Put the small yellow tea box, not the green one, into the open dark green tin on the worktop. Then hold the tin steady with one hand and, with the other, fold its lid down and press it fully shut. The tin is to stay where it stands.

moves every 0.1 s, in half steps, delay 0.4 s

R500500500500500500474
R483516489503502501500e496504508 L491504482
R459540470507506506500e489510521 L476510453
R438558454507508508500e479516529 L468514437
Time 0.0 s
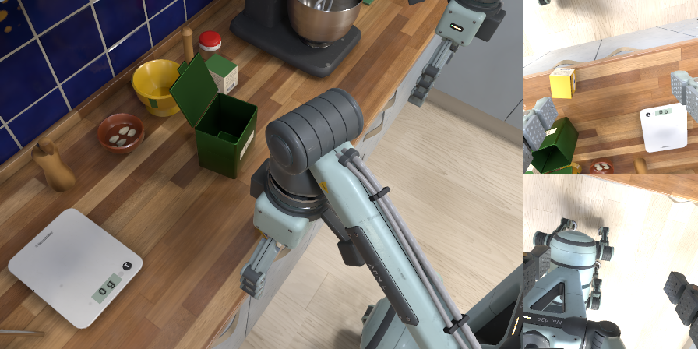C557 R580624384500600500557500582116e658598374 L515625305500600500443500418116e563603247

R431564446508510510500e466518530 L469514439
R429566447509510512500e457520529 L481508460
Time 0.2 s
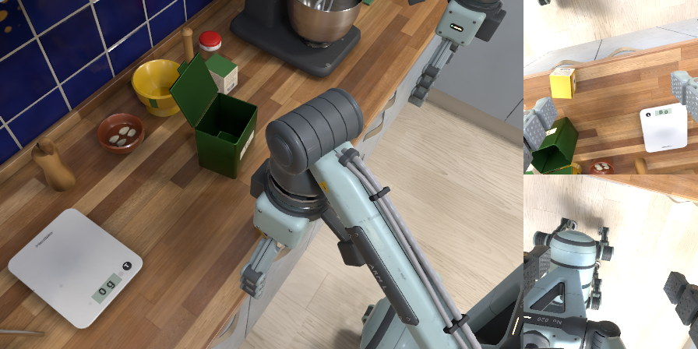C557 R580625384500600500557500582116e658598374 L515625305500600500443500418116e563603247

R430566449509510512500e452524526 L492504484
R430566449507510512500e448520509
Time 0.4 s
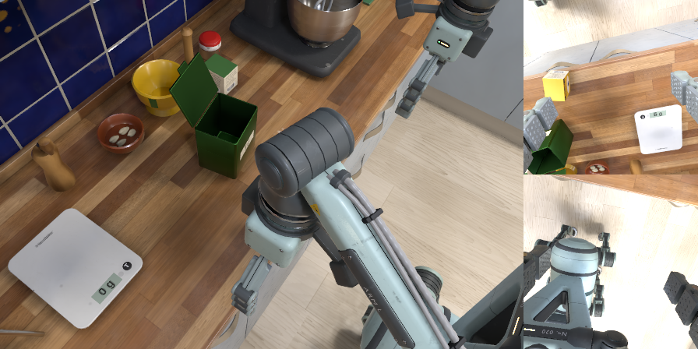C557 R574630380497600504559499580116e656599376 L512626298500600500443500418116e562604244

R429568447507508512500e450510486
R429566447509508512500e450502469
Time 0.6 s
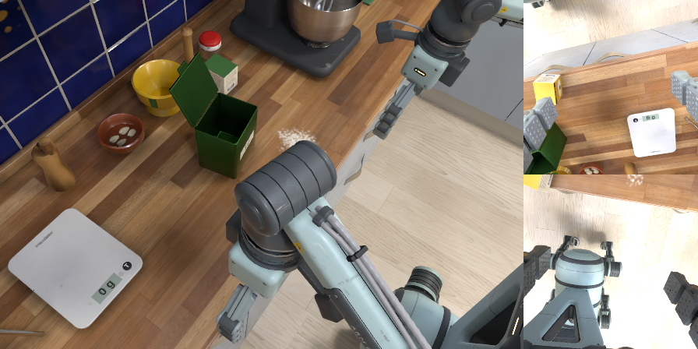C557 R567638374494600507563498578116e652600379 L509628292500600500443501418116e561606239

R429566447509510512500e449500459
R429570452509510512500e445506456 L500500500
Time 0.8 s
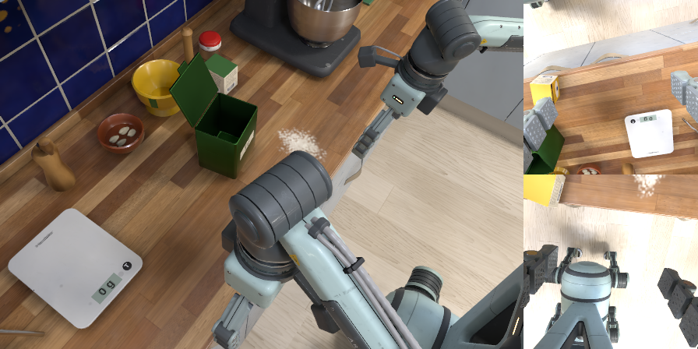C557 R559645368491599511566498575100e647603381 L508628291500600500443500418116e561606237

R429576458509510512500e444512457
R433580467508508510500e443516461
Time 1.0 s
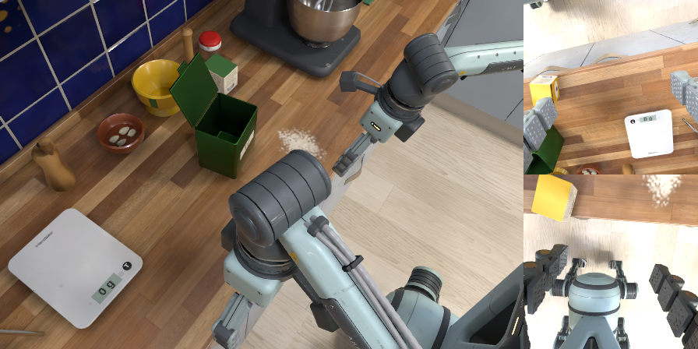C557 R551652362487598515568498573090e641604380 L508628291500600500443500418116e561606238

R436584477506508511500e444520465
R445580490505506509500e452522475
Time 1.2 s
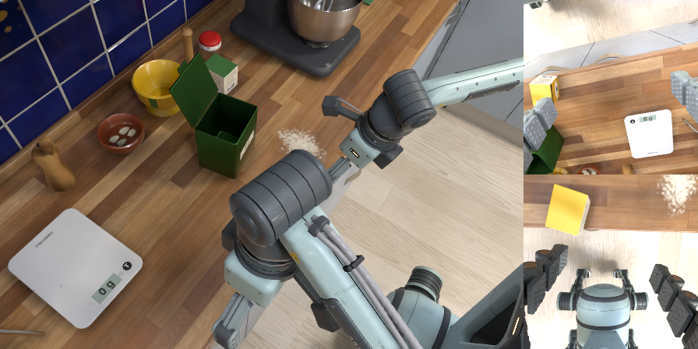C557 R543659357484597519571498570090e635604375 L508628291500600500443500418116e561606238

R455572500505504507500e460522483
R472548504
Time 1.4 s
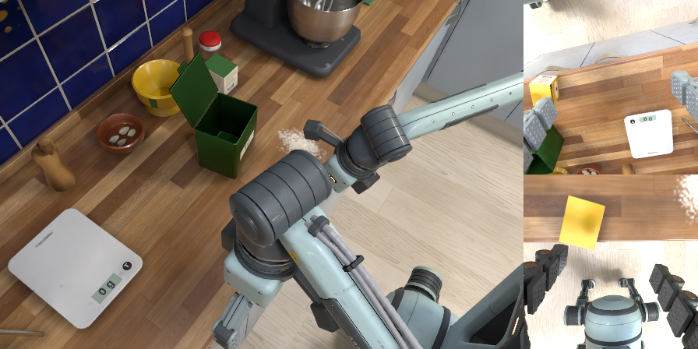C557 R536668352481596523574499567090e628606370 L508628291500600500443500418116e561606238

R489520504
hold
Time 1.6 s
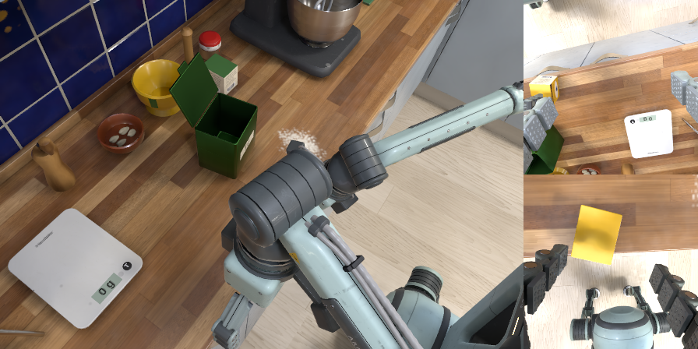C557 R529677350479594525576499565090e622608366 L508628291500600500443500418116e561606238

hold
R500504500
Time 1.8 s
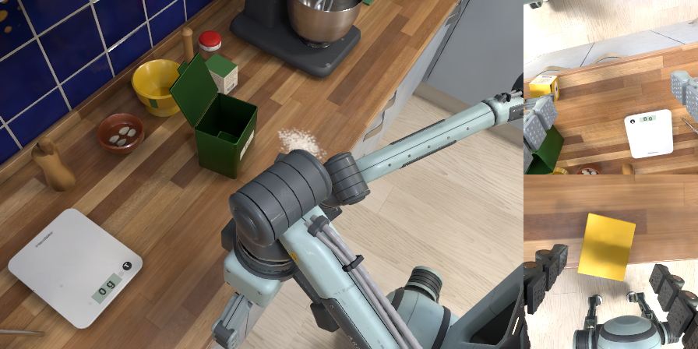C557 R525685350478594527577499564090e617610364 L508628291500600500443500418116e561606238

R494526507 L500500500
R488548513
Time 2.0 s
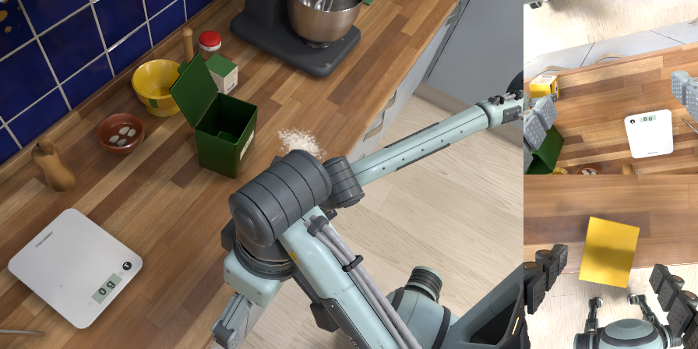C557 R524686351477594527577500564090e616611364 L508628291500600500443500418116e561606238

R486554514
R490544512
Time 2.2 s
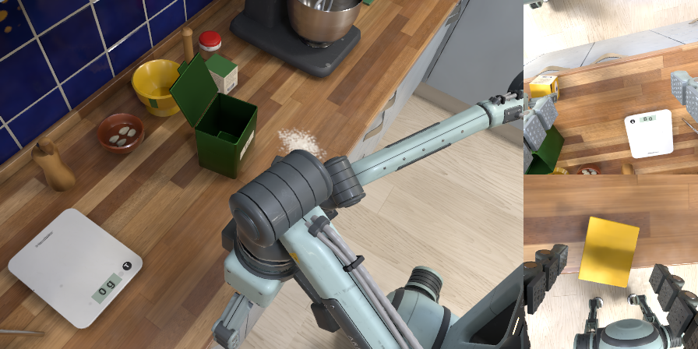C557 R524686351477593527577500564090e616611364 L508628291500600500443500418116e561606238

R494526507
hold
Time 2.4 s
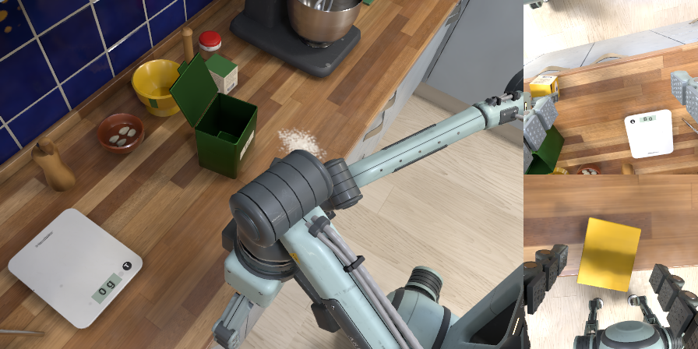C557 R523691352477594527577500564090e614613365 L509628291500600500443500418116e561606238

hold
hold
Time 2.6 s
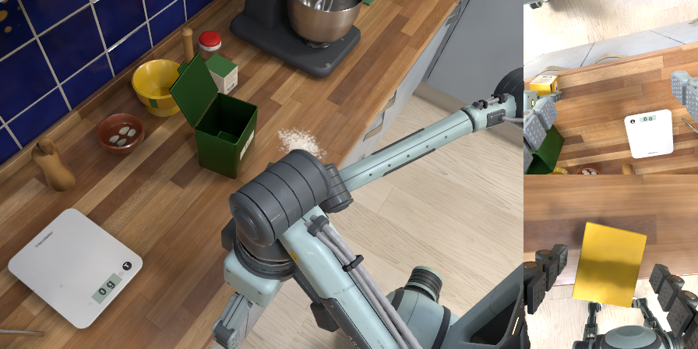C557 R522695353477594527577500564090e613614366 L508628291500600500443500418116e561606238

R500500500500500500464
hold
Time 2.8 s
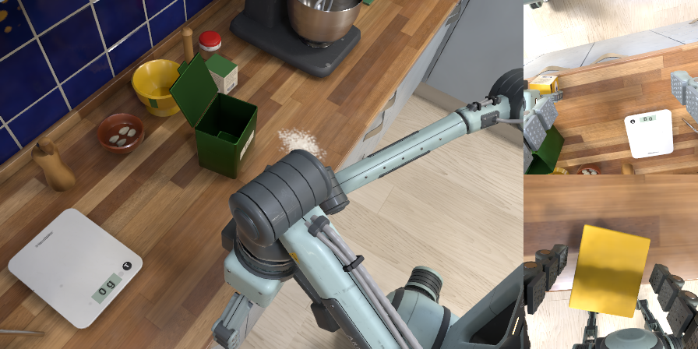C557 R521697354477594527577500564090e611616366 L508628291500600500443500418116e561606238

hold
hold
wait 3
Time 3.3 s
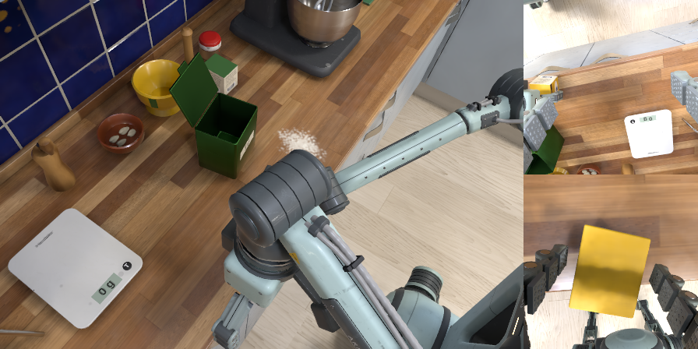C557 R521697354477593527577500564090e611616366 L508628291500600500443500418116e561606238

hold
hold
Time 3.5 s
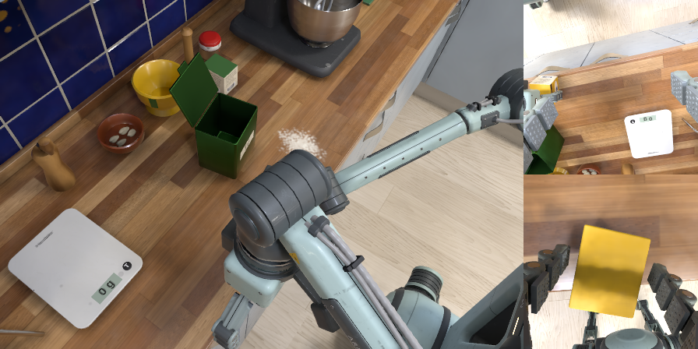C557 R521697354477593527577500564076e611616366 L508628291500600500443500418116e561606238

hold
R500482500500498500500 L495508517502492493500
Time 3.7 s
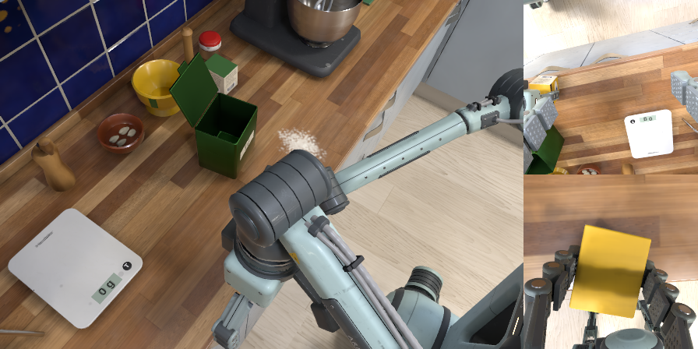C557 R521697354477593527577500564059e611616366 L508628291500600500443500418116e561606238

R500452500501496502500e518484496 L489524545505476483500e478506544
R496426506501492504500e525480497 L483538568508464476500e467512561
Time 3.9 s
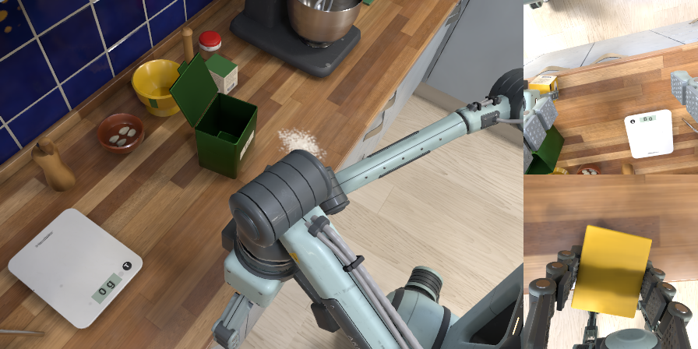C557 R521697354477593527577500564058e611616366 L508628291500600500443500418116e561606238

R493410511501488504500e525482506 L483540575509460473500
R487408522502484506500 L480540573509460471500
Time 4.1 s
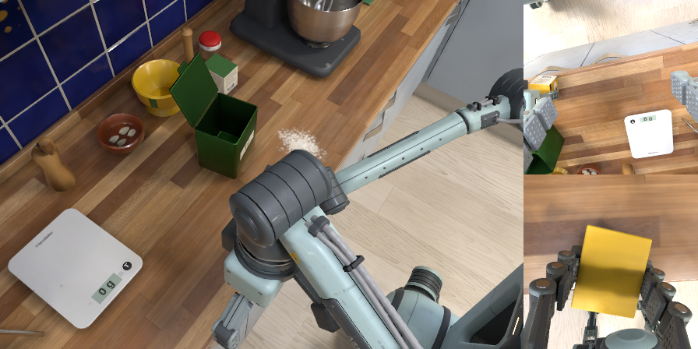C557 R521697354477593527577500564058e611616366 L508628292501600500444501417116e561606238

R478414540505480507500 L480538573509462473500
R471424555505478507500 L481538575509462473500e450544544
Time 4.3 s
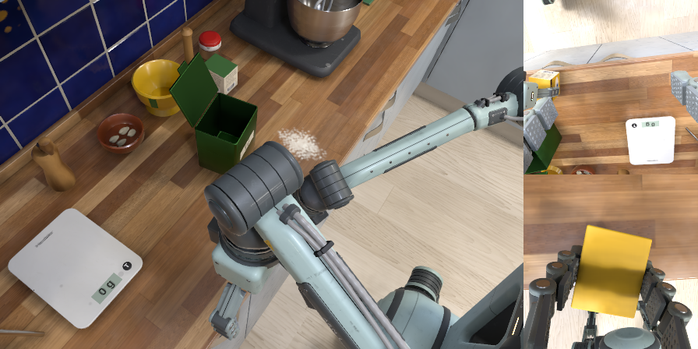C557 R521688354475593527574501567058e615613366 L506632300511599504457509410116e557608246

R466434564503476509500 L481538575509462473500e445554535
R462442571503474509500 L480540573509460473500e444558527
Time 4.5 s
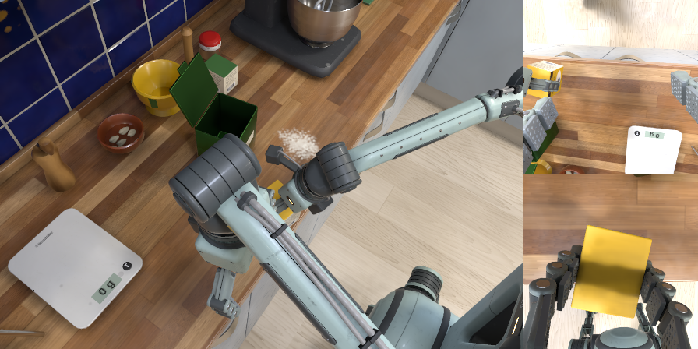C557 R520680355472593526571502570058e616612367 L505636306518598508469514406116e554609249

R459450575505476509500 L480538573509460473500e450560525
R457460580505478509500 L480538573511462472500e455560523
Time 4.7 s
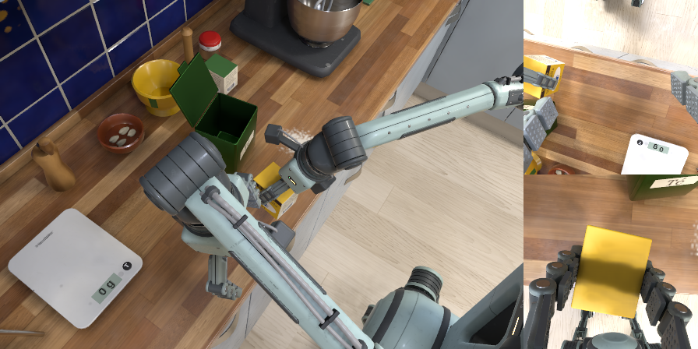C557 R517669362467591525564502577058e618612371 L502641316529594516489520403116e546615258

R456472584503482508500 L478538574511462472500e461560521
R455486587502486506500 L479538576509460471500e465562519
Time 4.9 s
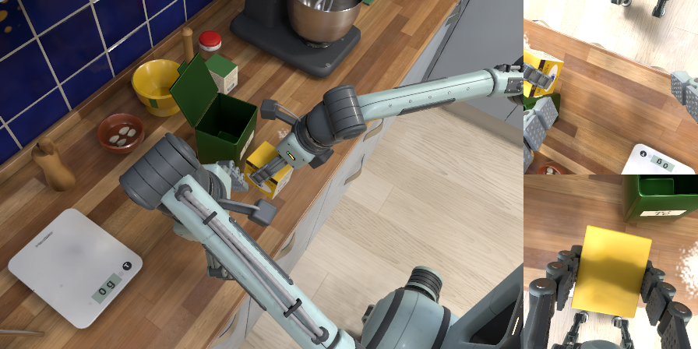C557 R514664368463590523558503582058e619613373 L501644323534592521502522403116e543619260

R455496587502488506500 L479538576509460471500e471560513
R458500577504492505500 L478540574511460472500e469558503
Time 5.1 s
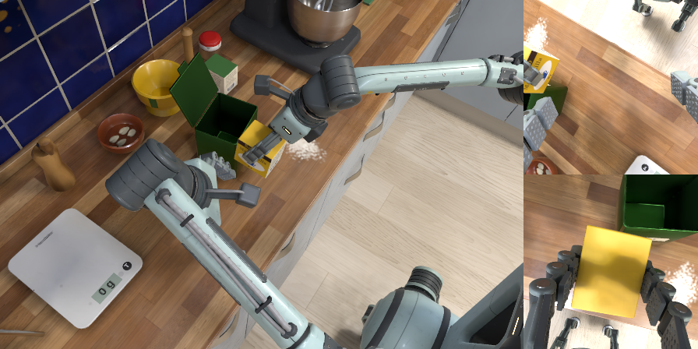C557 R509658376458589521550503587058e618615377 L499648331540587530519524405116e538625263

R464500564504494505500 L479542576509460473500e472560500
R477500542503496503500 L483532557508470480500e480546499
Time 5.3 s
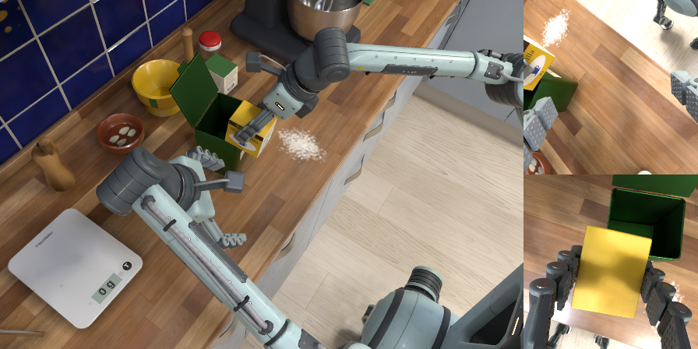C557 R504656386455588518544504590058e616619380 L496652339544581539535524410116e533632266

R490502519 L493514528505486492500e490522495
hold
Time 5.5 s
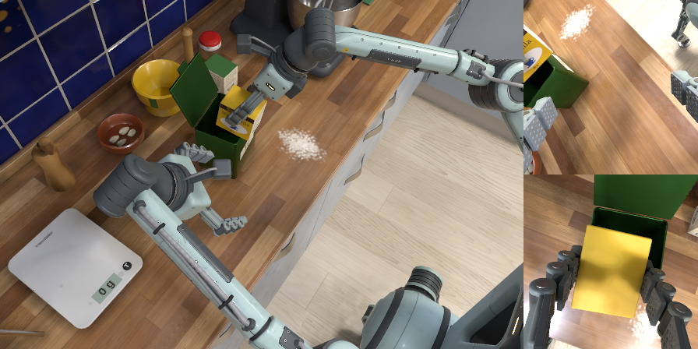C557 R500656395453587516540504592058e612624382 L494657348546575548551522417116e530638269

hold
hold
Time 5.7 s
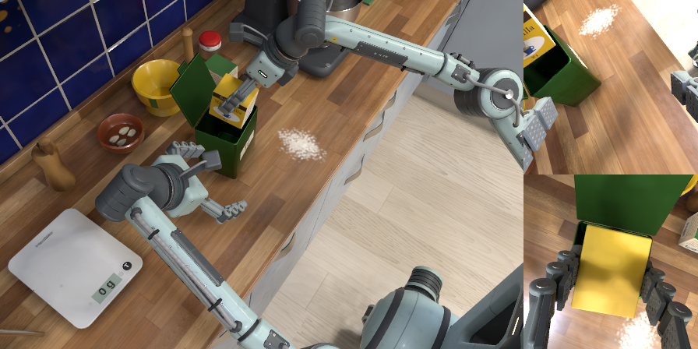C557 R496656402452586516538504592058e607628382 L492662356546569556565518426116e527645269

R494534502499500498500 L490524536504482488500e487530500
R490568502499500496500 L482548573506466476500e481560507
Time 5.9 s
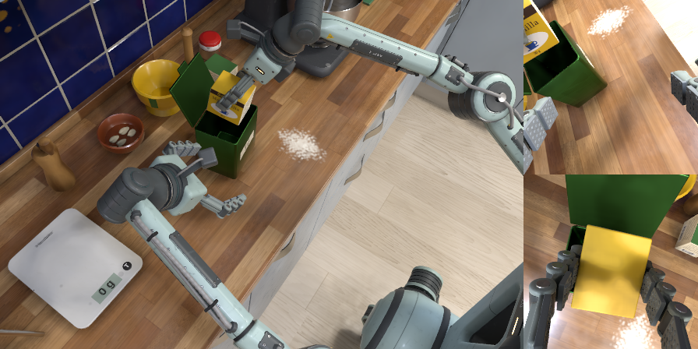C557 R495656403452586516538504593058e605630382 L491663357545567559567518428116e526648269

R485592501498502490500 L479564587507462474500e479574508
R487594499498502484500 L481564586509462473500e484572508
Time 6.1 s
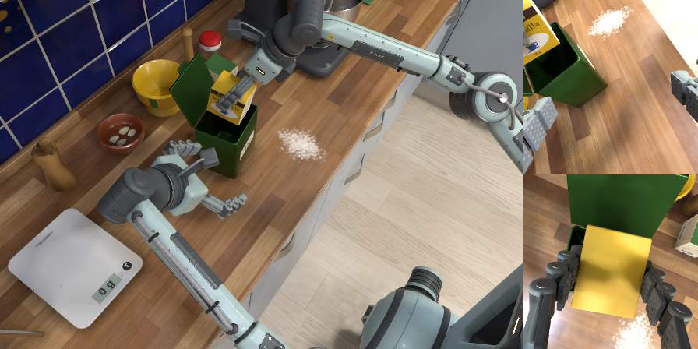C557 R496656403451586517538503593058e605630381 L491662357545567559567518428116e526648269

R490592495498500484500 L483560576511466477500e488564507
R493592498496500484500 L487554564508472482500
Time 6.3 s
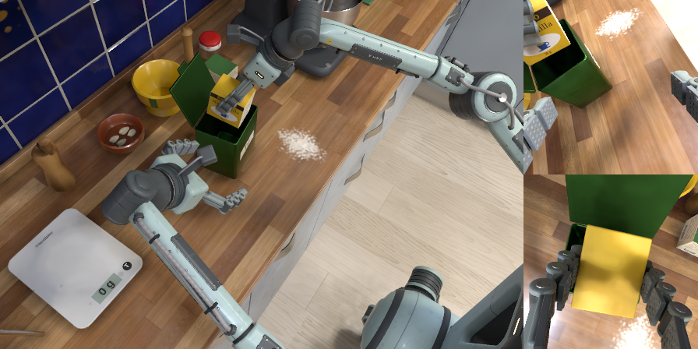C557 R495661403452586517538503593058e605631382 L490665362543563564575515435116e525650269

R496582501496500489500 L493532539505484490500
R499568498497500492500 L499510513
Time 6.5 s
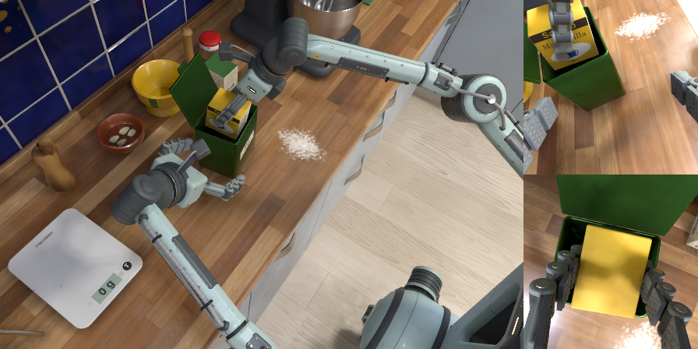C557 R493674403458589516539502592058e601637382 L487674374539556573586506450116e522662271

R502548499
R502530499e501514515
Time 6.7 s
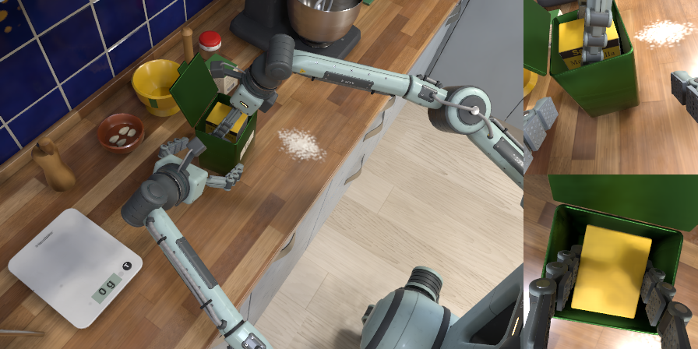C557 R492682403462591515539500592058e599640382 L486679380535552578590502457116e521665272

R501516502e502510510
hold
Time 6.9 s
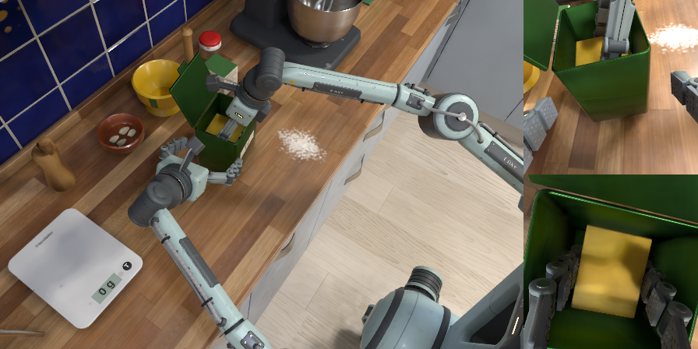C557 R492692403466593514539500592058e596646382 L485682383534550580592500461116e521669273

hold
hold
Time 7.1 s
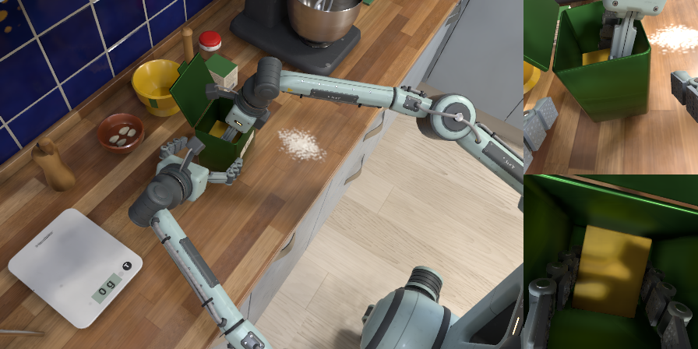C557 R492695403467593514539500592058e596646383 L486682383533550580592500461116e521669273

R500502500499500498510
R500502500499500498508
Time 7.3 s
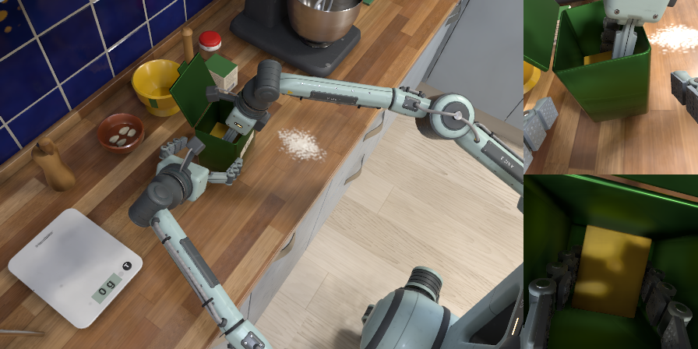C557 R492696403467593514539500592058e597648384 L486682383533550580592500461116e521669273

hold
hold
hold
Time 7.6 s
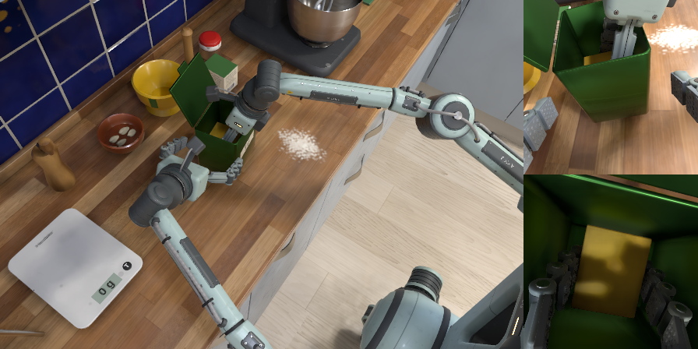C557 R492696403467593514539500592058e597647384 L486682383533550580592500461116e521669273

hold
R501492497501500502500 L501502502
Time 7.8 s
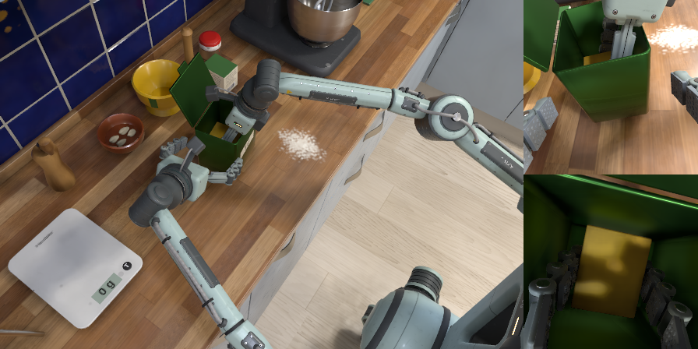C557 R492696403467593513539500592058e596648384 L486682383533550580592500461116e521669273

R502464499502500506500 L502508512
R503432501503500508500 L504516522
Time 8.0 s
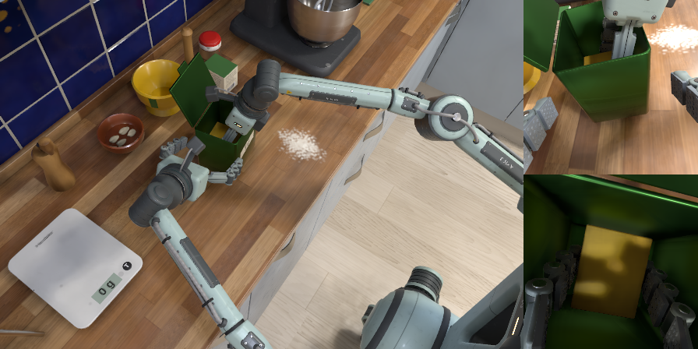C557 R492697403467594513539500592066e596648384 L486682383533550580592500461116e521669273

R504410499503500509500 L505518526
R504402499507500512500 L507518525
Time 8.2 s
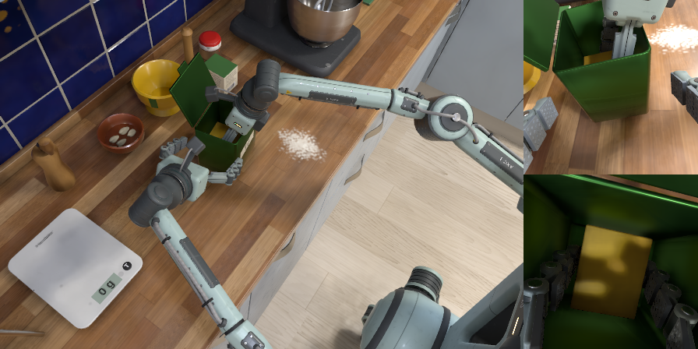C557 R492697403467594513539500592067e596648384 L486682383533550580592500461116e521669273

R504398499507500512500 L509516524
R504402499503502514500 L511516524
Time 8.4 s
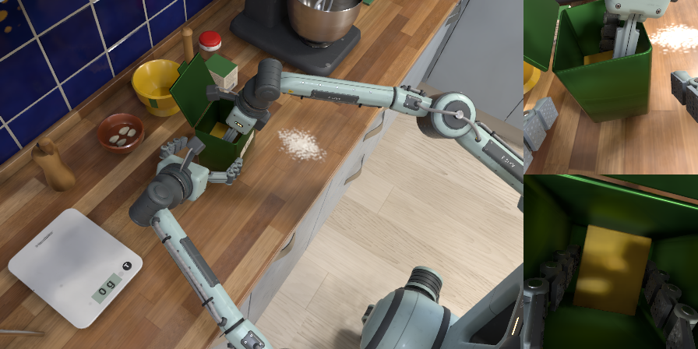C557 R492693403465593514539500592066e597646384 L486683384533550580592500461116e521669273

R501420497490518519500 L508516523
R500440500474536522500 L508514523
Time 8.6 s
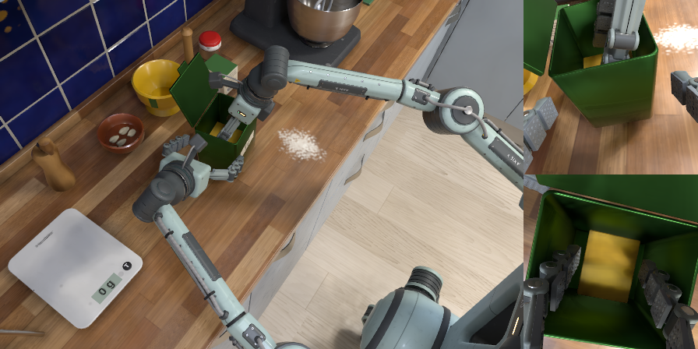C557 R492684403462591515539500592066e599642384 L486685387534550580592500461116e522670276

R498456501467544525500 L508512521
R496464501465546526500 L506510517
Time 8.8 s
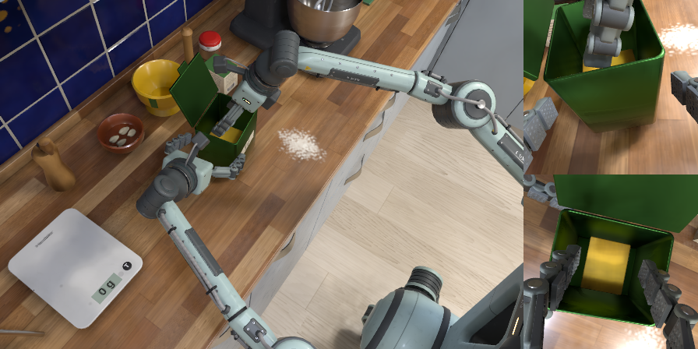C557 R493670402457588518539500592066e602635382 L488687391534550580592500461116e522671279

R497466499463546526500 L505506509
R498466501463546526500e531472514
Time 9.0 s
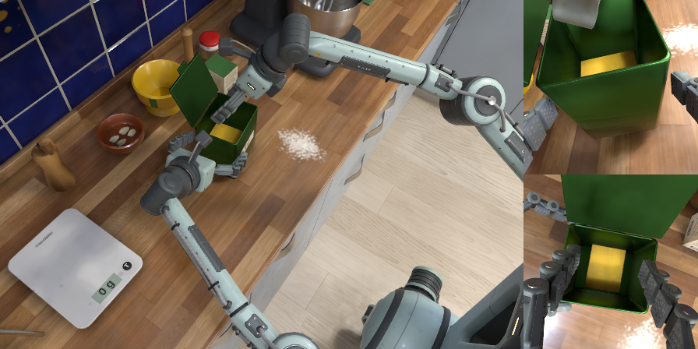C557 R493661402452586517547509588066e604633383 L489688393534550580592500461116e523672281

R498464501464548524500e530474506
R500464500464546524500e528476507
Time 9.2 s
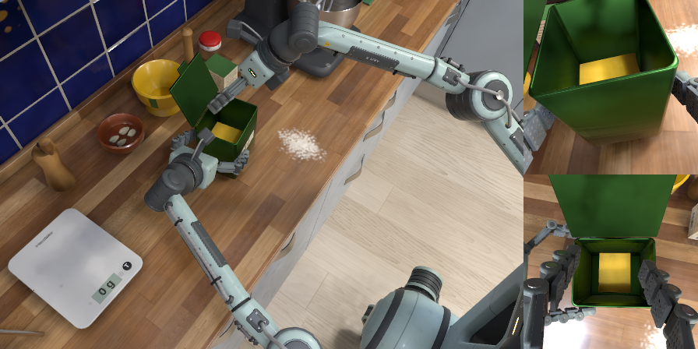C557 R493658402448584516557521580066e606632384 L489689395533550580592500461116e523672282

R498468501465546526500
R499470503466542523500
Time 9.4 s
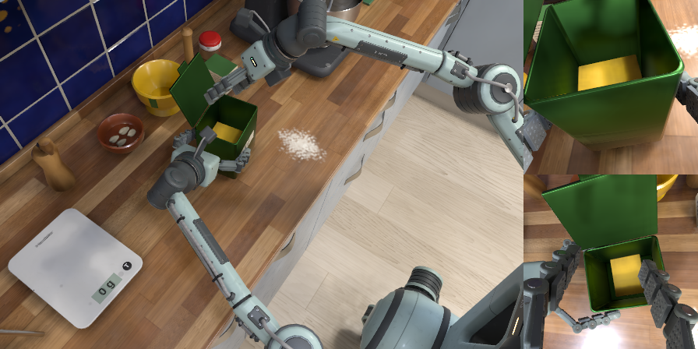C557 R493654402442580514567537564066e609630386 L490690396533550580592500461116e523673282

R499480498480526514500
hold
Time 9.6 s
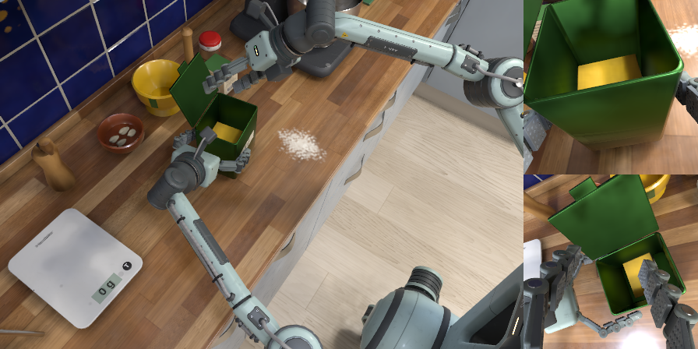C557 R492649402436576515574554540066e614625387 L490690396533550580592500461116e523673282

hold
hold
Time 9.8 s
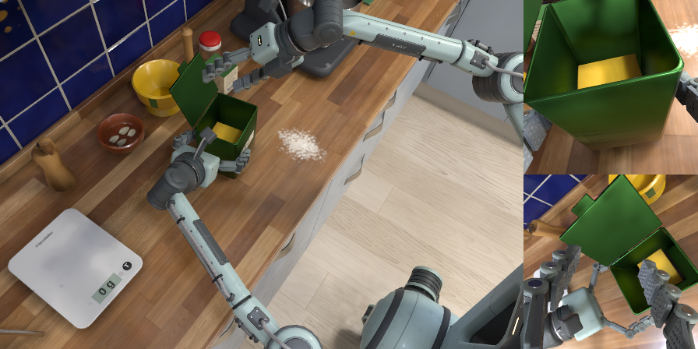C557 R492647403433572516574563524066e616624388 L490690396533550580592500461116e523673282

R484506508491510505505 L500500500500500500478
R468512516483520511500
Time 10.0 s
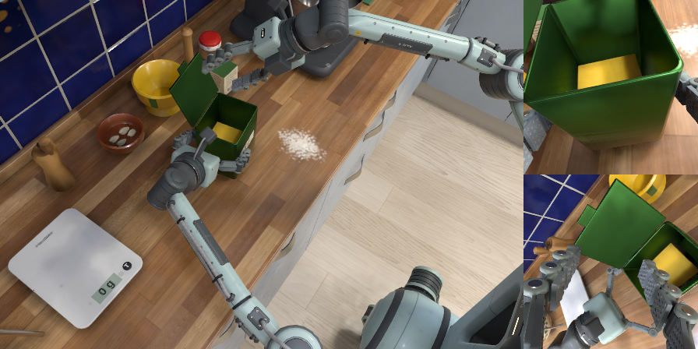C557 R492644402430570517571569510066e617622388 L490690396533550580592500461116e523673282

R460518519480524514500
R460518519480526516500
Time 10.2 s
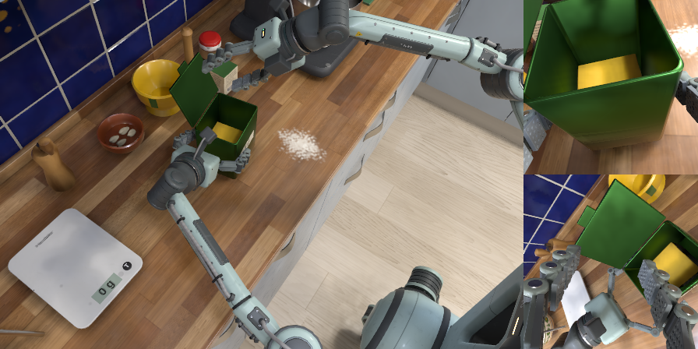C557 R492644402430569518571569510066e618622388 L490690396533550580592500461116e523673282

R459518522483524513500
R456524518485520512500
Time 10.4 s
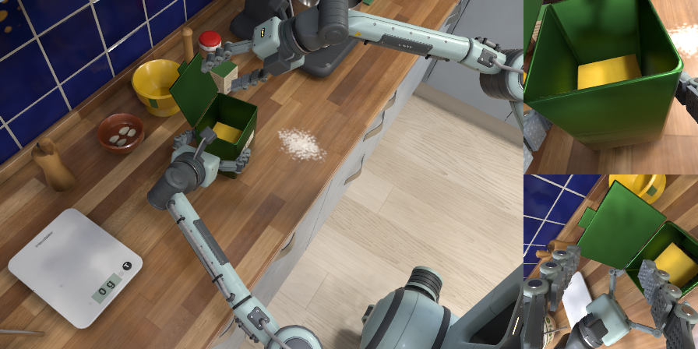C557 R491644403430569518570571506066e617623387 L490690396533550580592500461116e523673282

R457530516490514508500
R466528512
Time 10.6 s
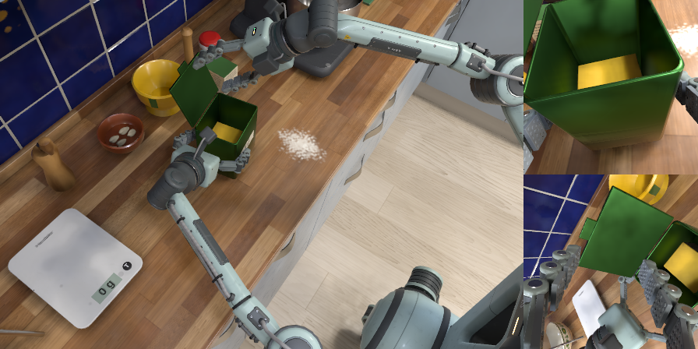C557 R487646405428567519567574494066e613625386 L490690396533550580592500461113e523673282

R488520502
R511510494
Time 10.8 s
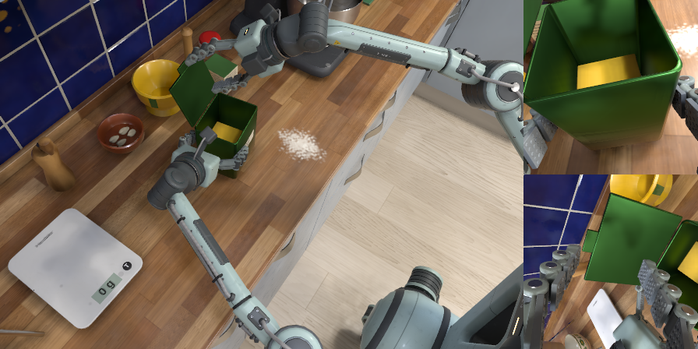C557 R482648407427564521562576482067e609628385 L490690396533550580592500461099e523673282

R530496489501500497500
R542492482500502494500
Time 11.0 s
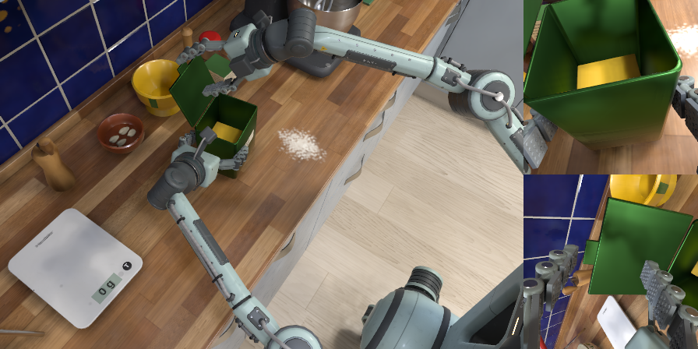C557 R476652410426563523558577475071e603635382 L490690396533550580592500461099e523673282

R550492479499502492500e546464519
R550494479497500492500e543470518
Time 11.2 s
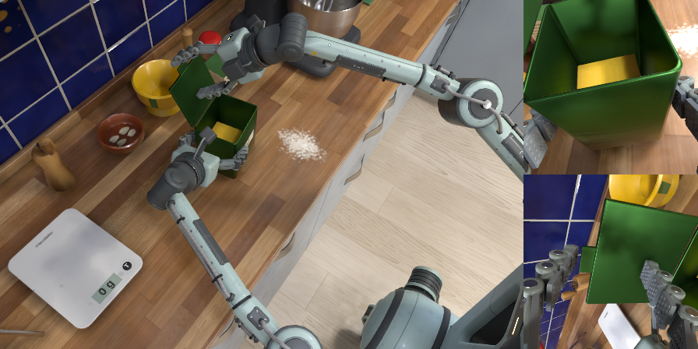C557 R476654410426563523558577475071e603635383 L490690396533550580592500461099e523673282

R532494488e526480507
R511498496e507494502
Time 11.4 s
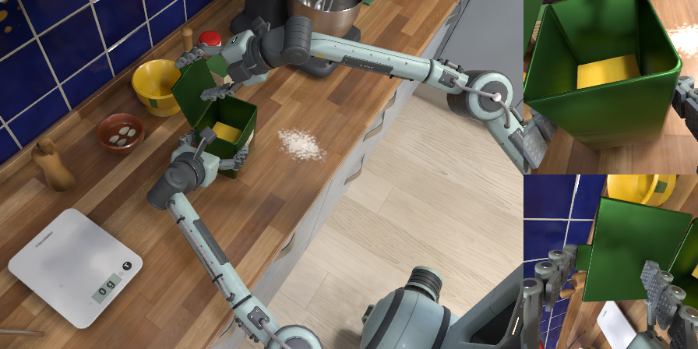C557 R478653409426563523558577475072e607631384 L490690396533550580592500461099e523673282

R499502498499500498500e497500499
Re496502500
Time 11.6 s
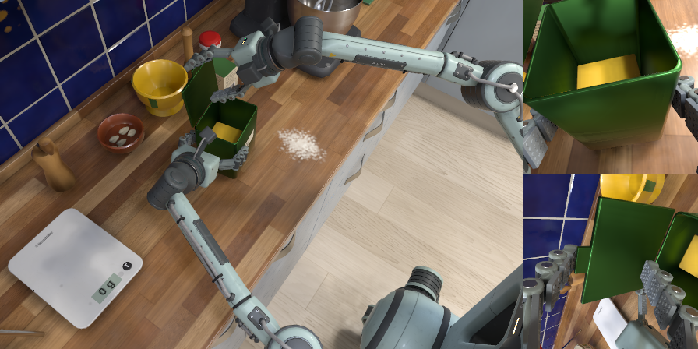C557 R484653406428565524560576475072e612627386 L490690396533550580592500461099e523673282

hold
hold
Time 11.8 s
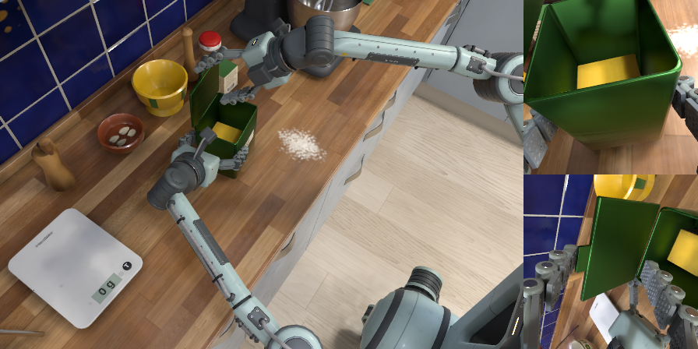C557 R488652405429566523561575474071e616624388 L490690396533550580592500461099e523673282

R517488494500502496469
R533482486500502494500
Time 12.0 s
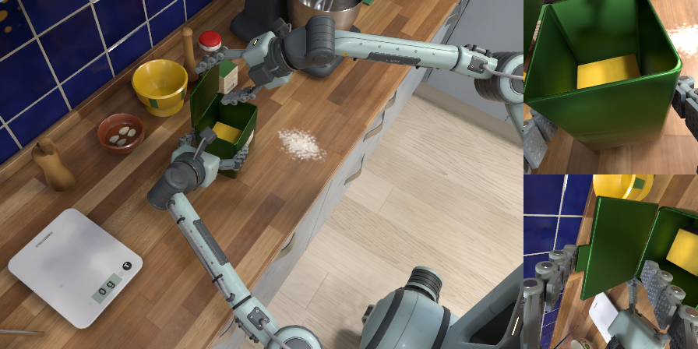C557 R488652405429566523561575474072e616624387 L490690396533550580592500461099e523673282

R544492482499502492500 L500500500
R548510480498502490500
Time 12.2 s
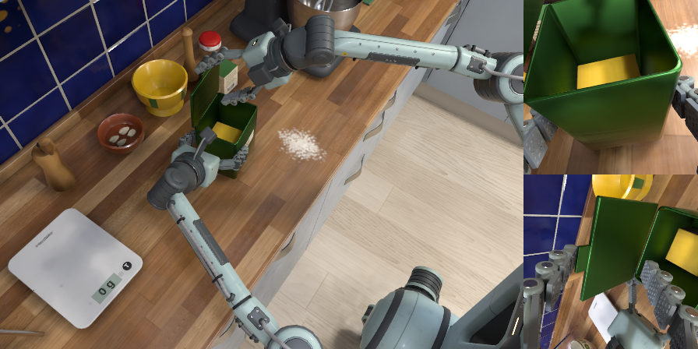C557 R488652405429567523562574474071e615624388 L490690396533550580592500461099e523673282

R542526482498502490500
R536538487498502490500
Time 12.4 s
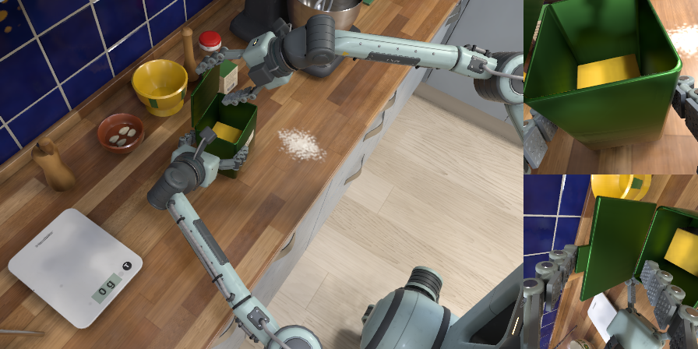C557 R489651404430568524562574474071e616623387 L490690396533550580592500461099e523673282

R528550490498502490500
R522558490498502490500
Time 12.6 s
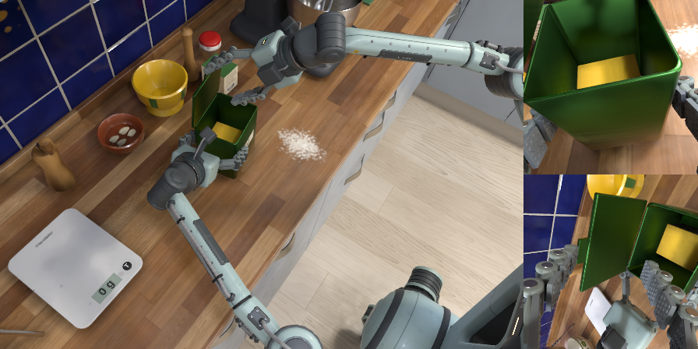C557 R494650402432569524564572473072e620620387 L490690396533550580592500461099e523673282

R516554492499502492500e502512518
R511546496
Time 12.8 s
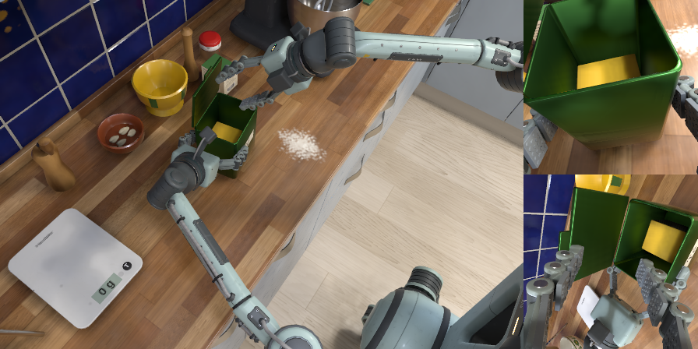C557 R499652400435572524566570472055e623618388 L490690396533550580592500461099e523673282

R508536497499500496500
R504528499
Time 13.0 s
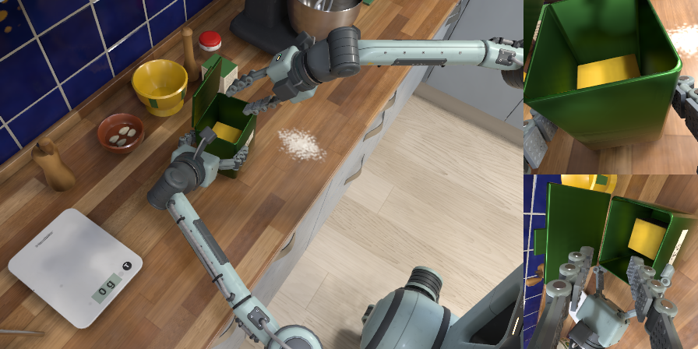C557 R502658399437574525568567472041e625617389 L490690396533550580592500461099e523673282

R502520499
R500518500
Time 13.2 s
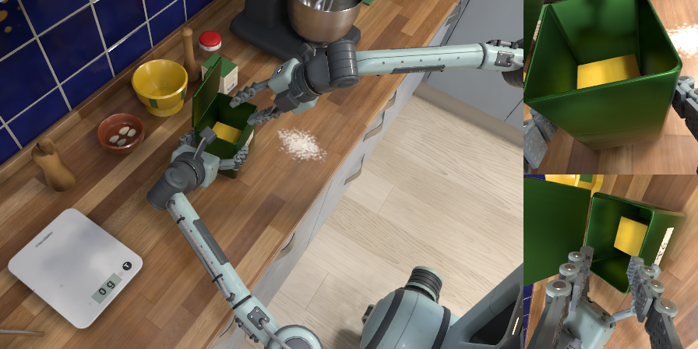C557 R504664398440576525570565471041e626618391 L490690396533550580592500461099e523673282

R500516500
R500516500
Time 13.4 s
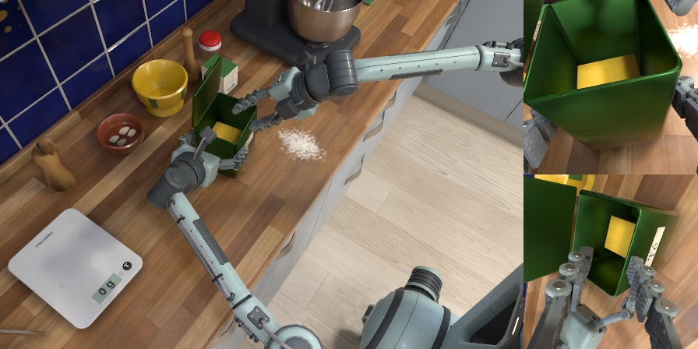C557 R505668397441577525571564471041e626619392 L490690396533550580592500461099e523673282

R500516500
R500518500e499510509
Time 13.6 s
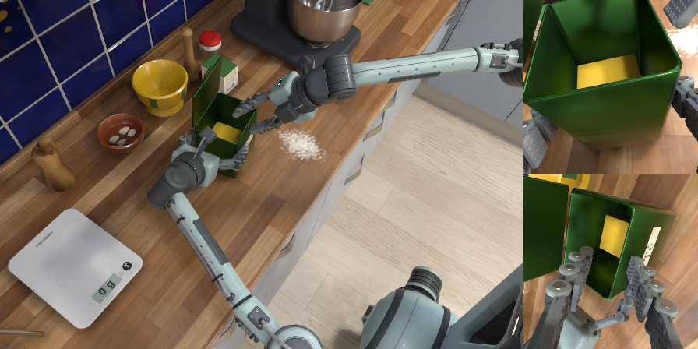C557 R505671397441577525571564470041e626620393 L490690396533550580592500461099e523673282

R500516500e499514513
R500512500e499512513
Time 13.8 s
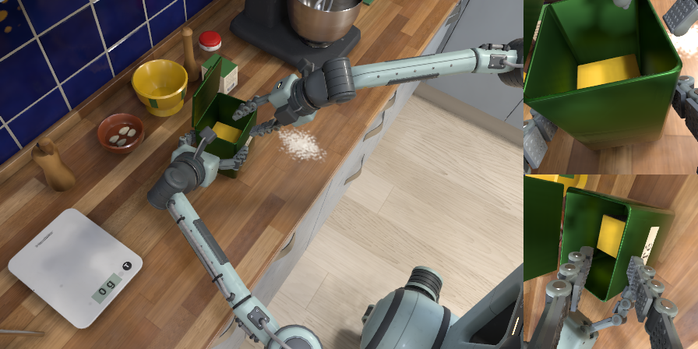C557 R505672397441577525571564470041e626620393 L490690396533550580592500461099e523673282

R499506498
hold
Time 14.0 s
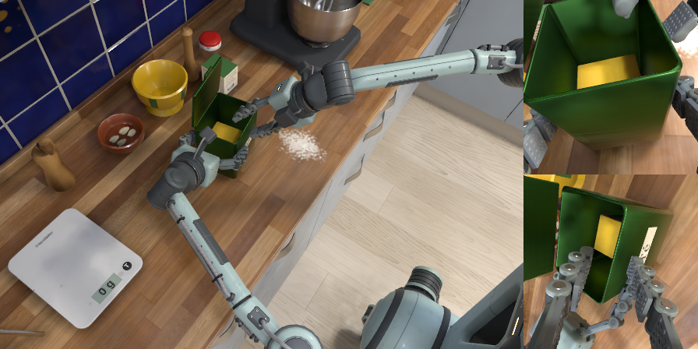C557 R505674397441577525571564470041e625620393 L490690396533550580592500461099e523673282

R500502500
hold
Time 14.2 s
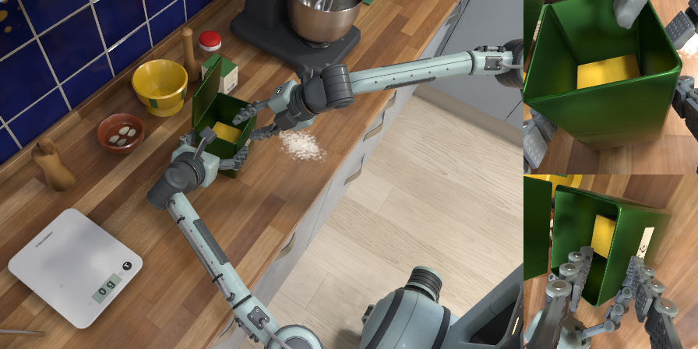C557 R505676397441577525571564470041e625623395 L490690396533550580592500461099e523673282

hold
hold
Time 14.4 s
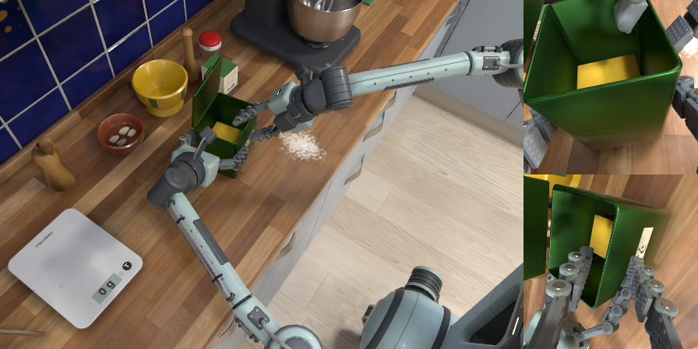C557 R505677397441577525571564470041e625623395 L490690396533550580592500461099e523673282

R500508500
R500516500
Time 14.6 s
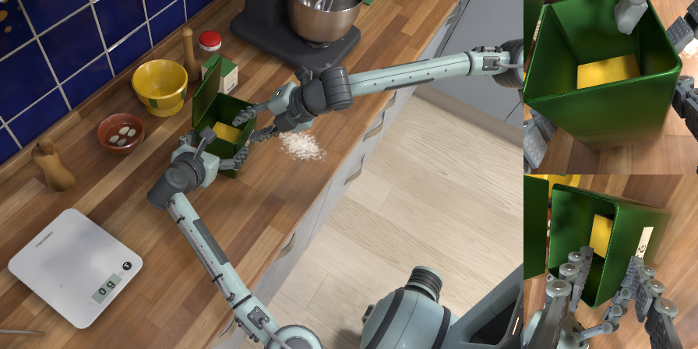C557 R505677397441577525571564470041e625623395 L490690396533550580592500461099e523673282

R500514500
hold
hold
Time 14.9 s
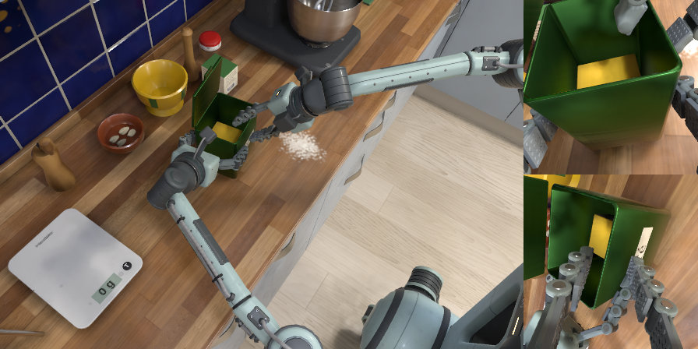C557 R505677397441577525571564470041e625623396 L490690396533550580592500461099e523673282

R500466500500500504500
R498430501500500506500
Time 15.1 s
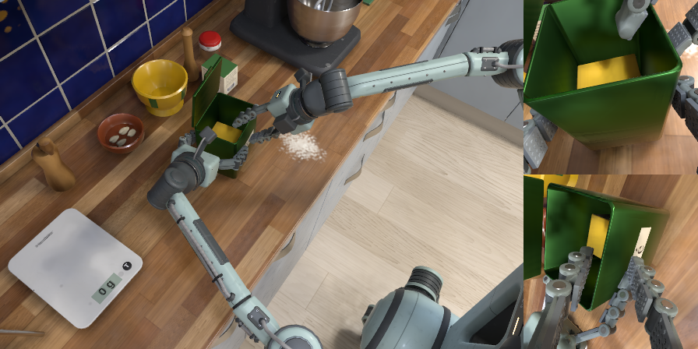C557 R505679397441577525571564470041e625623396 L490690396533550580592500461099e523673282

R498408501500498506500
R496406501500498506500
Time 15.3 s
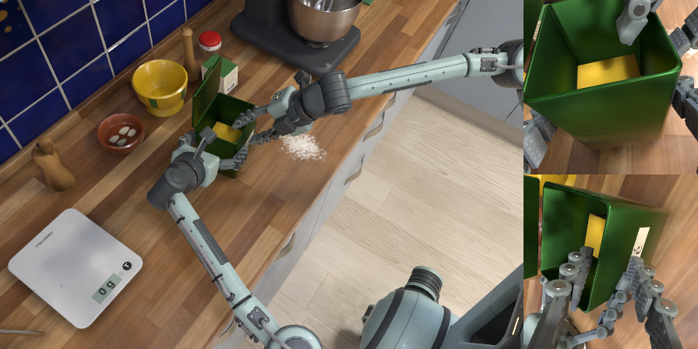C557 R505679397441577525571564470041e625623396 L490690396533550580592500461099e523673282

R488406507501498508500
R474410510501498508500
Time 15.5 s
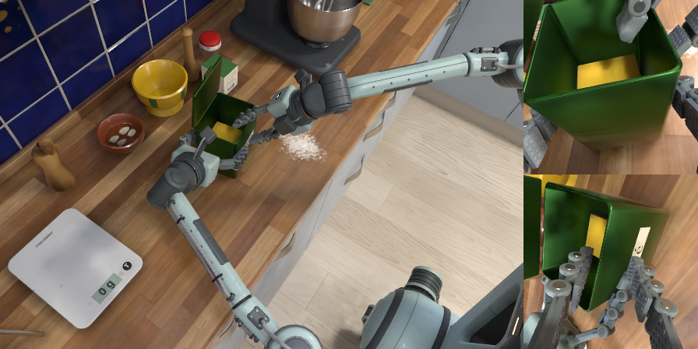C557 R505677397440576525570565470041e626623396 L490690396533550580592500461099e523673282

R459422517501498508500
R449438523501498508500
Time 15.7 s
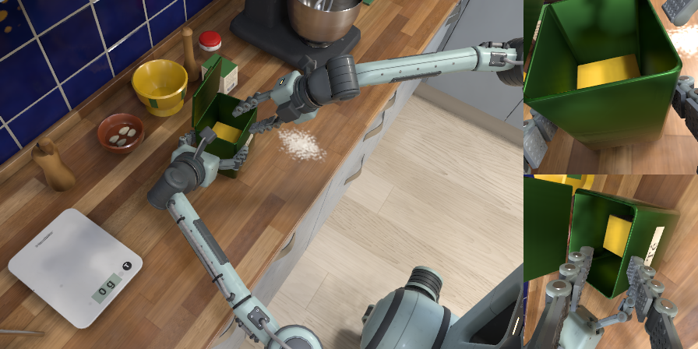C557 R505664397438574524568567471041e627621395 L490690396533550580592500461099e523673282

R444468527503498508500
R443498523
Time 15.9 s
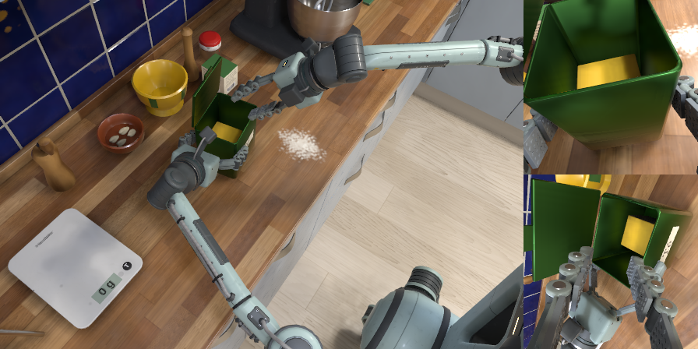C557 R504656398436573524567569472041e627620394 L490690396533550580592500461099e523673282

R451520518501500504500
R464528511
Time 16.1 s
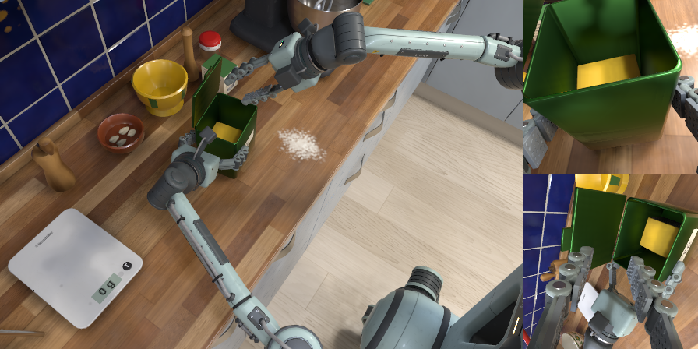C557 R500647400434571523565570472041e623621392 L490690396533550580592500461099e523673282

R482520509
R492508503
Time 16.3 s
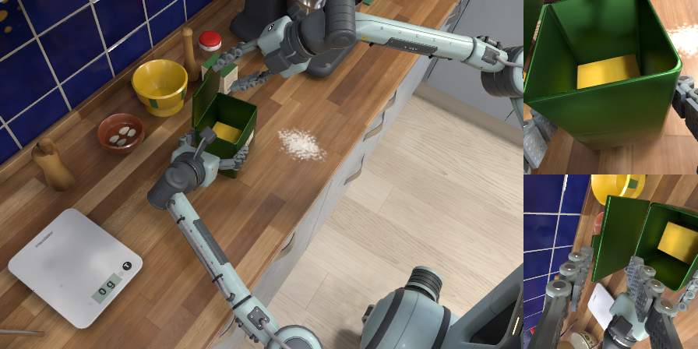C557 R494643403432569523564572473041e617624389 L490690396533550580592500461099e523673282

hold
hold
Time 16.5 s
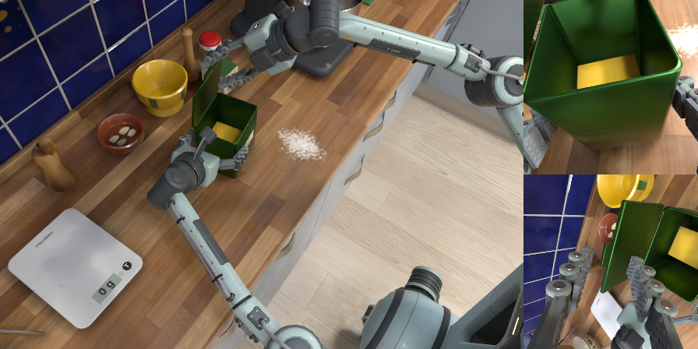C557 R488645404431569523564572473041e612627387 L490690396533550580592500461099e523673282

R515508494e520482508
R532516488499500498500e539474518
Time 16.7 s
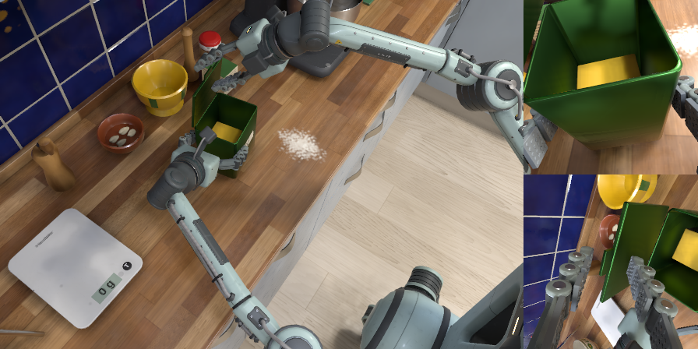C557 R486647406431569523563573473041e610629387 L490690396533550580592500461099e523673282

R539514485499502496500
R541514483500502494500
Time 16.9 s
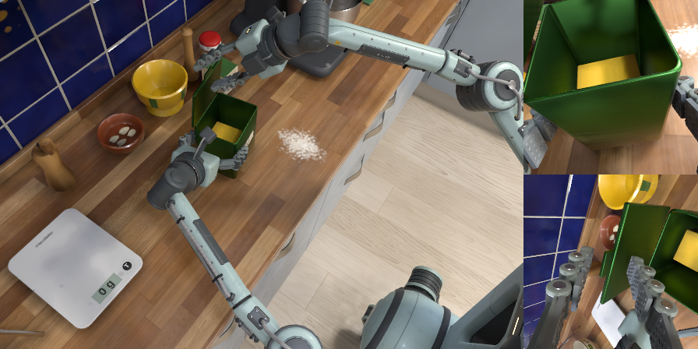C557 R486647406431568523563573473041e610629387 L490690396533550580592500461099e523673282

R539512484500502494500
R539512484499502492500
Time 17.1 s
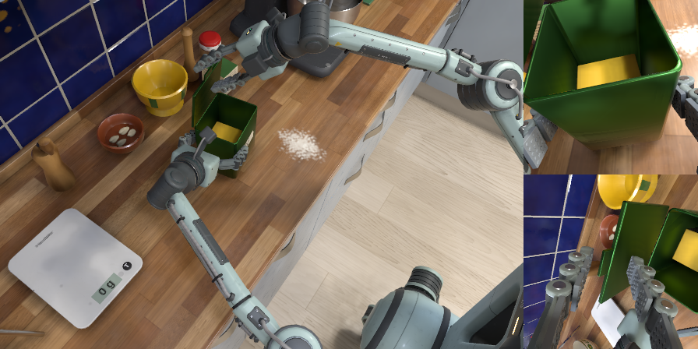C557 R487648405431568523563573473041e611628387 L490690396533550580592500461099e523673282

R533522486498502490500
R527532488498502490500
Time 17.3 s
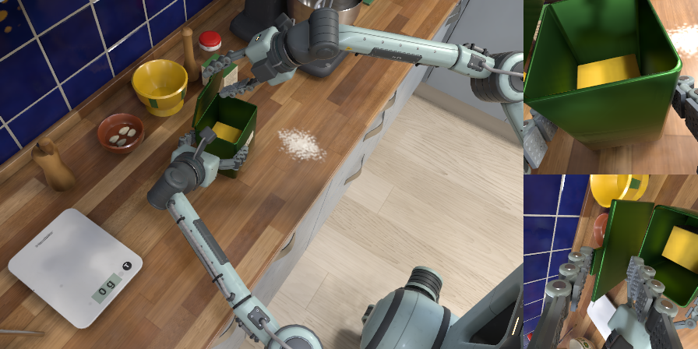C557 R491650403432569523564572473041e616625390 L490690396533550580592500461099e523673282

R526546490499502492500
R524554489500502494500
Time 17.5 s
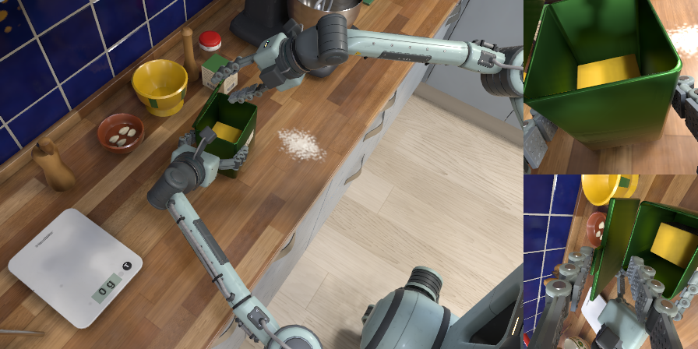C557 R495651401433570524565571473041e620623391 L490690396533550580592500461099e523673282

R517552494498500494500
R511546496498500494500
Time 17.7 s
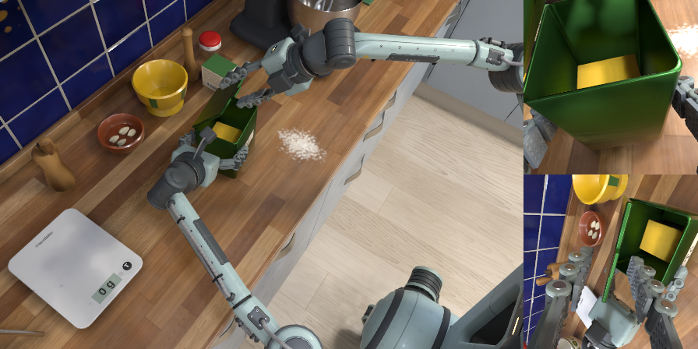C557 R499653400436573525567569472041e623621391 L490690396533550580592500461099e523673282

R506536498
R503526497
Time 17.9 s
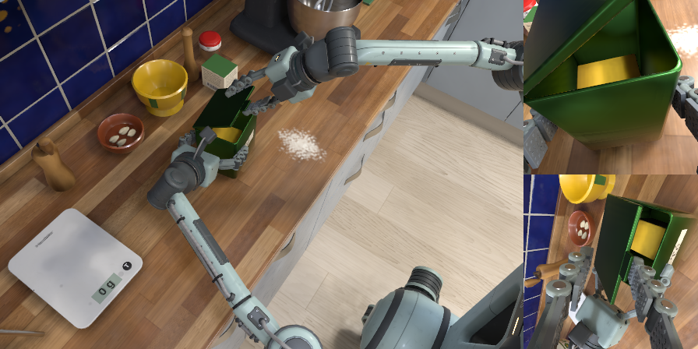C557 R503660398438575525569566471041e625621393 L490690396533550580592500461099e523673282

R502520499
R500518500
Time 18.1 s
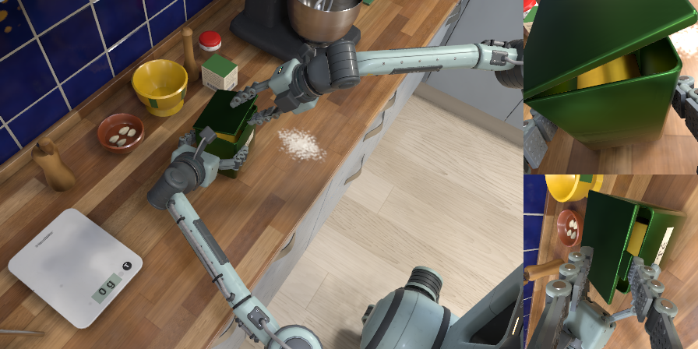C557 R504664398440576525570565471041e625621394 L490690396533550580592500461099e523673282

R500516500
R500518500e499498498
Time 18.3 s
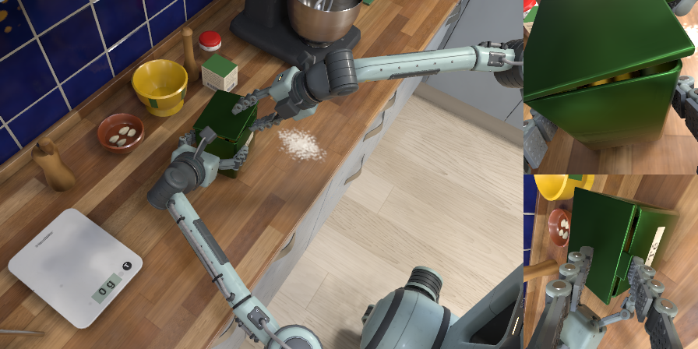C557 R505668397440576525571564470041e625622395 L490690396533550580592500461099e523673282

R500518500
R500516500
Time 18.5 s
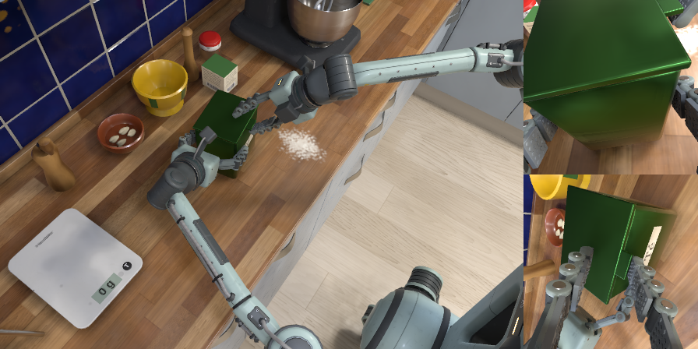C557 R505670397441577525571564470041e626622395 L490690396533550580592500461099e523673282

R500518500
R500522500
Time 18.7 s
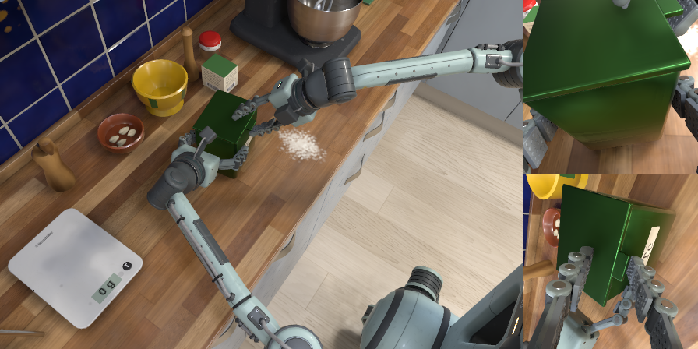C557 R505672397441577525571564470041e625623396 L490690396533550580592500461099e523673282

R500522500
hold
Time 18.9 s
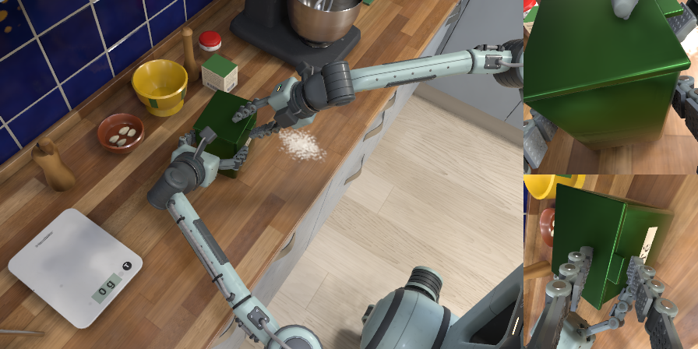C557 R505674397440576525570565470041e625622395 L490690396533550580592500461099e523673282

hold
R511502496498500494540 L500500500500500500517
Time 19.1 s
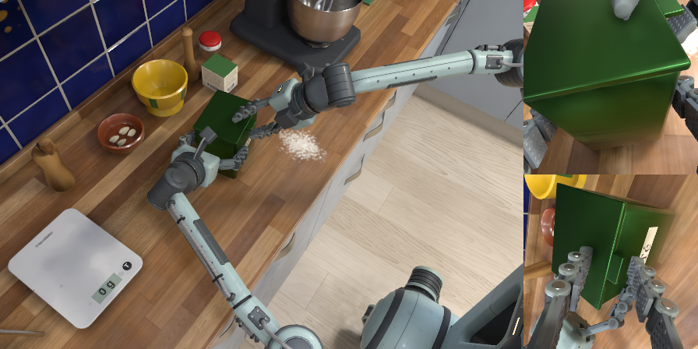C557 R505674397440576525570565471042e626622395 L490690396533550580592500461099e523673282

R524482491498500494540
R534460489499500496540
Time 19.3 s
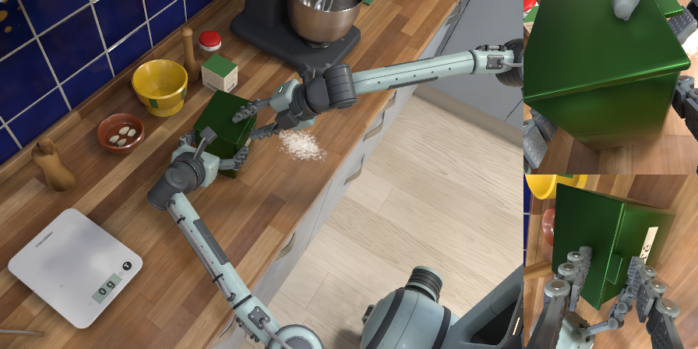C557 R505674397439575525569566471042e626622396 L490690396533550580592500461099e523673283

R540440492499500498540
R542432499499500498540
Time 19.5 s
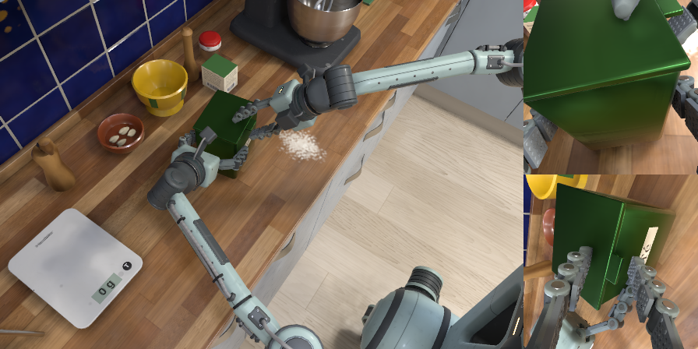C557 R505674397439575525569566471042e626622396 L490690396533550580592500461099e523673282

R545430507499500498540 L499498496
R545432511499500498540e542480499 L488484474
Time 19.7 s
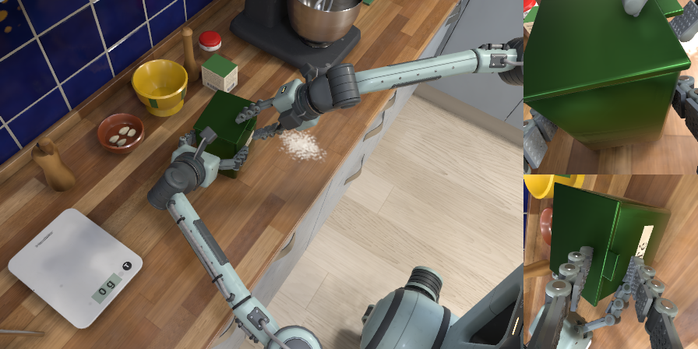C557 R508673396440576525570565471041e628621396 L490690396533550580592500461099e523673282

R540436511500500500540 L481466447
R531448510500500500535 L484452429e486474439
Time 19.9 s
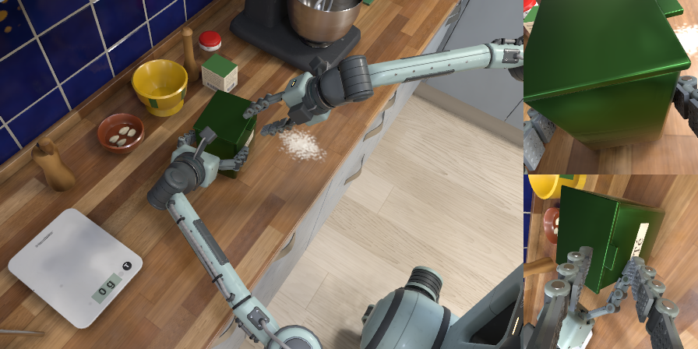C557 R512667395440576525570565470046e632619396 L490690396533550580592500461107e523673282

R524462508 L496446427
R513480506 L511450432
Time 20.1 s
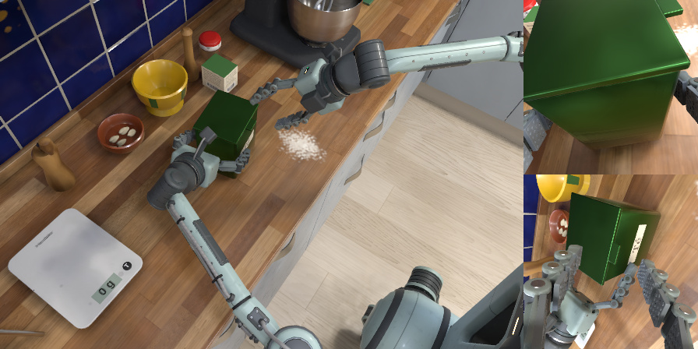C557 R517659396441577525571564470071e637617397 L490690395533550580592500461116e523673282

L522456443
L515474467
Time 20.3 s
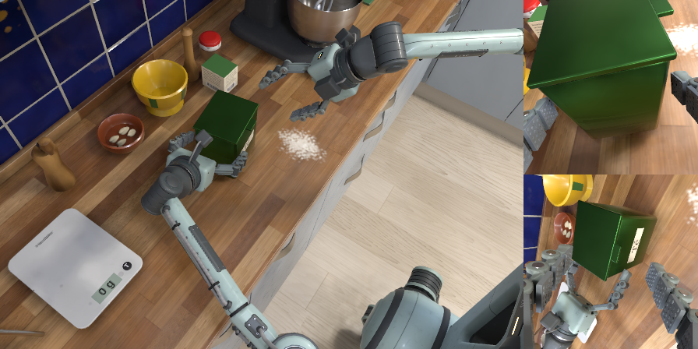C557 R521652397440576525571564470086e641615396 L488687390533550580592500462116e522671278

hold
R501500502
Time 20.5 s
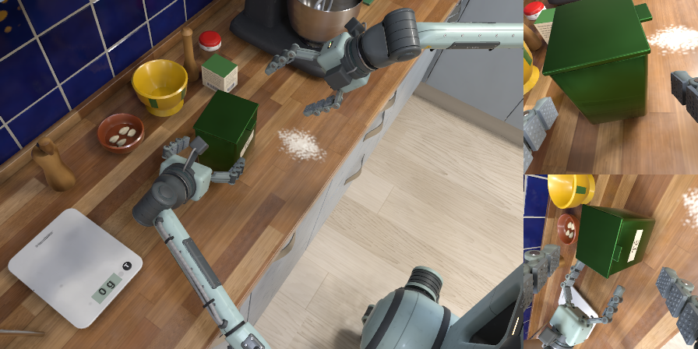C557 R524647398441577524571564470109e644614397 L487681382533550580592501462116e521668269

hold
hold
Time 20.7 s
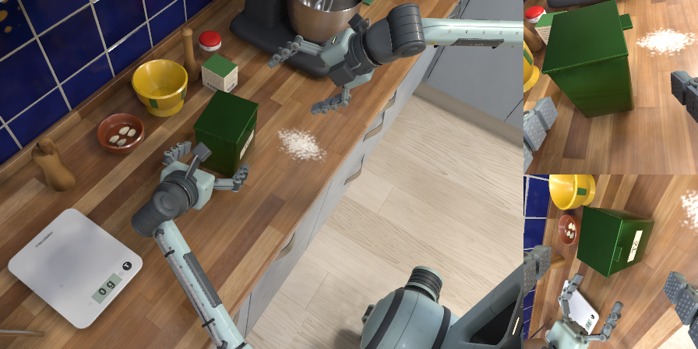C557 R525646398441577524571564470116e644614397 L490675374533550580593501462116e520666260

hold
L500500500
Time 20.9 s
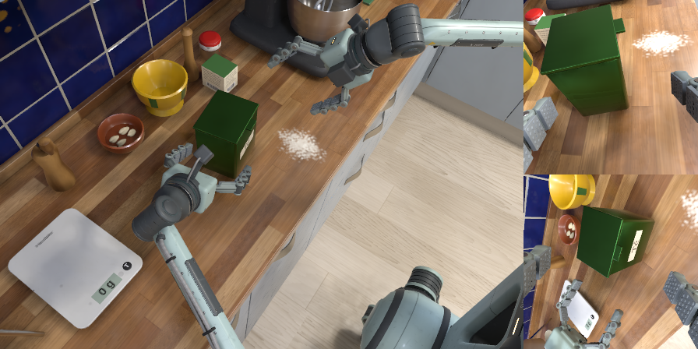C557 R525647398441577524571564470116e644614397 L490674374533550580592501462116e520667260

hold
hold
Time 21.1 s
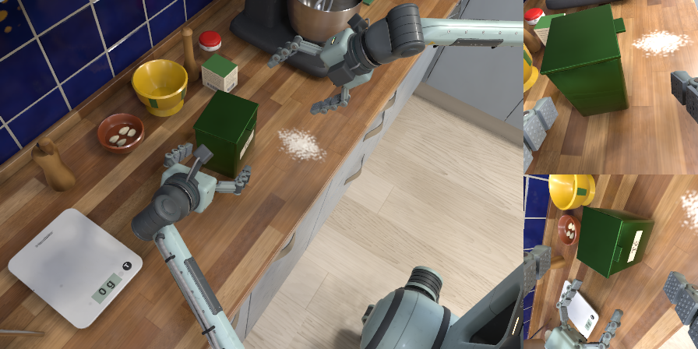C557 R525646398441577524571564470116e644614397 L490675374533550580592500462116e520667260

hold
hold
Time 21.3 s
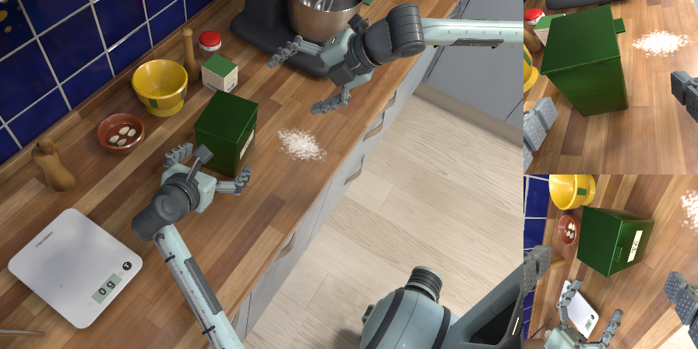C557 R525646398441577524571564470116e644614397 L490675374533550580592500461116e520667260

hold
hold
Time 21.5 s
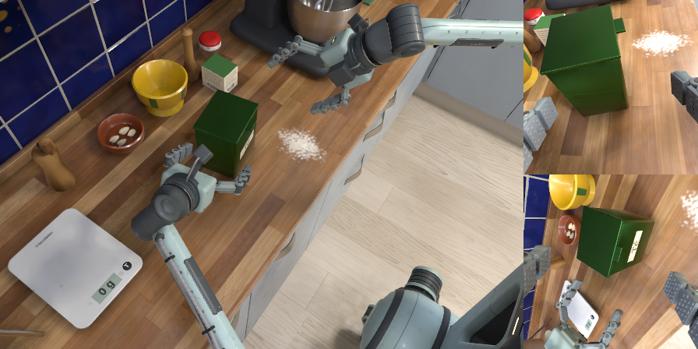C557 R525646398441577524571564470116e644614397 L490675374533550580592500461116e520667260

hold
hold
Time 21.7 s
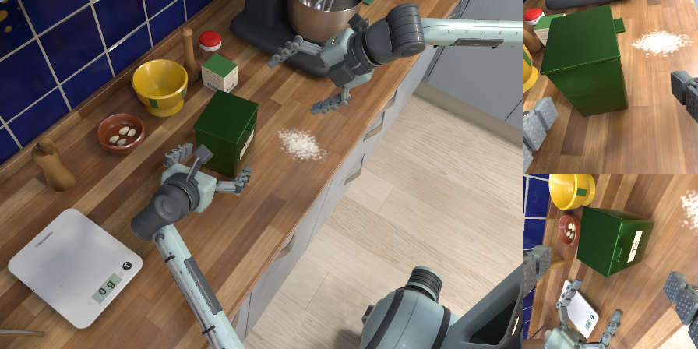C557 R525646398441577524571564470116e644614397 L490675374533550580592500461116e520667260

hold
hold
hold
hold
R499500498
done
